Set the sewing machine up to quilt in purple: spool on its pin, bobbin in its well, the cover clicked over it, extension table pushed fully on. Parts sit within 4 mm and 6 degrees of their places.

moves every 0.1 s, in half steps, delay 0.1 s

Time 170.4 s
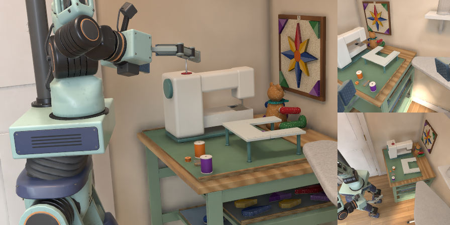C514 R497545550563532571578480440138e443451551

hold
R504506507499498501500
R509518516498496504500
R520538533497494508500
R529558552495490513486
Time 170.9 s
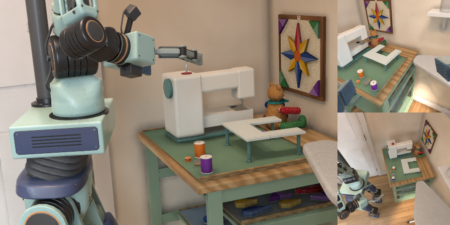C514 R499549554560535572580482443138e445452551

R532564558498488515500
R531558551502490517469
R531560548502490517500
R535568552499490517478
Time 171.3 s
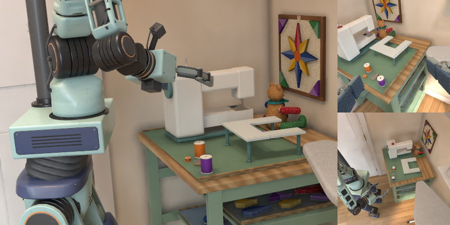C514 R506562566548541578586492450106e453455544

R538574558498490515500
R536576562495488513482
R535574561491488511500
R533576562488488508484
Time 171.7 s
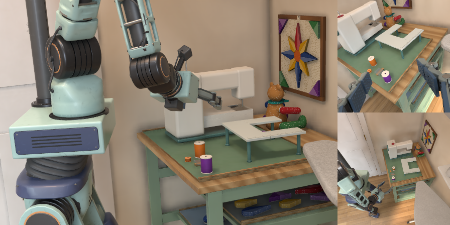C514 R514579579536547581591500459083e468462537

R527578565484490507500
R523576566483490505483
R517576569481490506500
R513578570480492508489
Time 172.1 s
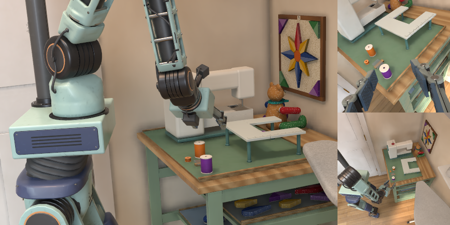C514 R518594592528556578594500467061e479468537

R506576568479494506500
R498574571476496506500
R490572572473496506500
R483570573471498508500
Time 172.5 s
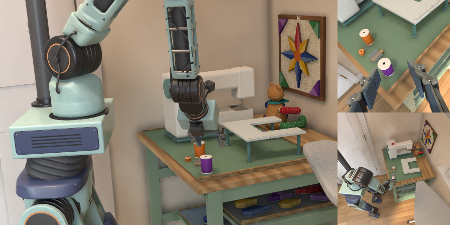C514 R518612609519571567596500472055e496477545

R484558559476498506500
R489540538483500505500
R496522520489502502500
hold
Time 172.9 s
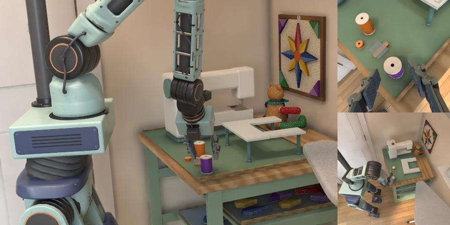C514 R516622618516581557596501473055e504480559

hold
hold
R500502500
R501510501
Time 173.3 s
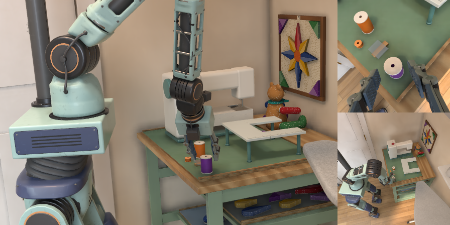C514 R516622618516581556596500472055e504480560

R503520506499500501497
R505530514
R508534520
R505530517
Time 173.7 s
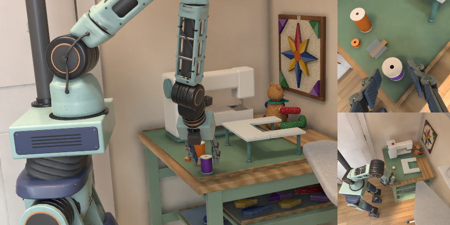C514 R517628621515581556596501472052e509485564

R504518510
R501508504
hold
hold
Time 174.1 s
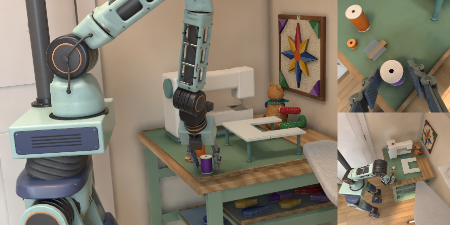C514 R517631623516581556596501472052e511488566

R500500500500500500477
hold
hold
hold
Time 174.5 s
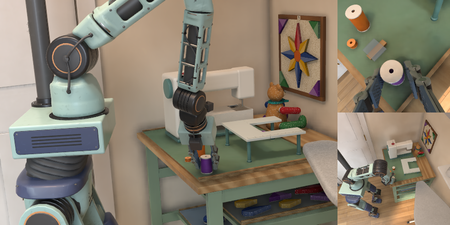C514 R517631623516581556596501472036e511488566

hold
hold
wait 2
R498484510
R498466524e479470506
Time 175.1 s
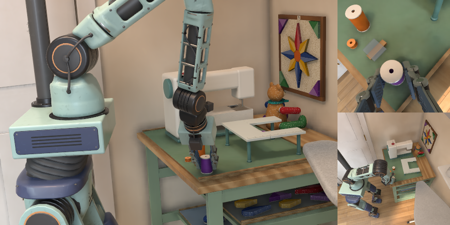C514 R517629623516581556596501472035e510487566

R496448545e464452520
R494432563e451440532
R493426575e445438535
R492424579e442442529
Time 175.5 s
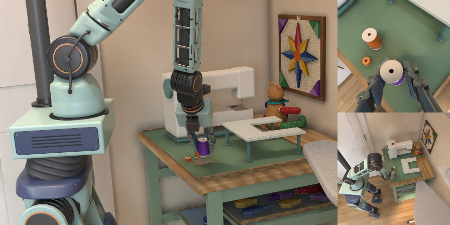C514 R516618634516582555596500472035e504478571

R492424579e444450522
R490424577503502500500e446456515
R492424579
R493426580
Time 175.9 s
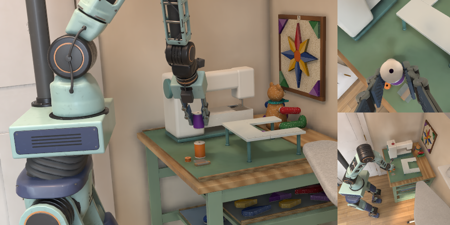C514 R514602650516582555596500471035e491466576

R492426579
R492426579
R493426578
R493428578
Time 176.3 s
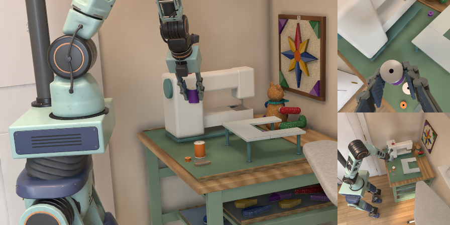C514 R512584670517582555596500471035e480460578

R493426578e497498500
R492428579501502501500e501502504
R494428579500502500500
R493430580500500497500
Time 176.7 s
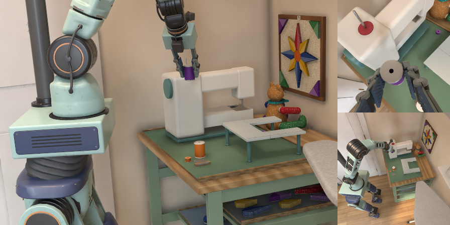C514 R511568687517582554595500470035e480460580

R496434583
R498440589
R504458592501502499500
R510472592501504499500
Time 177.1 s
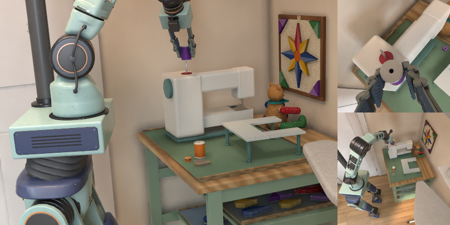C514 R511555706518582554595499470035e482462590

R510490573501504499500
R510504546501504499500
R506506519501502499500
R501502504
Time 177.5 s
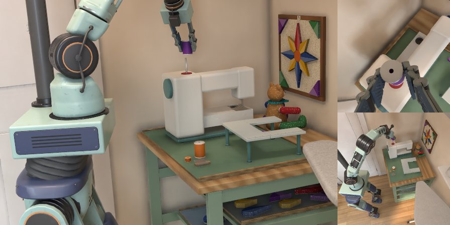C514 R513554717520582554595498467035e484466598

hold
hold
R496504501
R493508501
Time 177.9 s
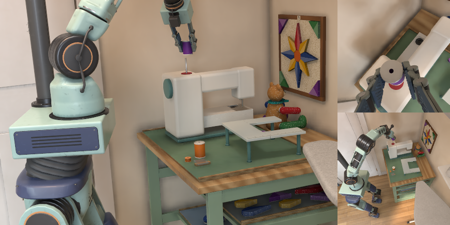C514 R512555717520582554595498467035e484466599

R490514501
R492520500
R494532500
R499544501
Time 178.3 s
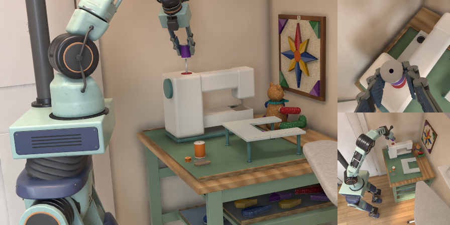C514 R511558718520582554595498468035e484466600

R501552501
R500552500
R500538500
R500524500
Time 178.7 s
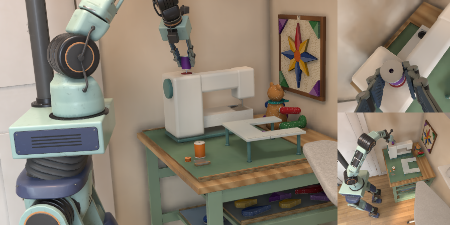C514 R511569718520582554594498467035e485469604

R500512500
hold
hold
R500500500500500500521
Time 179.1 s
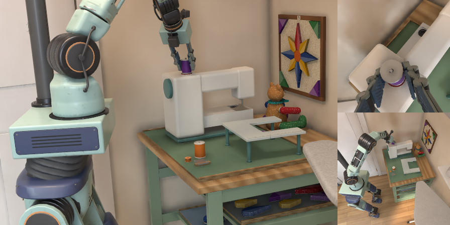C514 R511571718520582554595498467035e485469605

hold
hold
hold
R499498499
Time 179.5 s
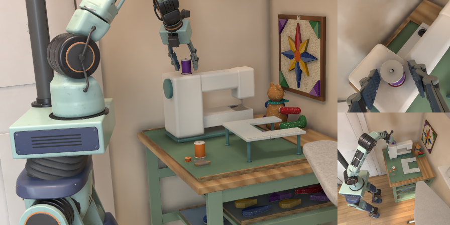C514 R511571718520582554595498467056e485469605

R497490494
R495478486500498500500
R494468473501492499500
R496466460503486500504
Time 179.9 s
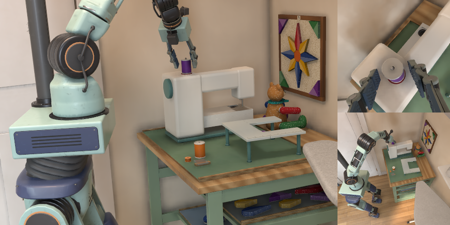C514 R510568715520582554595498469056e484468603

R502486449504476502500
R511510438504468502523
R518530434504466502500
R516542435504466502536e584564411
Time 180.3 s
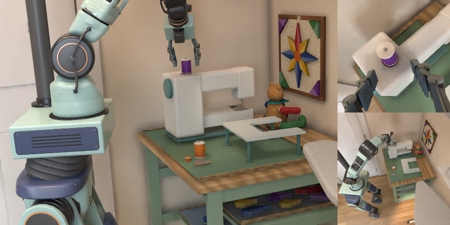C514 R511567702507580560600499490078e496471583

R515554445506468503500e582576424
R513564461507470502532e577588442
R509582478506474500500
R506592495506478500523
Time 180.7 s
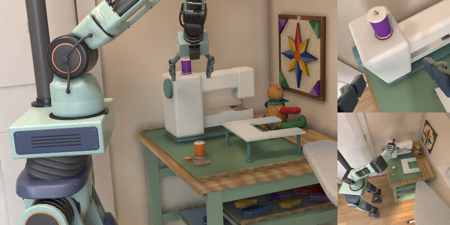C514 R514581693492577564599500513119e512489570

R502598511506480500500
R501602521506482503500
R497594532506486503500
R492584538506488500500
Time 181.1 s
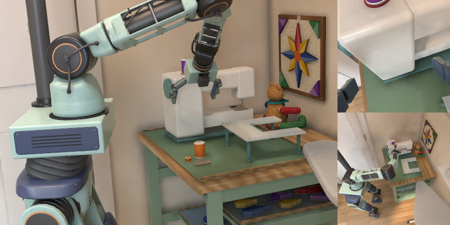C514 R514600696482574565597500526131e522508571

R489562535506492500500
R493538525506496500500
R498516513
hold
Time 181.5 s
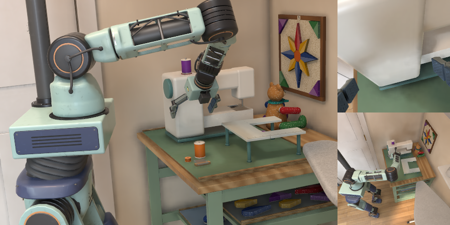C514 R512611703478571567595499531131e526524576

hold
hold
R495500510500500500496
R491502522500498500493
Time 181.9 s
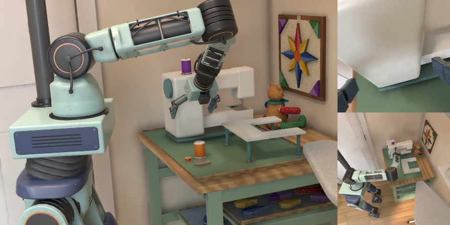C514 R512611704479571567595499531128e526524578

R486504535
R483504540
R488504534e494494541
R494502522
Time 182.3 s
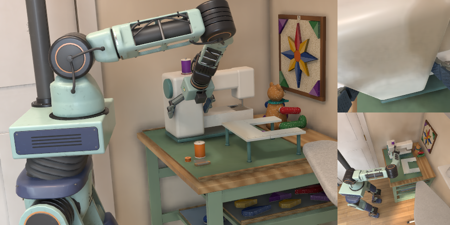C514 R509612712478571567595499532124e525525586

R497500511
R498500504500500500500
hold
R500500500500500500460
R500500500500500500460
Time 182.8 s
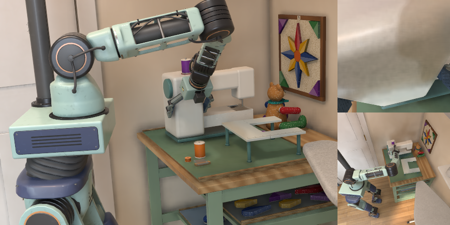C514 R509612713478571567595499532124e525524588

R500500500500500500460
R500500500500500500460
R500500500500500500490
R500500500500500500490
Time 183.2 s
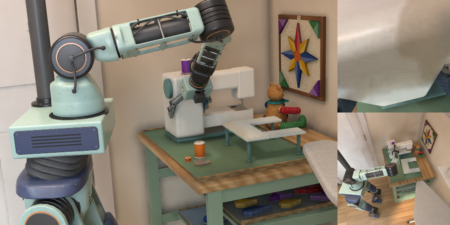C514 R509612713478571567595499532110e525524588

R500500500500500500490
hold
hold
hold
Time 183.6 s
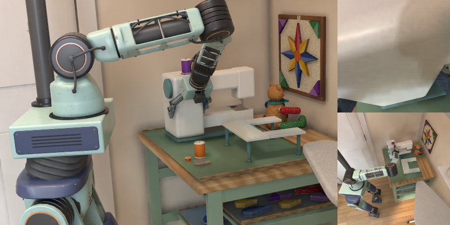C514 R509612713478571567595499532110e525525587

hold
hold
R500494500
R500486500
R497474497500498500500
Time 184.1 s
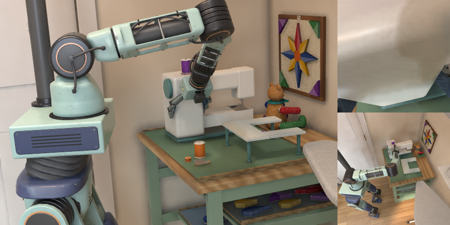C514 R509612713478571567595499532110e525525587

R492464497501494501500
R475462488503488500500
R455462481503480500500
R437462477
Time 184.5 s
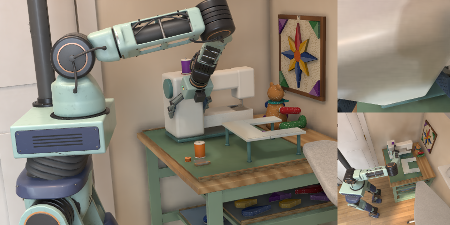C514 R508612712476572565594500535110e525524586

R427464481
R434466488507486499500
R451466494
R467466500
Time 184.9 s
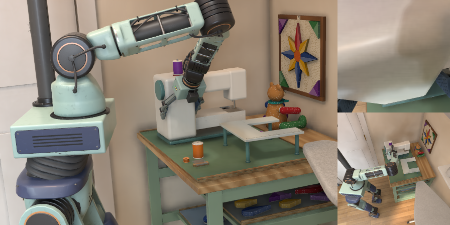C514 R500612708474573563593501537110e525520586

hold
hold
R480462505507492499500
R477460505
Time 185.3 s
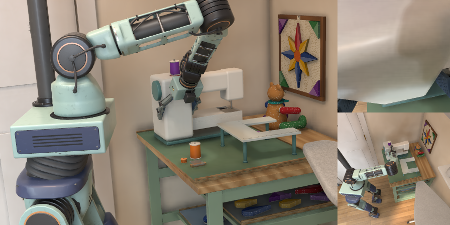C514 R498612708474573563593501537110e524519586

R459458500507494499500
R437460494
R421460489
R423460487509492497500
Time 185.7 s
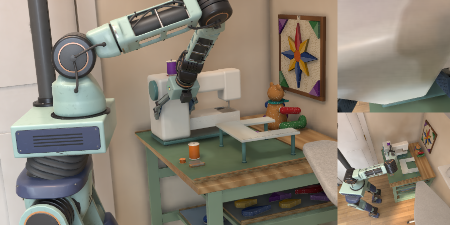C514 R494612707475573563593501536110e522513589

R441460492
R463444493
R479444498
hold
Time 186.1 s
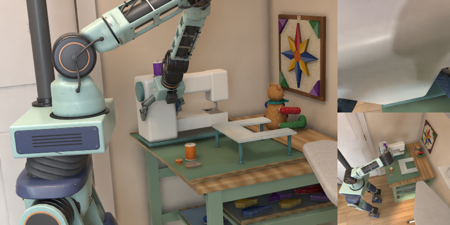C514 R483611703474575561593502537110e516501595

R493462501
hold
hold
R487464498
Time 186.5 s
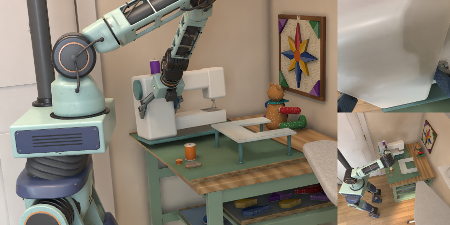C514 R483609703473573563592501538110e517502593

R477464496
R462464492
R451464486
R458472484507498499500
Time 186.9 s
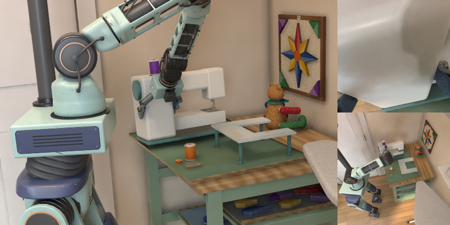C514 R480609702474573563593501536110e512494598

R476482486507496499500e492486500
R493492490e506504489
R496498487506496497500e504504493
R495496494e506504492
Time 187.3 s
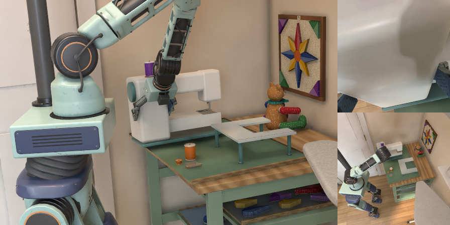C514 R478611699475571565594501535110e509492600

R493494501
hold
hold
R496492498503498500500
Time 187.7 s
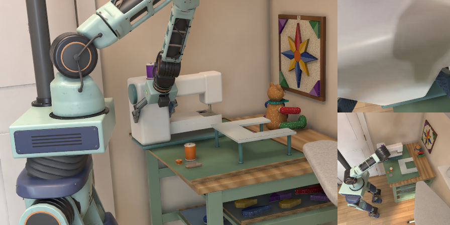C514 R478611698475571566594500535110e510492600

R503490497500500500500
R517490503499506499500
R532490511499510499500
R549490517501512499500
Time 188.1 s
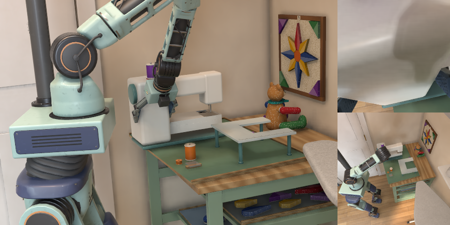C514 R478611698475572565594501535110e510493600

R564490522
R573490525
R570490522
R534488504503506500500
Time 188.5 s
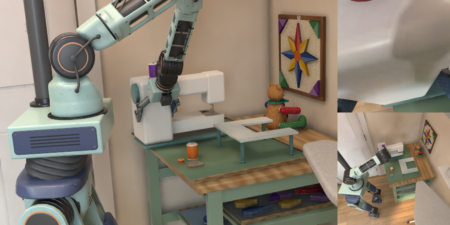C514 R481611700476573564594501534110e513496597

R506484492503502500500
R502484490503500500500
hold
R503484492
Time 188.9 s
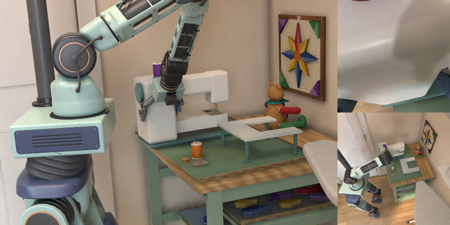C514 R484611701476572565594501535110e515498595

hold
R500502497503500500510
R501502499501500499500
R501500499499500499515
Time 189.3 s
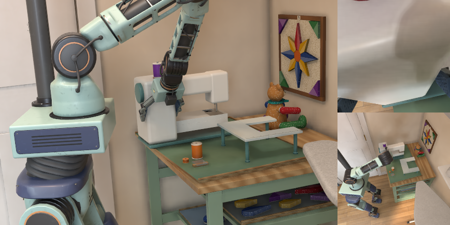C514 R483611701475572565594500535114e515498596

hold
hold
R505496487
R509490475499502501500
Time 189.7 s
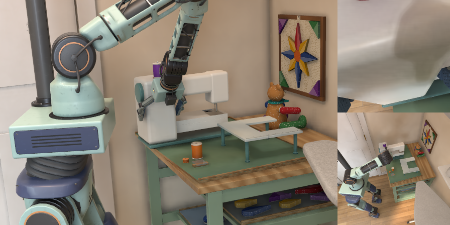C514 R484611700476572565594500535126e515498594

R518478458497506500500
R527472447494510497500
R544470453490520498500
R565474467487528498492
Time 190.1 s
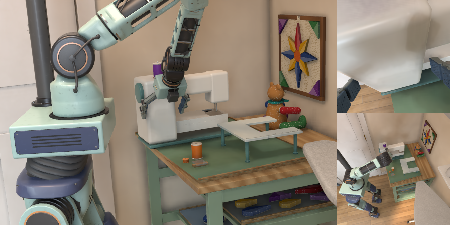C514 R487607692479574564595500531126e513492588

R591480486486532497500
R625478499489536497475
R637484518493538501500
R629492527493538504474
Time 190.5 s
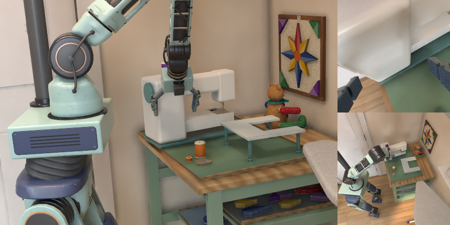C514 R504604686496581558600499509107e505481589

R625500528491538503500e502512528
R638500533494542500465e491508549
R653504544494544497500
R483508499501492501500
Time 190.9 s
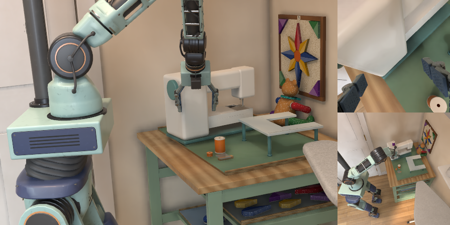C514 R522603690503586551599502490099e508487592

R439508491507482499505
R465512492
R497498506500506497500
hold
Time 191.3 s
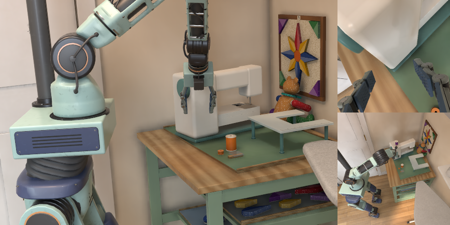C514 R517604689499585553600503497081e509486588

R501500499
R500502500500500500485
R504502502501494501500
R511504503504488502495
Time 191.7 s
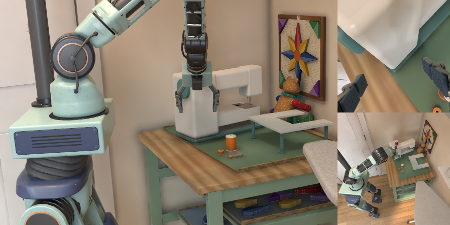C514 R517604690500585553600503496102e509486588

R520506504508482500500
R525508507511474500514
R528508507513472502500
R531508507513470502515
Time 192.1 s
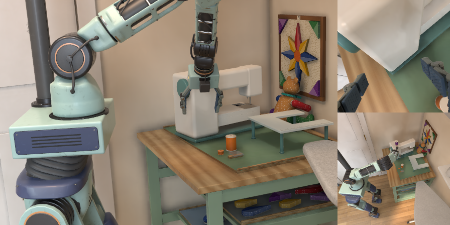C514 R522606691491581557599503512109e521505576

R529508508514470500500
R529508508514470500516e525604471
R527508508514470500500e516592485
R521510513513474502510
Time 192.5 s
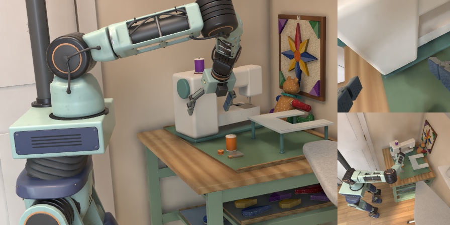C514 R528607693476575561594501535129e527528569

R506514527510480502500
R492514535506488500500
R488510531
R492506518
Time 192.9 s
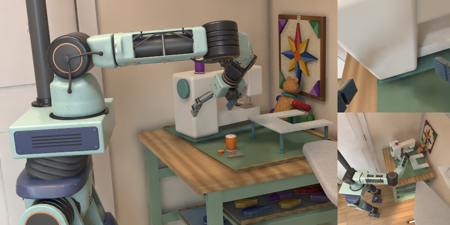C514 R529609699467571562588500547135e527537575

R497502508
hold
R500500500
hold
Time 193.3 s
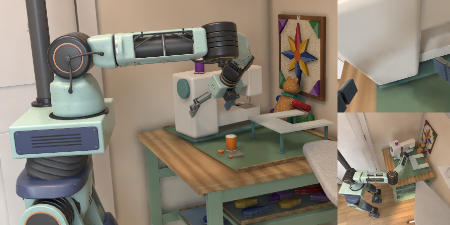C514 R528610700467571562588499547135e527537576

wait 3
R497500500
hold
R500500500
hold
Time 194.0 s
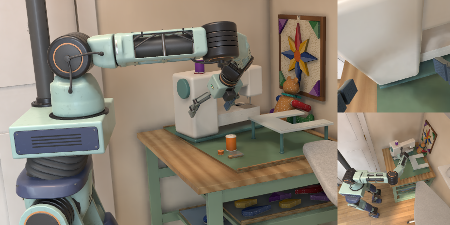C514 R528610700468571562588499547135e527537576

R500500500500500500497
R497502506500498500500
R493504510500498500492
R487510521500498500500
R479514530500496500500
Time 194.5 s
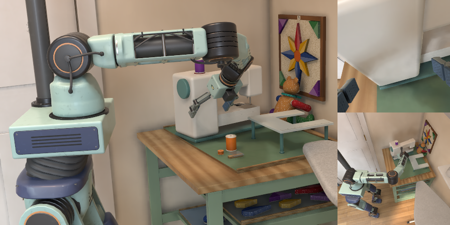C514 R527611702467571562588499548127e527538578

R479512536
R480508535
R485504525
R491502517
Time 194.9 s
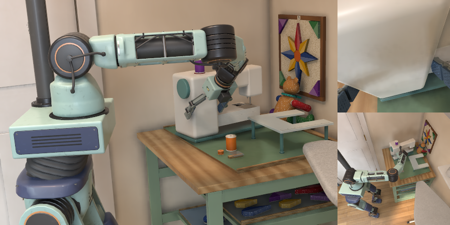C514 R522613709466571561587500549127e527540585

R495502510
hold
R500500500
R501498499500500500460
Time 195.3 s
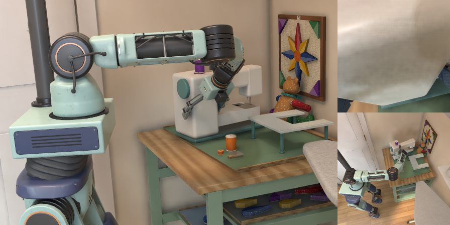C514 R521613711466571561587499549127e527540586

R500498500500500500460
R500500500500500500460
R500500500500500500460
R499502499500498500490
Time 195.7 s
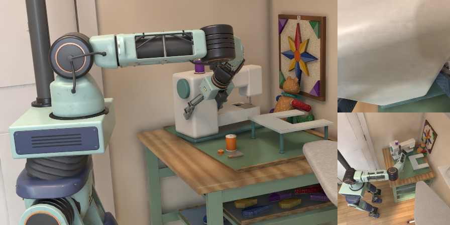C514 R522613711466571561587499549110e527540586

R500502500500498500490
R500502500500498500490
hold
hold
hold
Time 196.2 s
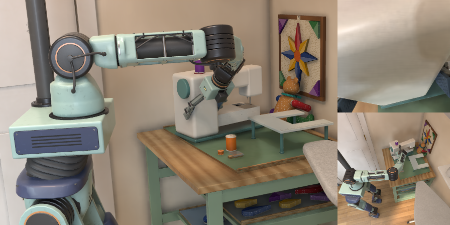C514 R522613711466571561587499549110e527540586

hold
R494502497
R487502495500498500500
R476504489500494500500
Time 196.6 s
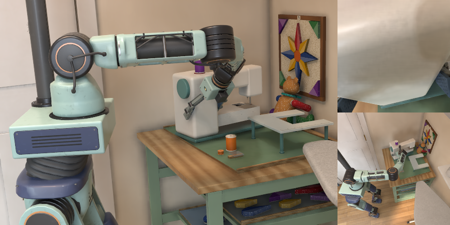C514 R522613711466571561587499550110e527540586

R464504482497492500500
R453504476
R443504471
R433504467
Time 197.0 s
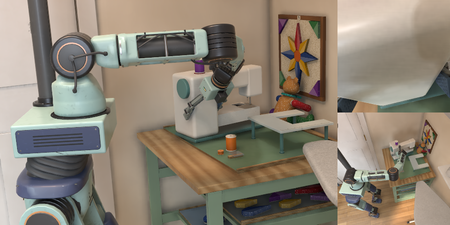C514 R521613710467571562587498549110e527539584

R429504465497492503500
R430504469497494503500
R427502469
R419502466497496503500
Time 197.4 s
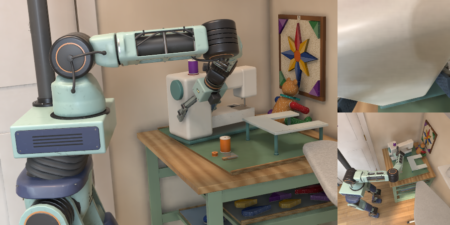C514 R514613706467571562587498549110e527535579

R415502465497498503500
R415502465e498464489
R423502468497496503500e496464496
R423502468497496503500e496466498
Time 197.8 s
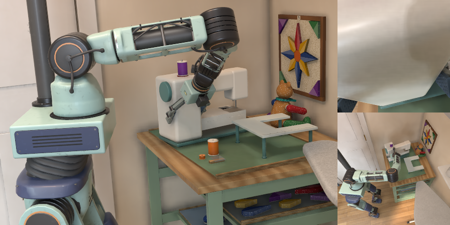C514 R505613701468571563588498547110e527529577

R419502466497496503500e494462500
R427502472497496503500
R443502480497496503500
R469500493497500503500
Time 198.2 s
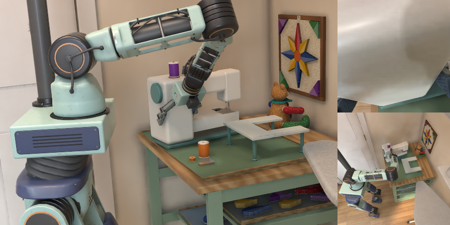C514 R497613697469571563589498546110e526522576

R487498501497504503500
R489498502
R489498502
hold
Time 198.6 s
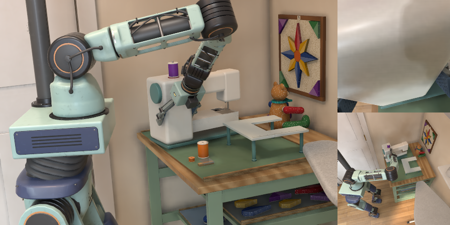C514 R497613697470572563589498545110e526522577

hold
hold
R489494502
R490488504
R491478505
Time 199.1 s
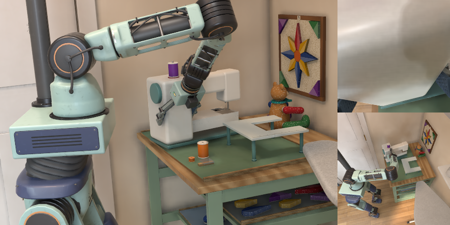C514 R497613697470572563589498545110e526521577

R491468505500502500500
R488460508501504501500
R484454512504506502500
R475452515506506500500
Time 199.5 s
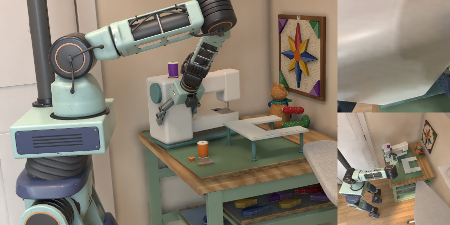C514 R497613698471574561590499544110e524516580

R468452516506506500500
R463456516508506500500
R458458517508506500500
R457458515508504500500
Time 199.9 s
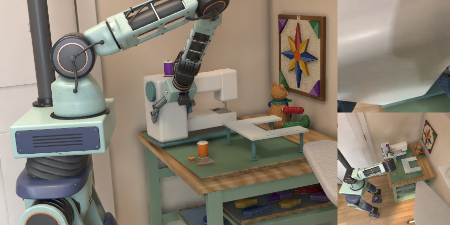C514 R492613701475574562593500537110e520507588

R456456517508504500500
R453458517508502500500
R454458515510502499500
R464468506
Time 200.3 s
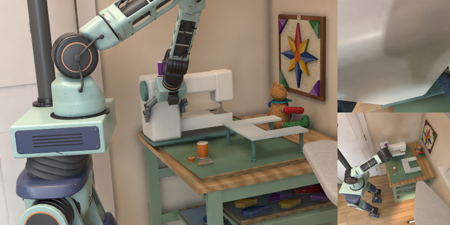C514 R486613704481575564596500529110e507491605

R479476498511494500500
R489484494510492502500
R490490493
R493492493
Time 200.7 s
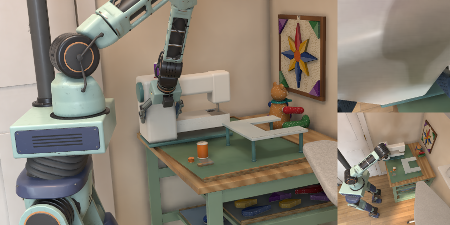C514 R484613704482573566596499527110e507492606

R495496491504492502500
R496496493501490501500
R497496494
R497496494499490501500
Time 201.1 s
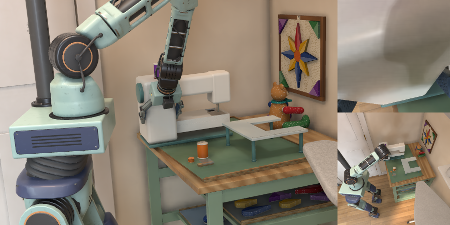C514 R484614703482571568596499527110e508493605

hold
hold
R497492497
R497488500
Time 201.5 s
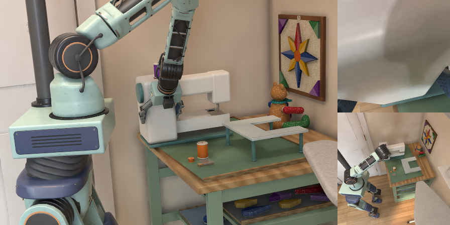C514 R484614703481572567596499528110e508493605

R496480504500494500500
R494472508500496500500
R494464511503498500500
R494458511
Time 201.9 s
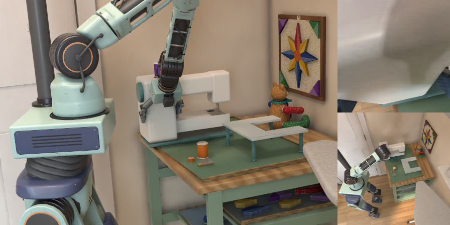C514 R484613704481574564596500528110e508493604

R500458514506494500500
R508458514508488500500
R517464512511482500500
R525468512513482502500
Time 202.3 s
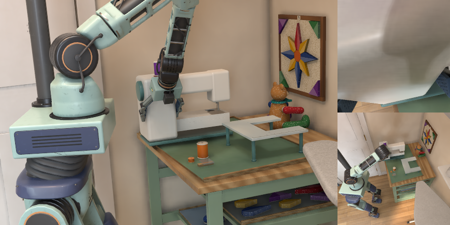C514 R484612704479575562595501531110e512497600

R527478508511486500500
R521490505
R513496502507496499500
R510500502503498497500
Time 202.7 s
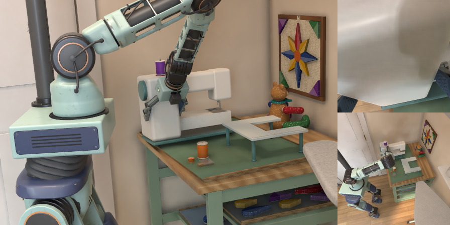C514 R487612703474572565593501536110e519505593

R505496509
R507500507504500499500
R507502507
R505502506503502497500
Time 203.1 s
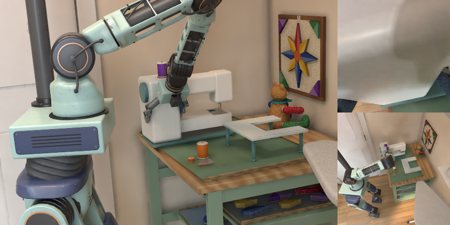C514 R487613702475572564593501536110e519506592

hold
hold
R503502503501502499510
R500502500499502499520
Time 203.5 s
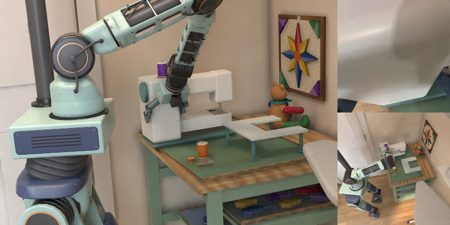C514 R487613702475572565593501536110e519506592

hold
hold
hold
R500500497
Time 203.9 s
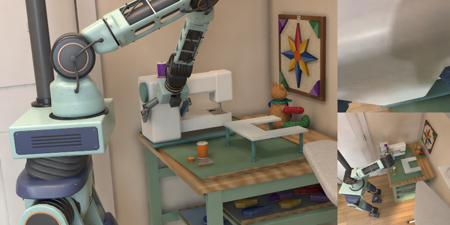C514 R487613703476572565594500535130e518504594

R503496489
R506492478
R514488459
R519484444
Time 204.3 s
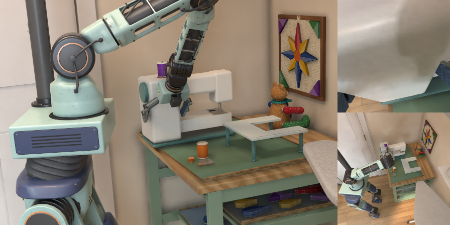C514 R488612700476572565594500535130e518503591

R525474430e513506403
R528466425499502501500e505502394
R532466432496512501500e486468423
R539472439493520498500e465432459
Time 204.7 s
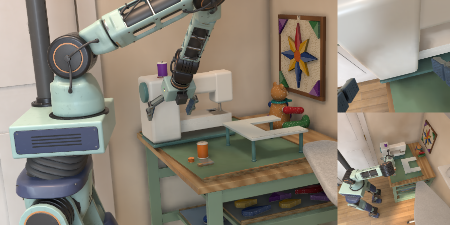C514 R494606684477573565595501533130e518500569

R551482447490528498500
R564488448490532498500
R572492452487534498500
R578494452487534498497
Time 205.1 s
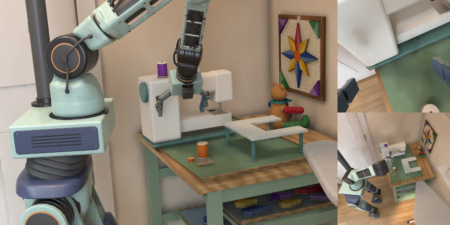C514 R506602672492577563599501512130e508484567

R582494453487534498500
R582496453487534501481
R584496455487534501500
R584498452487532501466
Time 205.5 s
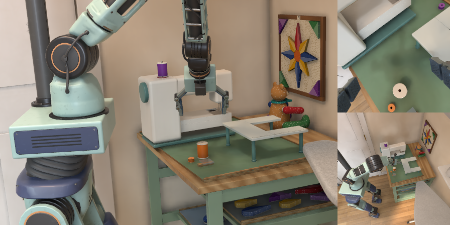C514 R524602661508583555599501485117e502477568

R584498455487532501500
R579500459489532502467e489488518
R582500459489532502500e492492521
R585500456490532504476e499498517
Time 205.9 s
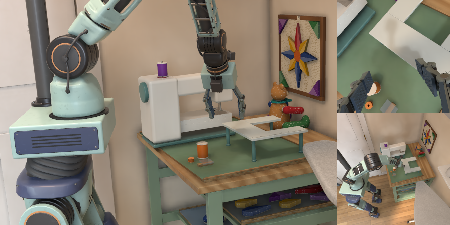C514 R542602652518588544592500461071e501475570

R585502456490534504500e505504517
R584502455488534505477e509508516
R584502455490534507500
R586500455491536505488e521524505
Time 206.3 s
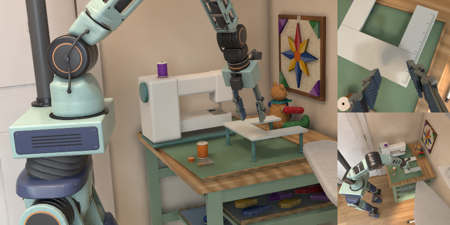C514 R561602642524592532579500439043e504478572

R585502456491534505500e525528504
R579502459493532507500e525530509
R562502467494526505500
R539500480496516504500
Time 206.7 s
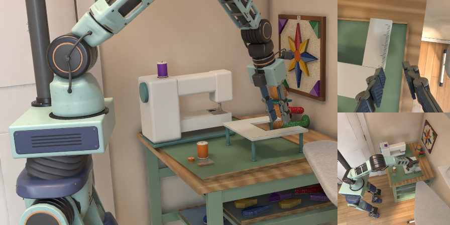C514 R579602633525595520562500421036e509484573

R517498492
R506500497499502499500
hold
hold
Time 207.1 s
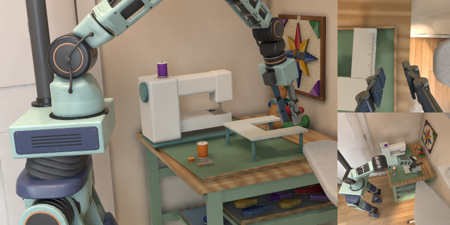C514 R582602631525595517558500418036e510485574

hold
B499502501
B499505501
B499510500
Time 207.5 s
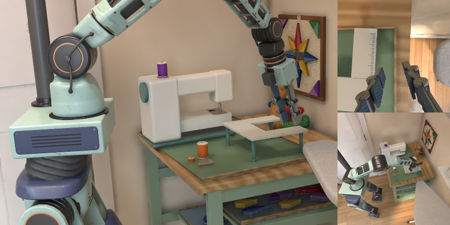C514 R582602632525595517558500419036e509485575

R500500500 B499514499
B498518500
B498521500
B498524500
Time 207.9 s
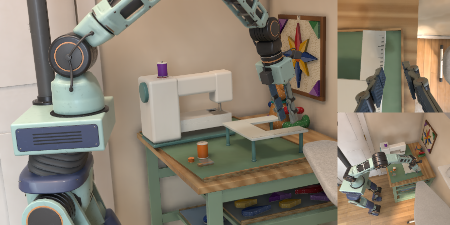C514 R581602639525595517558500419036e509485582

B498527500
B497530500
B497533499
B497534499
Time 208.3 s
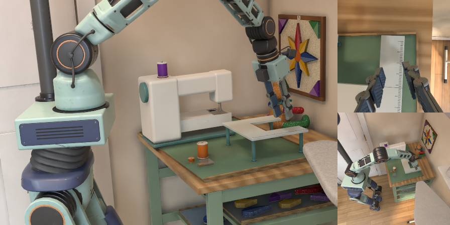C514 R580602652525595517558500419036e508485595

B497536500
B496537500
B496538500
B496537499
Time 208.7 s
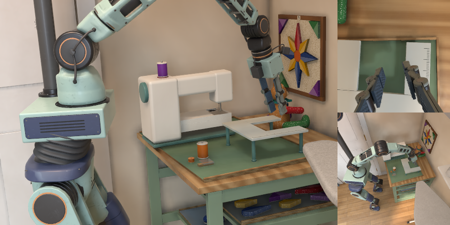C514 R579602668525595517558500418036e506485611

B497538499
B497537500
B497536500
B496535500
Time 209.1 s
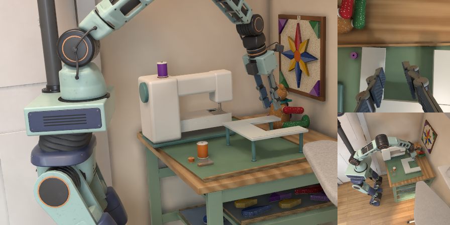C514 R578602682525595517558500418036e506485623

B497533500
B497530500
B497528499
B498525499
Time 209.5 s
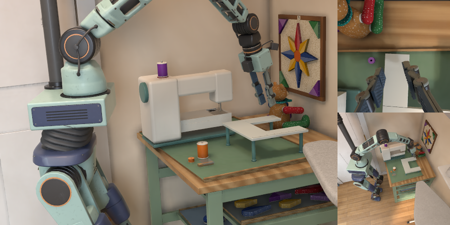C514 R577602698525595517558500418036e504485641

B498522500
B498519500
B499515500
B499511500
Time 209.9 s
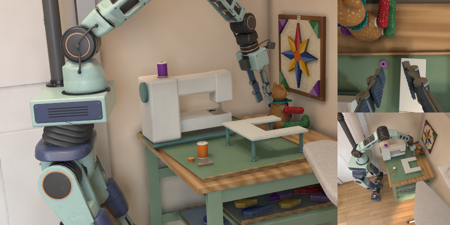C514 R577602706525595517558499418036e504485648

B499506500
hold
hold
hold
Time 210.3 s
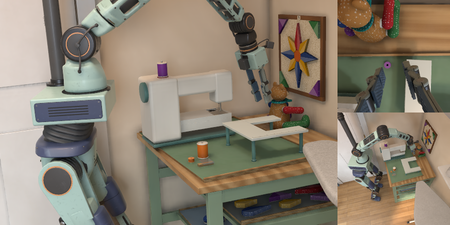C514 R576602708525595517558500418036e503485651

hold
hold
R500506508
R499514517
R499528531500498500500
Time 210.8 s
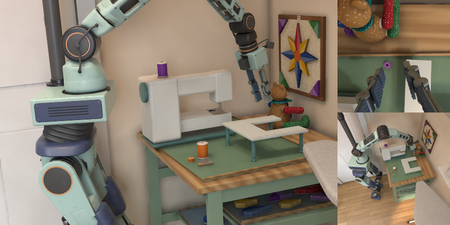C514 R576603709525595517558500418036e504486652

R497542538
R496552528
R498558513
R498560504
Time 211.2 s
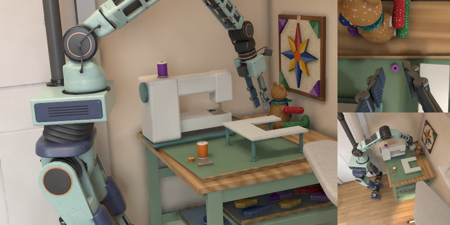C514 R576611715525595517558500419036e507491657

R500554500
R497542500
R499524499
R500510500
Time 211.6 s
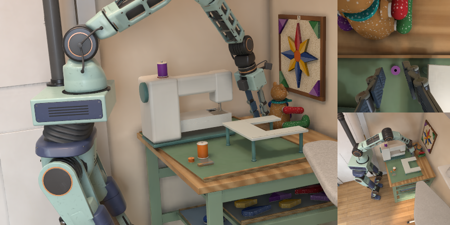C514 R576623715525595517558500419036e511497660

hold
R500500500
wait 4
R501500499
hold
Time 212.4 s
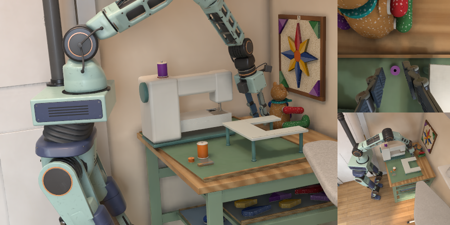C514 R576624715525595517558500419036e511498660

hold
hold
R500510500500498500497
R500520500
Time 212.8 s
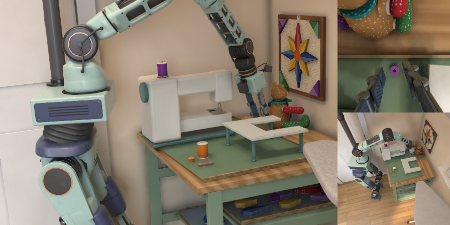C514 R576625715525595518559500419036e511498660

R503530503
R506530503
R504524502
R503516500
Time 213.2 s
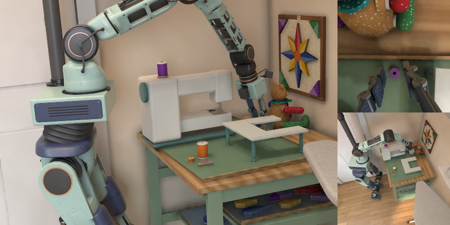C514 R576630716524595518559500419033e513502661

hold
hold
R500500500500500500483
hold
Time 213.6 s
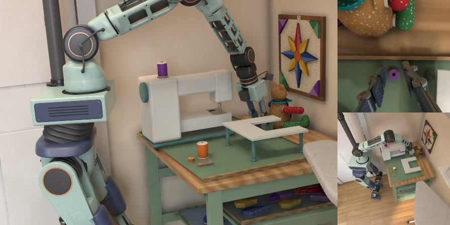C514 R577631716525595518559500419032e513503661

hold
hold
hold
hold
R500500500500500500495
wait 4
R503484500500506500500
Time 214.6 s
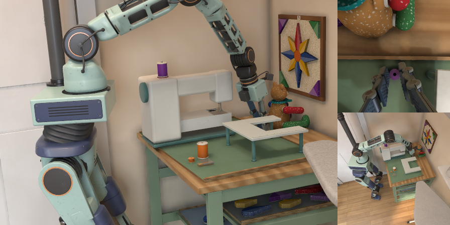C514 R577631716525595518559500419020e513503661

R506462497500512500500
R511432495500522500500e477456508
R517414492501530501500e471448510
R521408496501534501500e470450512
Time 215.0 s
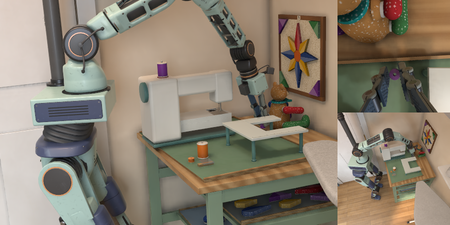C514 R579621715527595515548500412020e509495663

R520416501499534501500e477464508
R512428510500536500500e478472515
R502440520500536500500e476476530
R492454535500536500500e476480545
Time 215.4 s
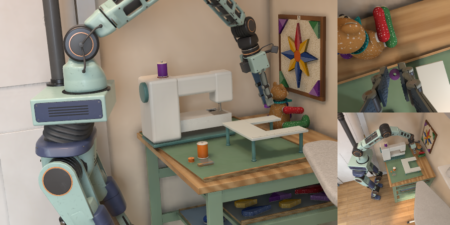C514 R582605715529595509527501404020e505489665

R483466543500536500500
R476478550499536499500
R469484554499536499500
R466492557500536500500
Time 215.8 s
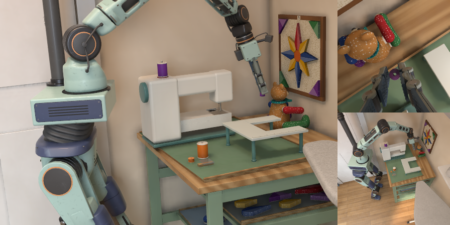C514 R578597725531595499496500400020e499486679

R460498557500536500500
R456504555500536500500e484514548
R449506554500536500500e489516544
R448510547500536500500
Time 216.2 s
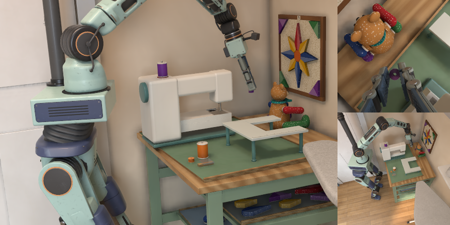C514 R569597738529595491469500405020e495488690

R444512542500536500500
R437518529500534503500
R433520516501536501500
R432522501500536500500e484496515
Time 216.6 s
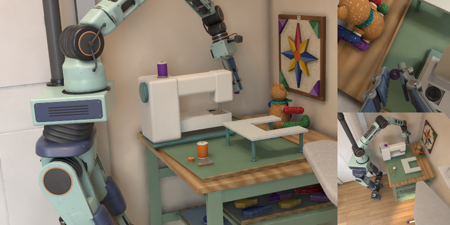C514 R558599745526595484448500415020e492490697

R432522489499536501500e488494508
R437526480499536501500e487492507
R440528474499536501500
R451526474499534501500
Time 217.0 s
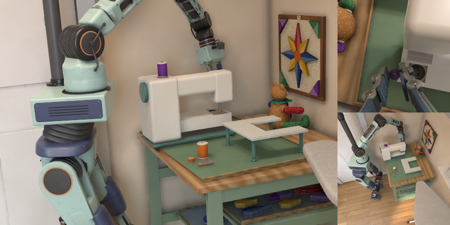C514 R541605742520595476424500435020e487488700

R465524478499534501500e503504500
R482518487501526501500e513510496
R495512494501516501500e513512496
R499506499500508500500e509508497
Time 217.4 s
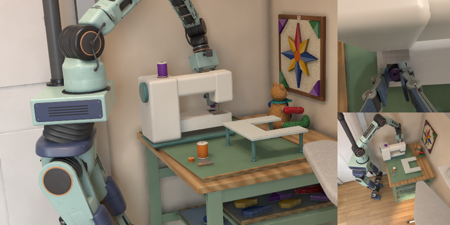C514 R535609738514595472412499453020e488489700

Re504504499
hold
hold
R500502500
R499508499
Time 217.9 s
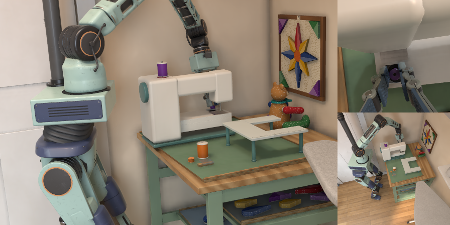C514 R535610738514595472411499455020e489490699

R499512499
R500514500
R501512501
R500506500500500500510
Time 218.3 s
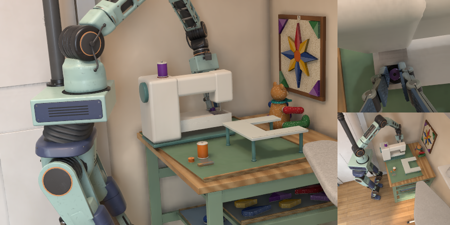C514 R535613738514595471411499455020e490491700

R500502500500500500507
R500502500
hold
hold
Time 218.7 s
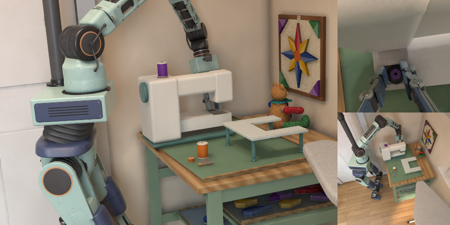C514 R535613738514595472411499455027e490491700

hold
R500490500
R499474501501498501500
R494440505506492503500
R488410508511486506500
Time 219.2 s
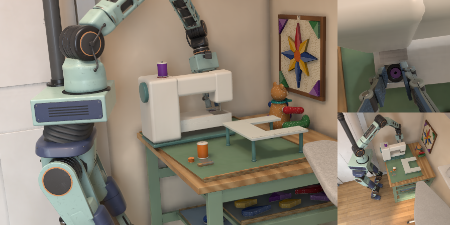C514 R534607739514595474412499452027e488487697

R477396508513480507500
R470400503510478507500
R463402499505476506500
R458404490504474504500
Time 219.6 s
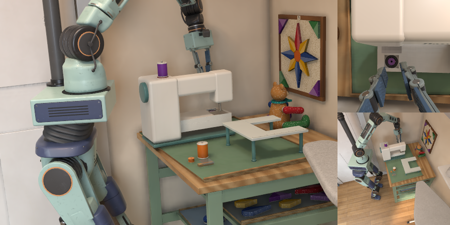C514 R528585740513598483421500438027e481472685

R454410472504470504500
R455420452504468504500
R464438430503468506500
R476456410503468506500
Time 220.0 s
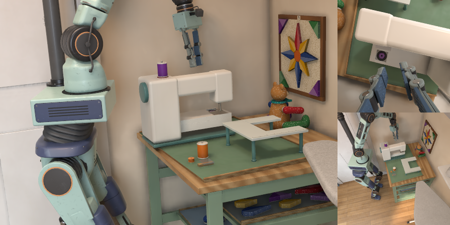C514 R519567729514599490438500421027e468459670

R486478401503472506500
R490492396501474504505
R496504411500478503500
R498510425500482503500e471488469
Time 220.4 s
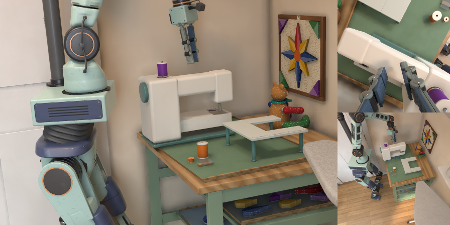C514 R516565708513599495455501411032e454452658

R501512431500482503504e484494466
R501518428500482503500e488496461
R500524421500482503500e488498464
R500530415499480501505e488498467
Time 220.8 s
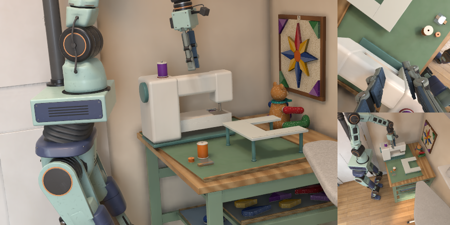C514 R516569693511599497468501405036e450451651

R500540407499478501500e492498469
R499548402499478501504e501502466
R497554404499476501500e514508448
R497560407500476500504e528514427
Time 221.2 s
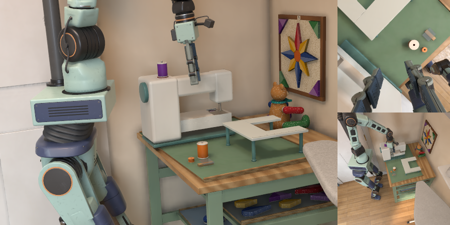C514 R515579672510599498485500401045e451451642

R497564412499476499500e534520419
R497570418497476497503
R498576422499476496500
R501582428499474493500
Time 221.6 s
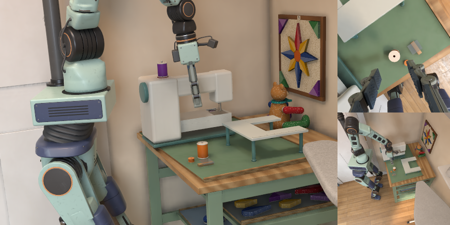C514 R515594654512599501505501400052e459457625

R503586434497476491500
R503578448497478491500
R502554470499486493500
R505534485499492493500
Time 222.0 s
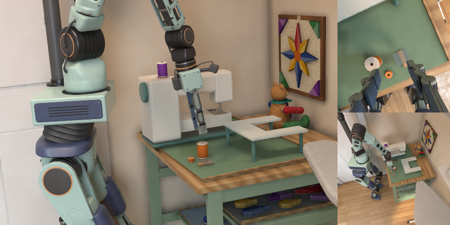C514 R515610644517598504521501402052e470463621

R503528489499494493500e530504532
R503526489499494496500e527512505
R502528490499492496500e519524468
R503530489500492494500e513536435
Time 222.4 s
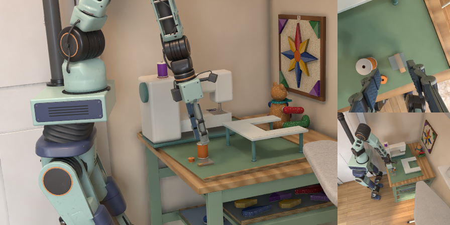C514 R516616642520598505526500403052e476466621

R506532492502492493500
R510536496502492490500
R508526500502494493500
R506510500
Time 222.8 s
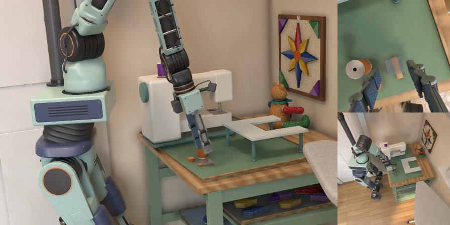C514 R517623641525596508531500405052e478477605

hold
hold
R503508500500498500500
R506518500500496500497
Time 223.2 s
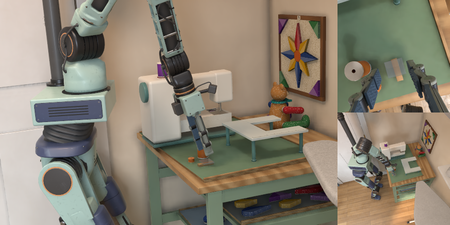C514 R518623641525596508531500405052e478477604

R508528500
R511530500
R507522502
R504514502
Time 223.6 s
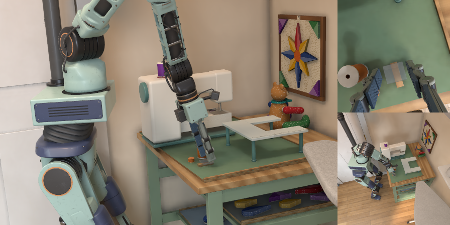C514 R520629641525596509533500406049e482483601

hold
hold
R500500500500498500485
hold
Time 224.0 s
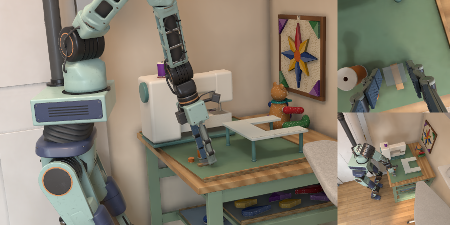C514 R520630641525596509533500406049e483485600

hold
hold
hold
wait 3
R501482501500506500500
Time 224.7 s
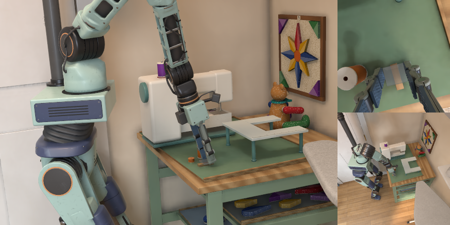C514 R520630641525596509534500406039e483485600

R504458507500512500500
R508430520499518499500
R509412533500522500500
R507410540500522500500e451408615
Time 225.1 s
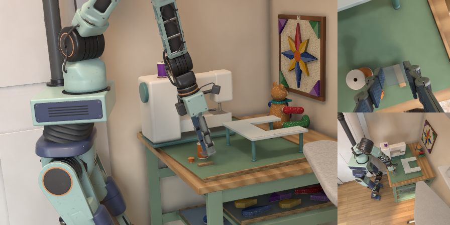C514 R521622643526596506526499403039e479476607

R509418544501522499500e446430589
R507420551501522499500e440448559
R507416560503524500500
R504414568503526500500
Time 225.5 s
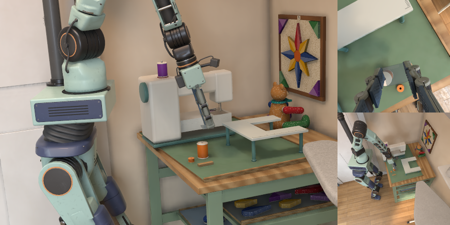C514 R522601654528596501506499400039e464457630

R499418572501524501500
R498422579501524501500
R496426583501526501500
R494432588503526500500
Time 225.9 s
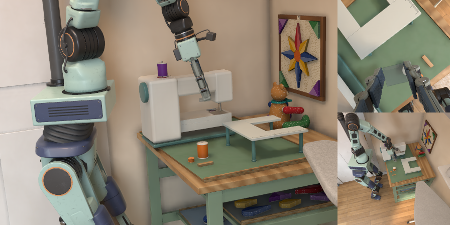C514 R522583670528596496488499401039e452452641

R492436590503524500500
R491442593501524501500
R490448594501526501500
R491454599501526501500
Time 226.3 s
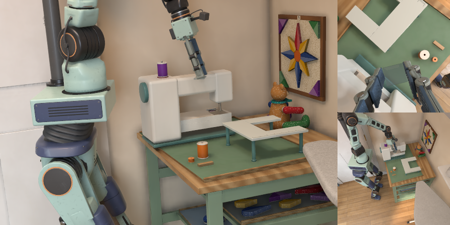C514 R521571687527596492472500404039e450451646

R490460600501526501500
R491468602501528501500
R494478605501528501500
R500492608500530500500
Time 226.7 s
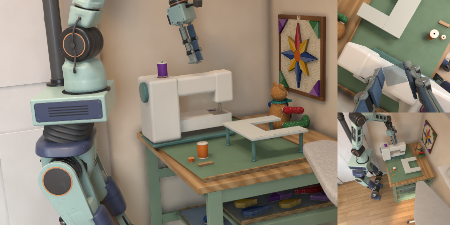C514 R519561712524596486450500413039e467456654

R507510606500534500500
R517536594500534500500
R529560574500534500500
R538582552501534499500e566570564
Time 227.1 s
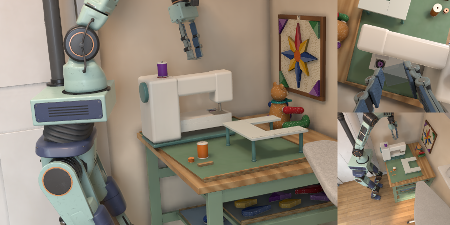C514 R521565733519596479430499429039e485469672

R542594530501530499500
R542600513501528499500
R539604504503526497500
R534606498503526497500
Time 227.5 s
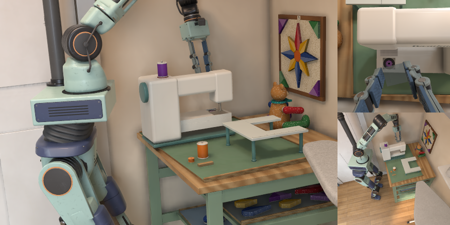C514 R530586739514596475415498448039e496484682

R526602495501526499500
R519588493501524499500
R510564496501518499500
R503536497501510499500
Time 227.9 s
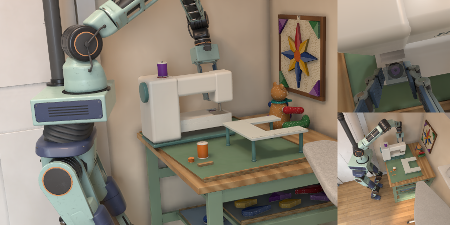C514 R535606738509596473406499465039e501496687

hold
hold
hold
R500500500
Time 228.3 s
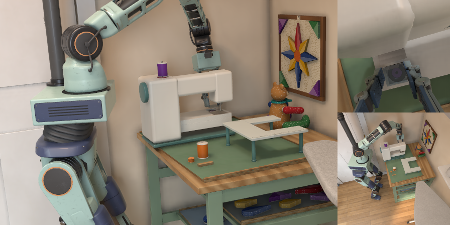C514 R535609738509596473405500467039e502496688

hold
R499504499
R499508499
R499514499500498500500
R497516500
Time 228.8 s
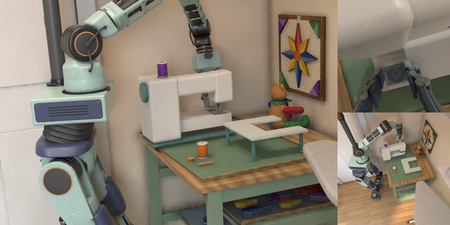C514 R535610738509596473405500467039e502497688

R497512500500498500500
R500508500500498500510
R501504499500500500507
hold
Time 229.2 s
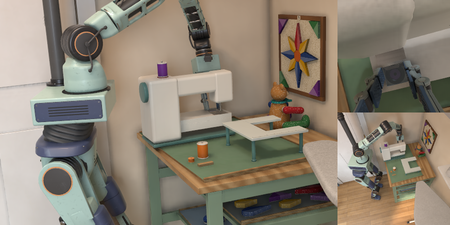C514 R535613738509596473406500466042e502498688

hold
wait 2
R500496497
R502490496
R502490496
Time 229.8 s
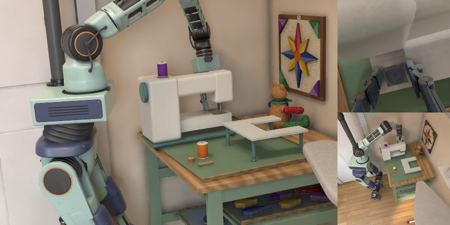C514 R535613738509596473406500466047e502498688

R499494499
hold
hold
R500500500500500500466
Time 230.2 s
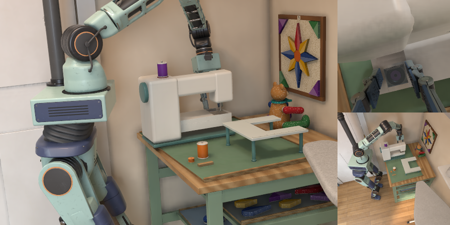C514 R535611737509596473406500466047e502497687

hold
hold
hold
hold
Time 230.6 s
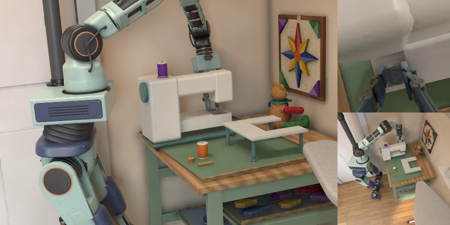C514 R535611737509596473406500466021e502497687

hold
hold
R500510500
R500520500
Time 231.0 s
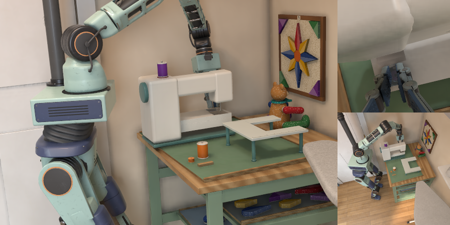C514 R535612737509596473406500466013e502497687

R500530500
R500536500
R500548500
R503556500
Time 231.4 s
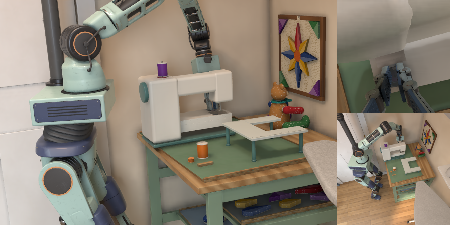C514 R535613737510596474406501466013e503498688

R503558500
R505508506499500501500
hold
hold
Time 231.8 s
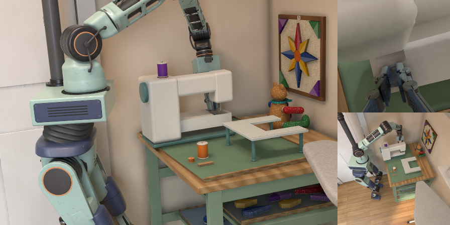C514 R535613738509596473406499466013e503499688

hold
hold
R501508499
R501506499
R501504499
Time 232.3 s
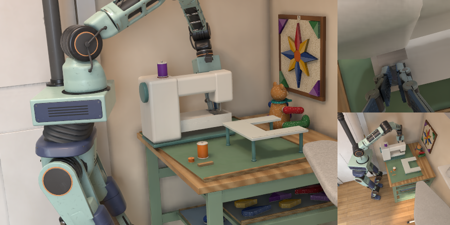C514 R535613738510596473406500466013e502498689

hold
R500502500
R497494500
R494480503
R493452510504500502500
R491422517506500503500
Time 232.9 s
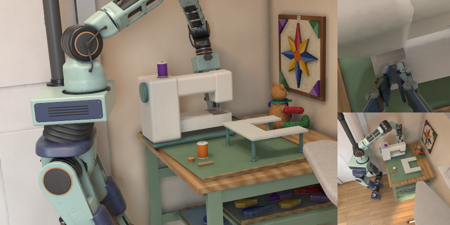C514 R534608739509596474406500466013e501495687

R492400518506500503500
R494396517506500503500
R498392507507500502500
R502394493504502502500
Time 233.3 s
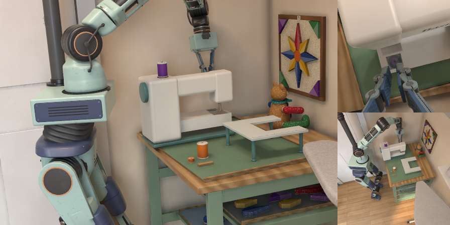C514 R533586742508597479406500466013e496484682

R508402473503502503500
R516414452501502501500
R523436426
R527460409497502500519
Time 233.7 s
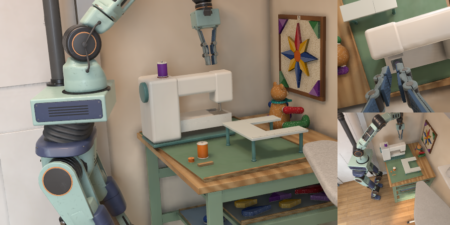C514 R536567732507598480406500467013e491474672

R531486402e491474437
R531506399497502500539
R530522400497502500500
R528536402497502500537
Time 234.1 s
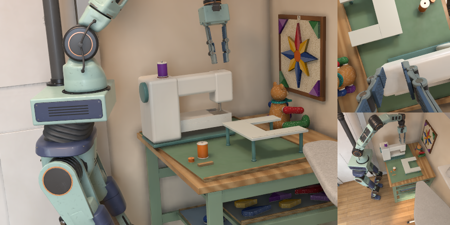C514 R543567710507597479405500469048e488469659

R527550409
R527560415499502499525
R524566420
R522568424499502501519
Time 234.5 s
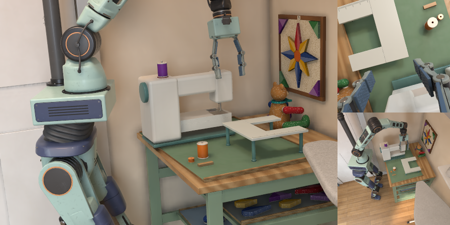C514 R548578693507597478405500470082e489469652

R521574423
R521578426497500500500
R519580433e532532473
R517582443499500499500
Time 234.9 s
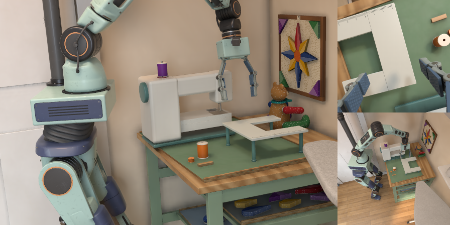C514 R552594677506597477405499470096e494474646

R514572454499502499500
R508550473
R503528489
hold
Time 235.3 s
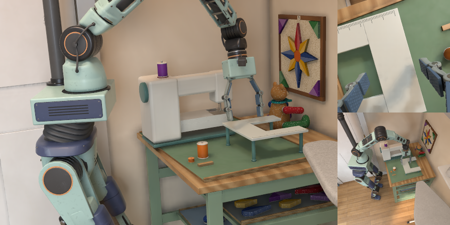C514 R555608668506597477404499471096e500481643

hold
R500498500
hold
R501502499
R500510497
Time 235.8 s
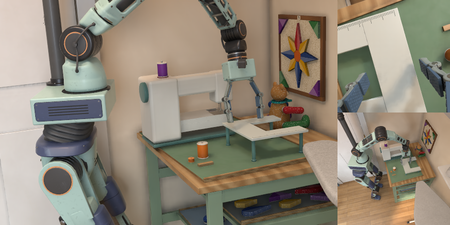C514 R555609668507597477404499471096e501482643

R502520496500498500497
R503530492500496500500
R503538489500496500500
R502536490
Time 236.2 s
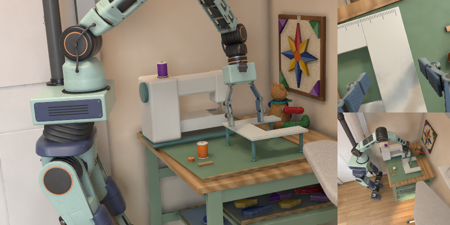C514 R555614667507597477405499469093e503485643

R502530493
R502520493
R502510496
R500504500
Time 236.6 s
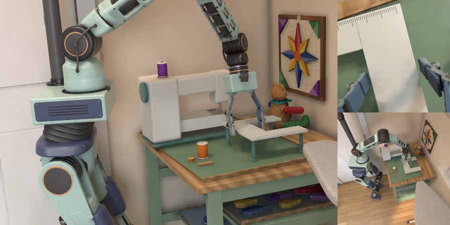C514 R555619665507597477405499469093e505487643

R500502500
hold
R500500500500500500460
R500500500500500500460
R500500500500500500460
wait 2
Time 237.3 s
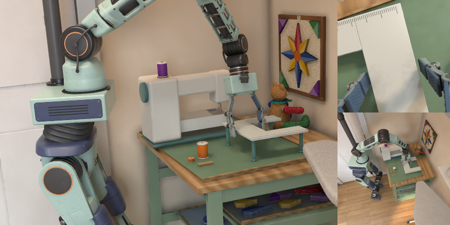C514 R556620665507597477405499469093e505488643

hold
R500500500500500500460
R500500500500500500460
R500500500500500500490
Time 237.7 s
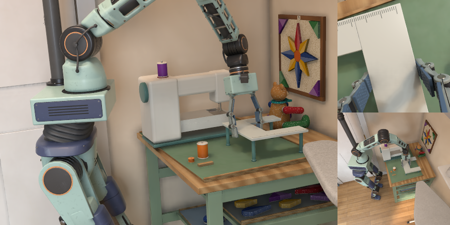C514 R556620665507597477405499469078e505488643

R500500500500500500490
R500500500500500500490
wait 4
R500490500
R500478500500498500500
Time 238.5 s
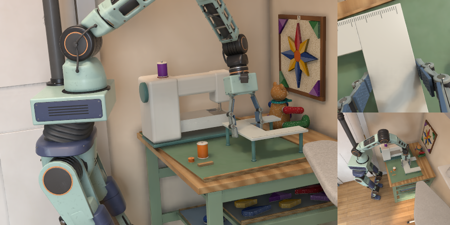C514 R555619665507597477405499469078e505487643

R503472500500486500500
R504470499500472500500
R509470497501466499500
R510472496500466497500
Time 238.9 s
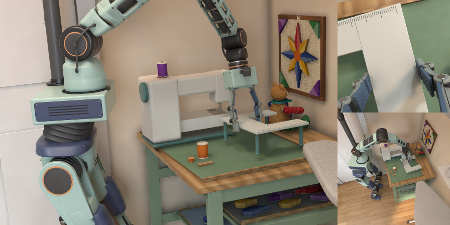C514 R556614665509597478411499455078e503485641

R511472495500464497500
R511472495500464500500
R516472493501464499500
R517472495501464499500
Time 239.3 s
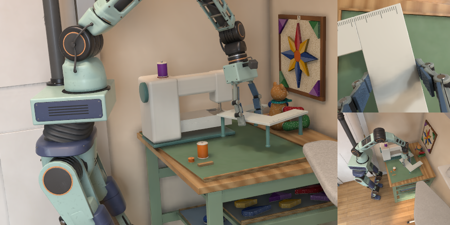C514 R559608664516597483429499430078e498480635

R517472495501464499500
R519472496501464499500
R518472499501464499500e490500469
R517472501500466500500
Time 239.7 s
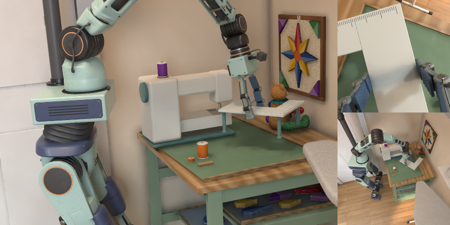C514 R563603663520597488448500414078e496479631

R518472502499464499500
R518470505501464499500
R518470505501464499500
R517470506501464499500
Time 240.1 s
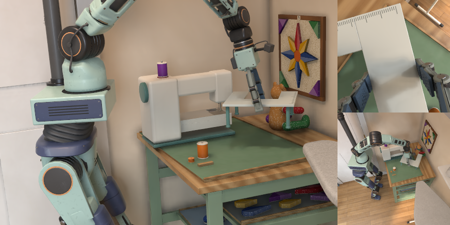C514 R567597664523597494474500403078e494479625

R514470512501464499500
R514470515501466499500
R514470517500466500500
R513468523500464500500
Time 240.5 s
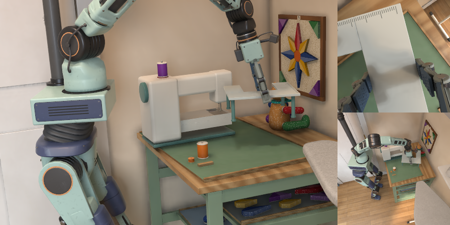C514 R570590666524597500502500400078e492480620

R512468524501464499500
R509468527501464499500
R509468530501464499500
R509468533500464500500
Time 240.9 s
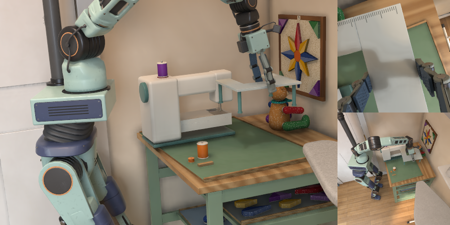C514 R573583673523597508533500406078e493483616

R507470537501464501500
R506472541503464500500
R504472543501464499500
R503472547500464500500
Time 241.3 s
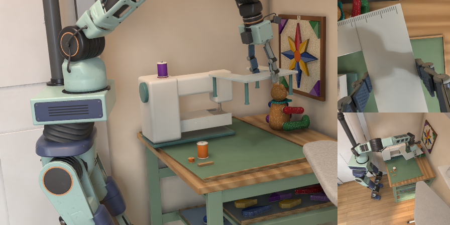C514 R574578680520597513555500417078e496486616

R503474550500464500500
R501478554500464500500
R500480555501464499500
R498482559503464500500
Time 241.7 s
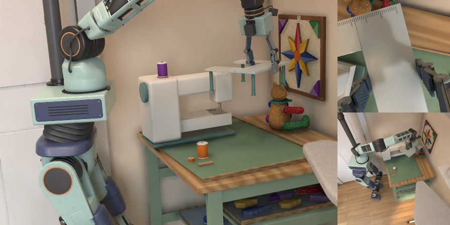C514 R575572693515597518579499439078e501490620

R498484562501464501500
R497488564500464500500
R495490568500464500500
R494492566500466500500
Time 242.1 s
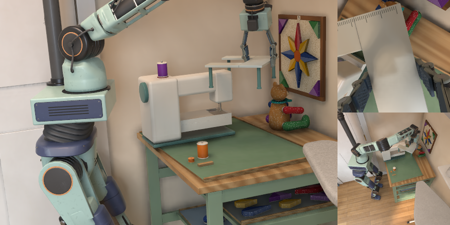C514 R574569705510597521592500460078e506494626

R492496568500466500500
R492498568503464500500
R491500566503464500500
R491504563500464500500
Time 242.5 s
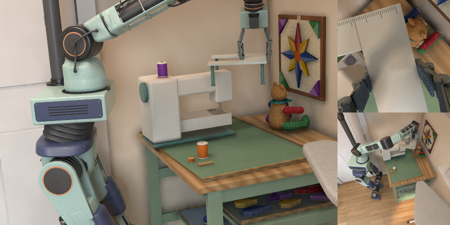C514 R573569720503597524599500487078e511499637

R491506561500464500500
R493508556500464500500
R493510545500466500500
R493510534500468500500
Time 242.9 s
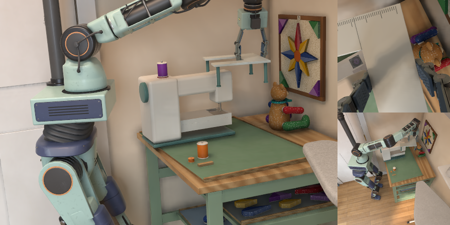C514 R571571734496597523598500518078e516507652

R497508520500474500500
R500506508500484500500
R499502501500492500500
hold
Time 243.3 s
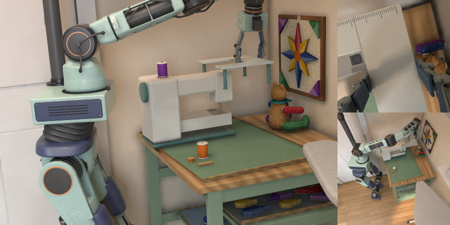C514 R571573737493597522595500532078e516510657

hold
R500498500500500503500
hold
hold
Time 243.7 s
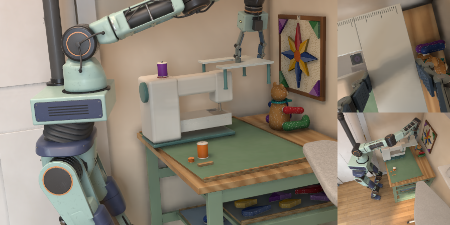C514 R571573737492597523595500532078e517510657

R496506498
R493518496
R492540494
R489558494
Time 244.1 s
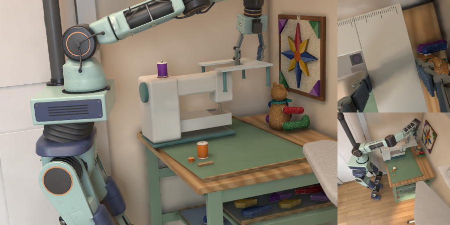C514 R569577737493597522595500532078e517511655

R485572495
R486574497
R487576495
R489572497
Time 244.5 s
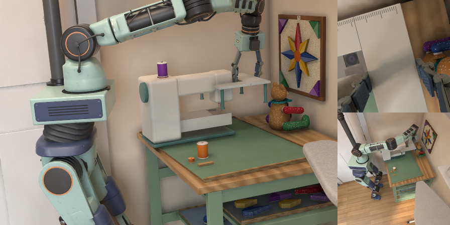C514 R567592736492597523595500532078e518516651

R493562498
R496554501
R495548510
R492542521
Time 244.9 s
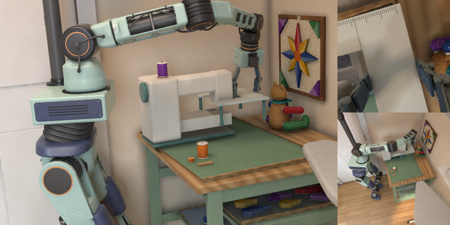C514 R565607736492597523595500532078e520524651

R488532528
R486524529
R491518520500498500500
R495514510
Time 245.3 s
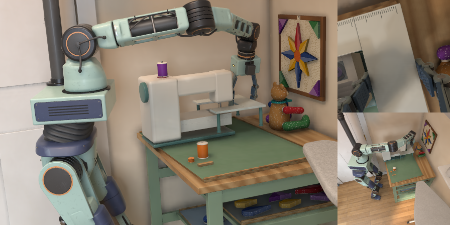C514 R563613742492597523595500533078e520526655

hold
hold
hold
hold
R494506497494500500500
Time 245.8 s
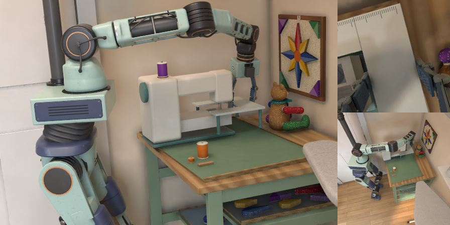C514 R563615742492597523594500533078e521528656

R492514497492500497500
R493514498493500498500
R497508500
R502502496
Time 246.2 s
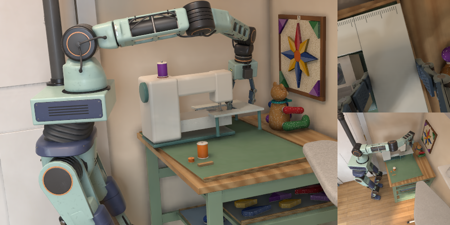C514 R562617742494598519594500533078e520527657

R502500493
R502502493503500500500
R502506496504500502500
R500506497506500503500
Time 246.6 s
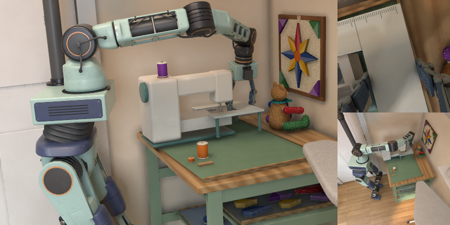C514 R562618742493598520595500533078e521528656

R501506499
hold
hold
hold
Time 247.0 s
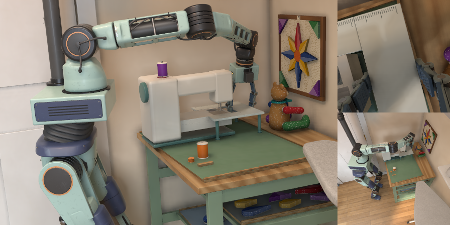C514 R562619742492597522595500533078e521529655

R500502500500498500510
R500502500500498500508
R499500499500500500500
hold
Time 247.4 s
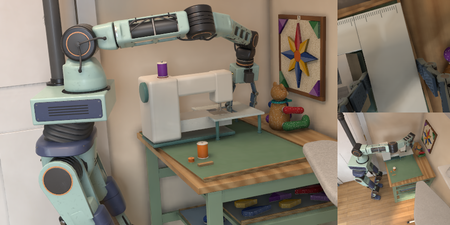C514 R562620742492597522594500533088e521530655

R500494500
R501484501
R503468503
R508454506
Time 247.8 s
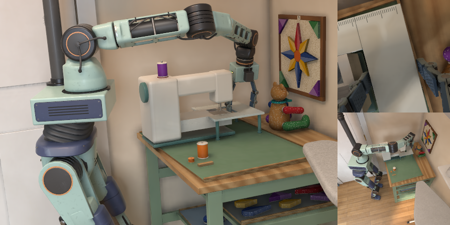C514 R562617742492597522594500533086e521528655

R518460510
R529480516
R533500521500500500484
R535504519
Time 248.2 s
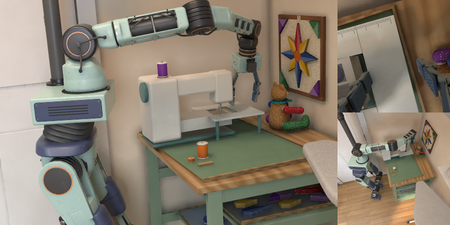C514 R566610744492597522594500533086e520527659

R535502517500500500465
R535504517
R529504514500500497468
R520502509
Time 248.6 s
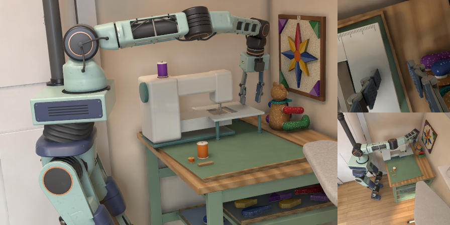C514 R574611748491597523594501533047e519533671

R513500505
hold
R501500501500500500500
R500500500500500500484
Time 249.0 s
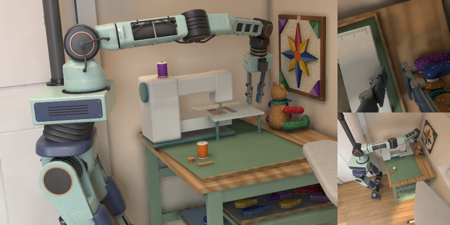C514 R577612749492597523594500533029e518534674

hold
hold
hold
R500502500
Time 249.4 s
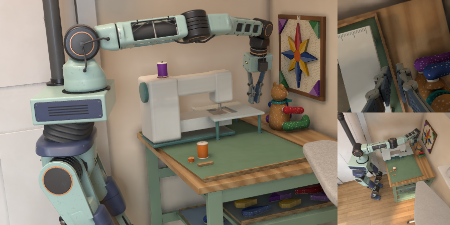C514 R577612749492597523594500533013e518534674

R500512500
R499526499
R490530495
R482526495
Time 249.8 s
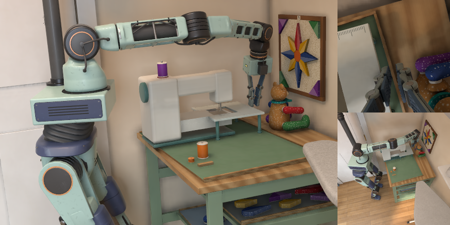C514 R576615749492597522594500533013e518535674

R475514491
R468512489
R464510488
R464510488
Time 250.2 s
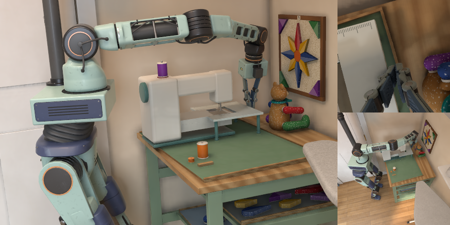C514 R570617747493597523594499533011e520532664

R473510489
R480510491
R487510495
hold
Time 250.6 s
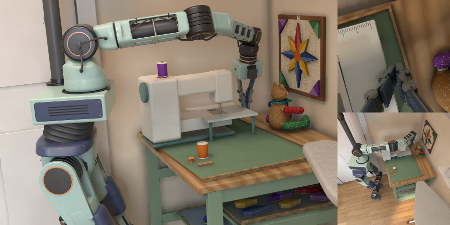C514 R566617746494597524594498533011e521530660

hold
R499508499
R510500502
R521476505
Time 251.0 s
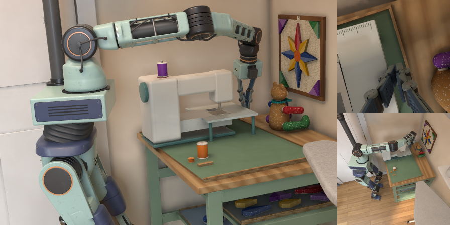C514 R567617746493597523594499533011e521531660

R528446507499500501506
R523418504500500500500
R514408500500500500528
R509410495
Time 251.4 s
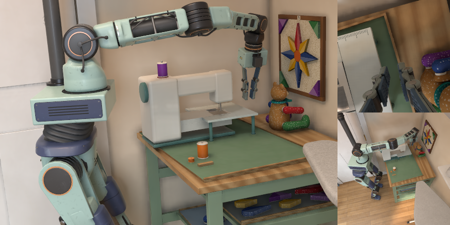C514 R572604746492597523594500533021e520528665

R504414496500500500537
R503418494
R503424494500500500520
R503442497
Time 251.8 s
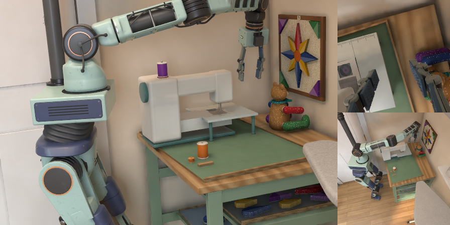C514 R573583745493597522594500533068e517517666

R503464497
R501484499
hold
hold
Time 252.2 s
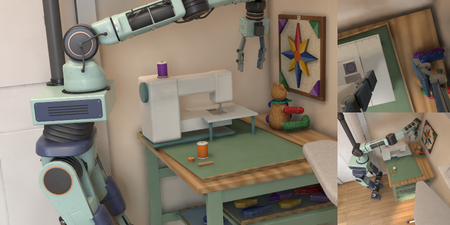C514 R573578745492597522594500533070e517515667

hold
hold
hold
hold
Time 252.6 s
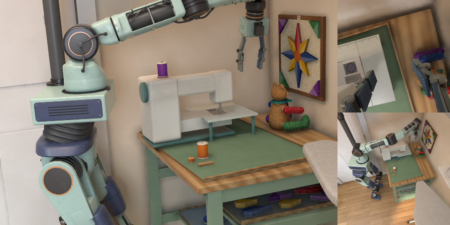C514 R573578745492597522594500533070e517515667

hold
hold
hold
hold
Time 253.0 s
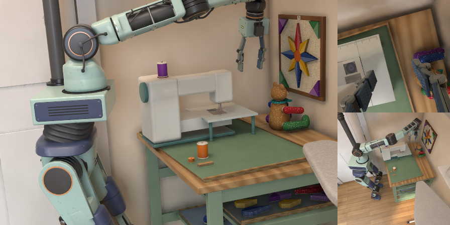C514 R573578745492597522594500533070e517515667

done
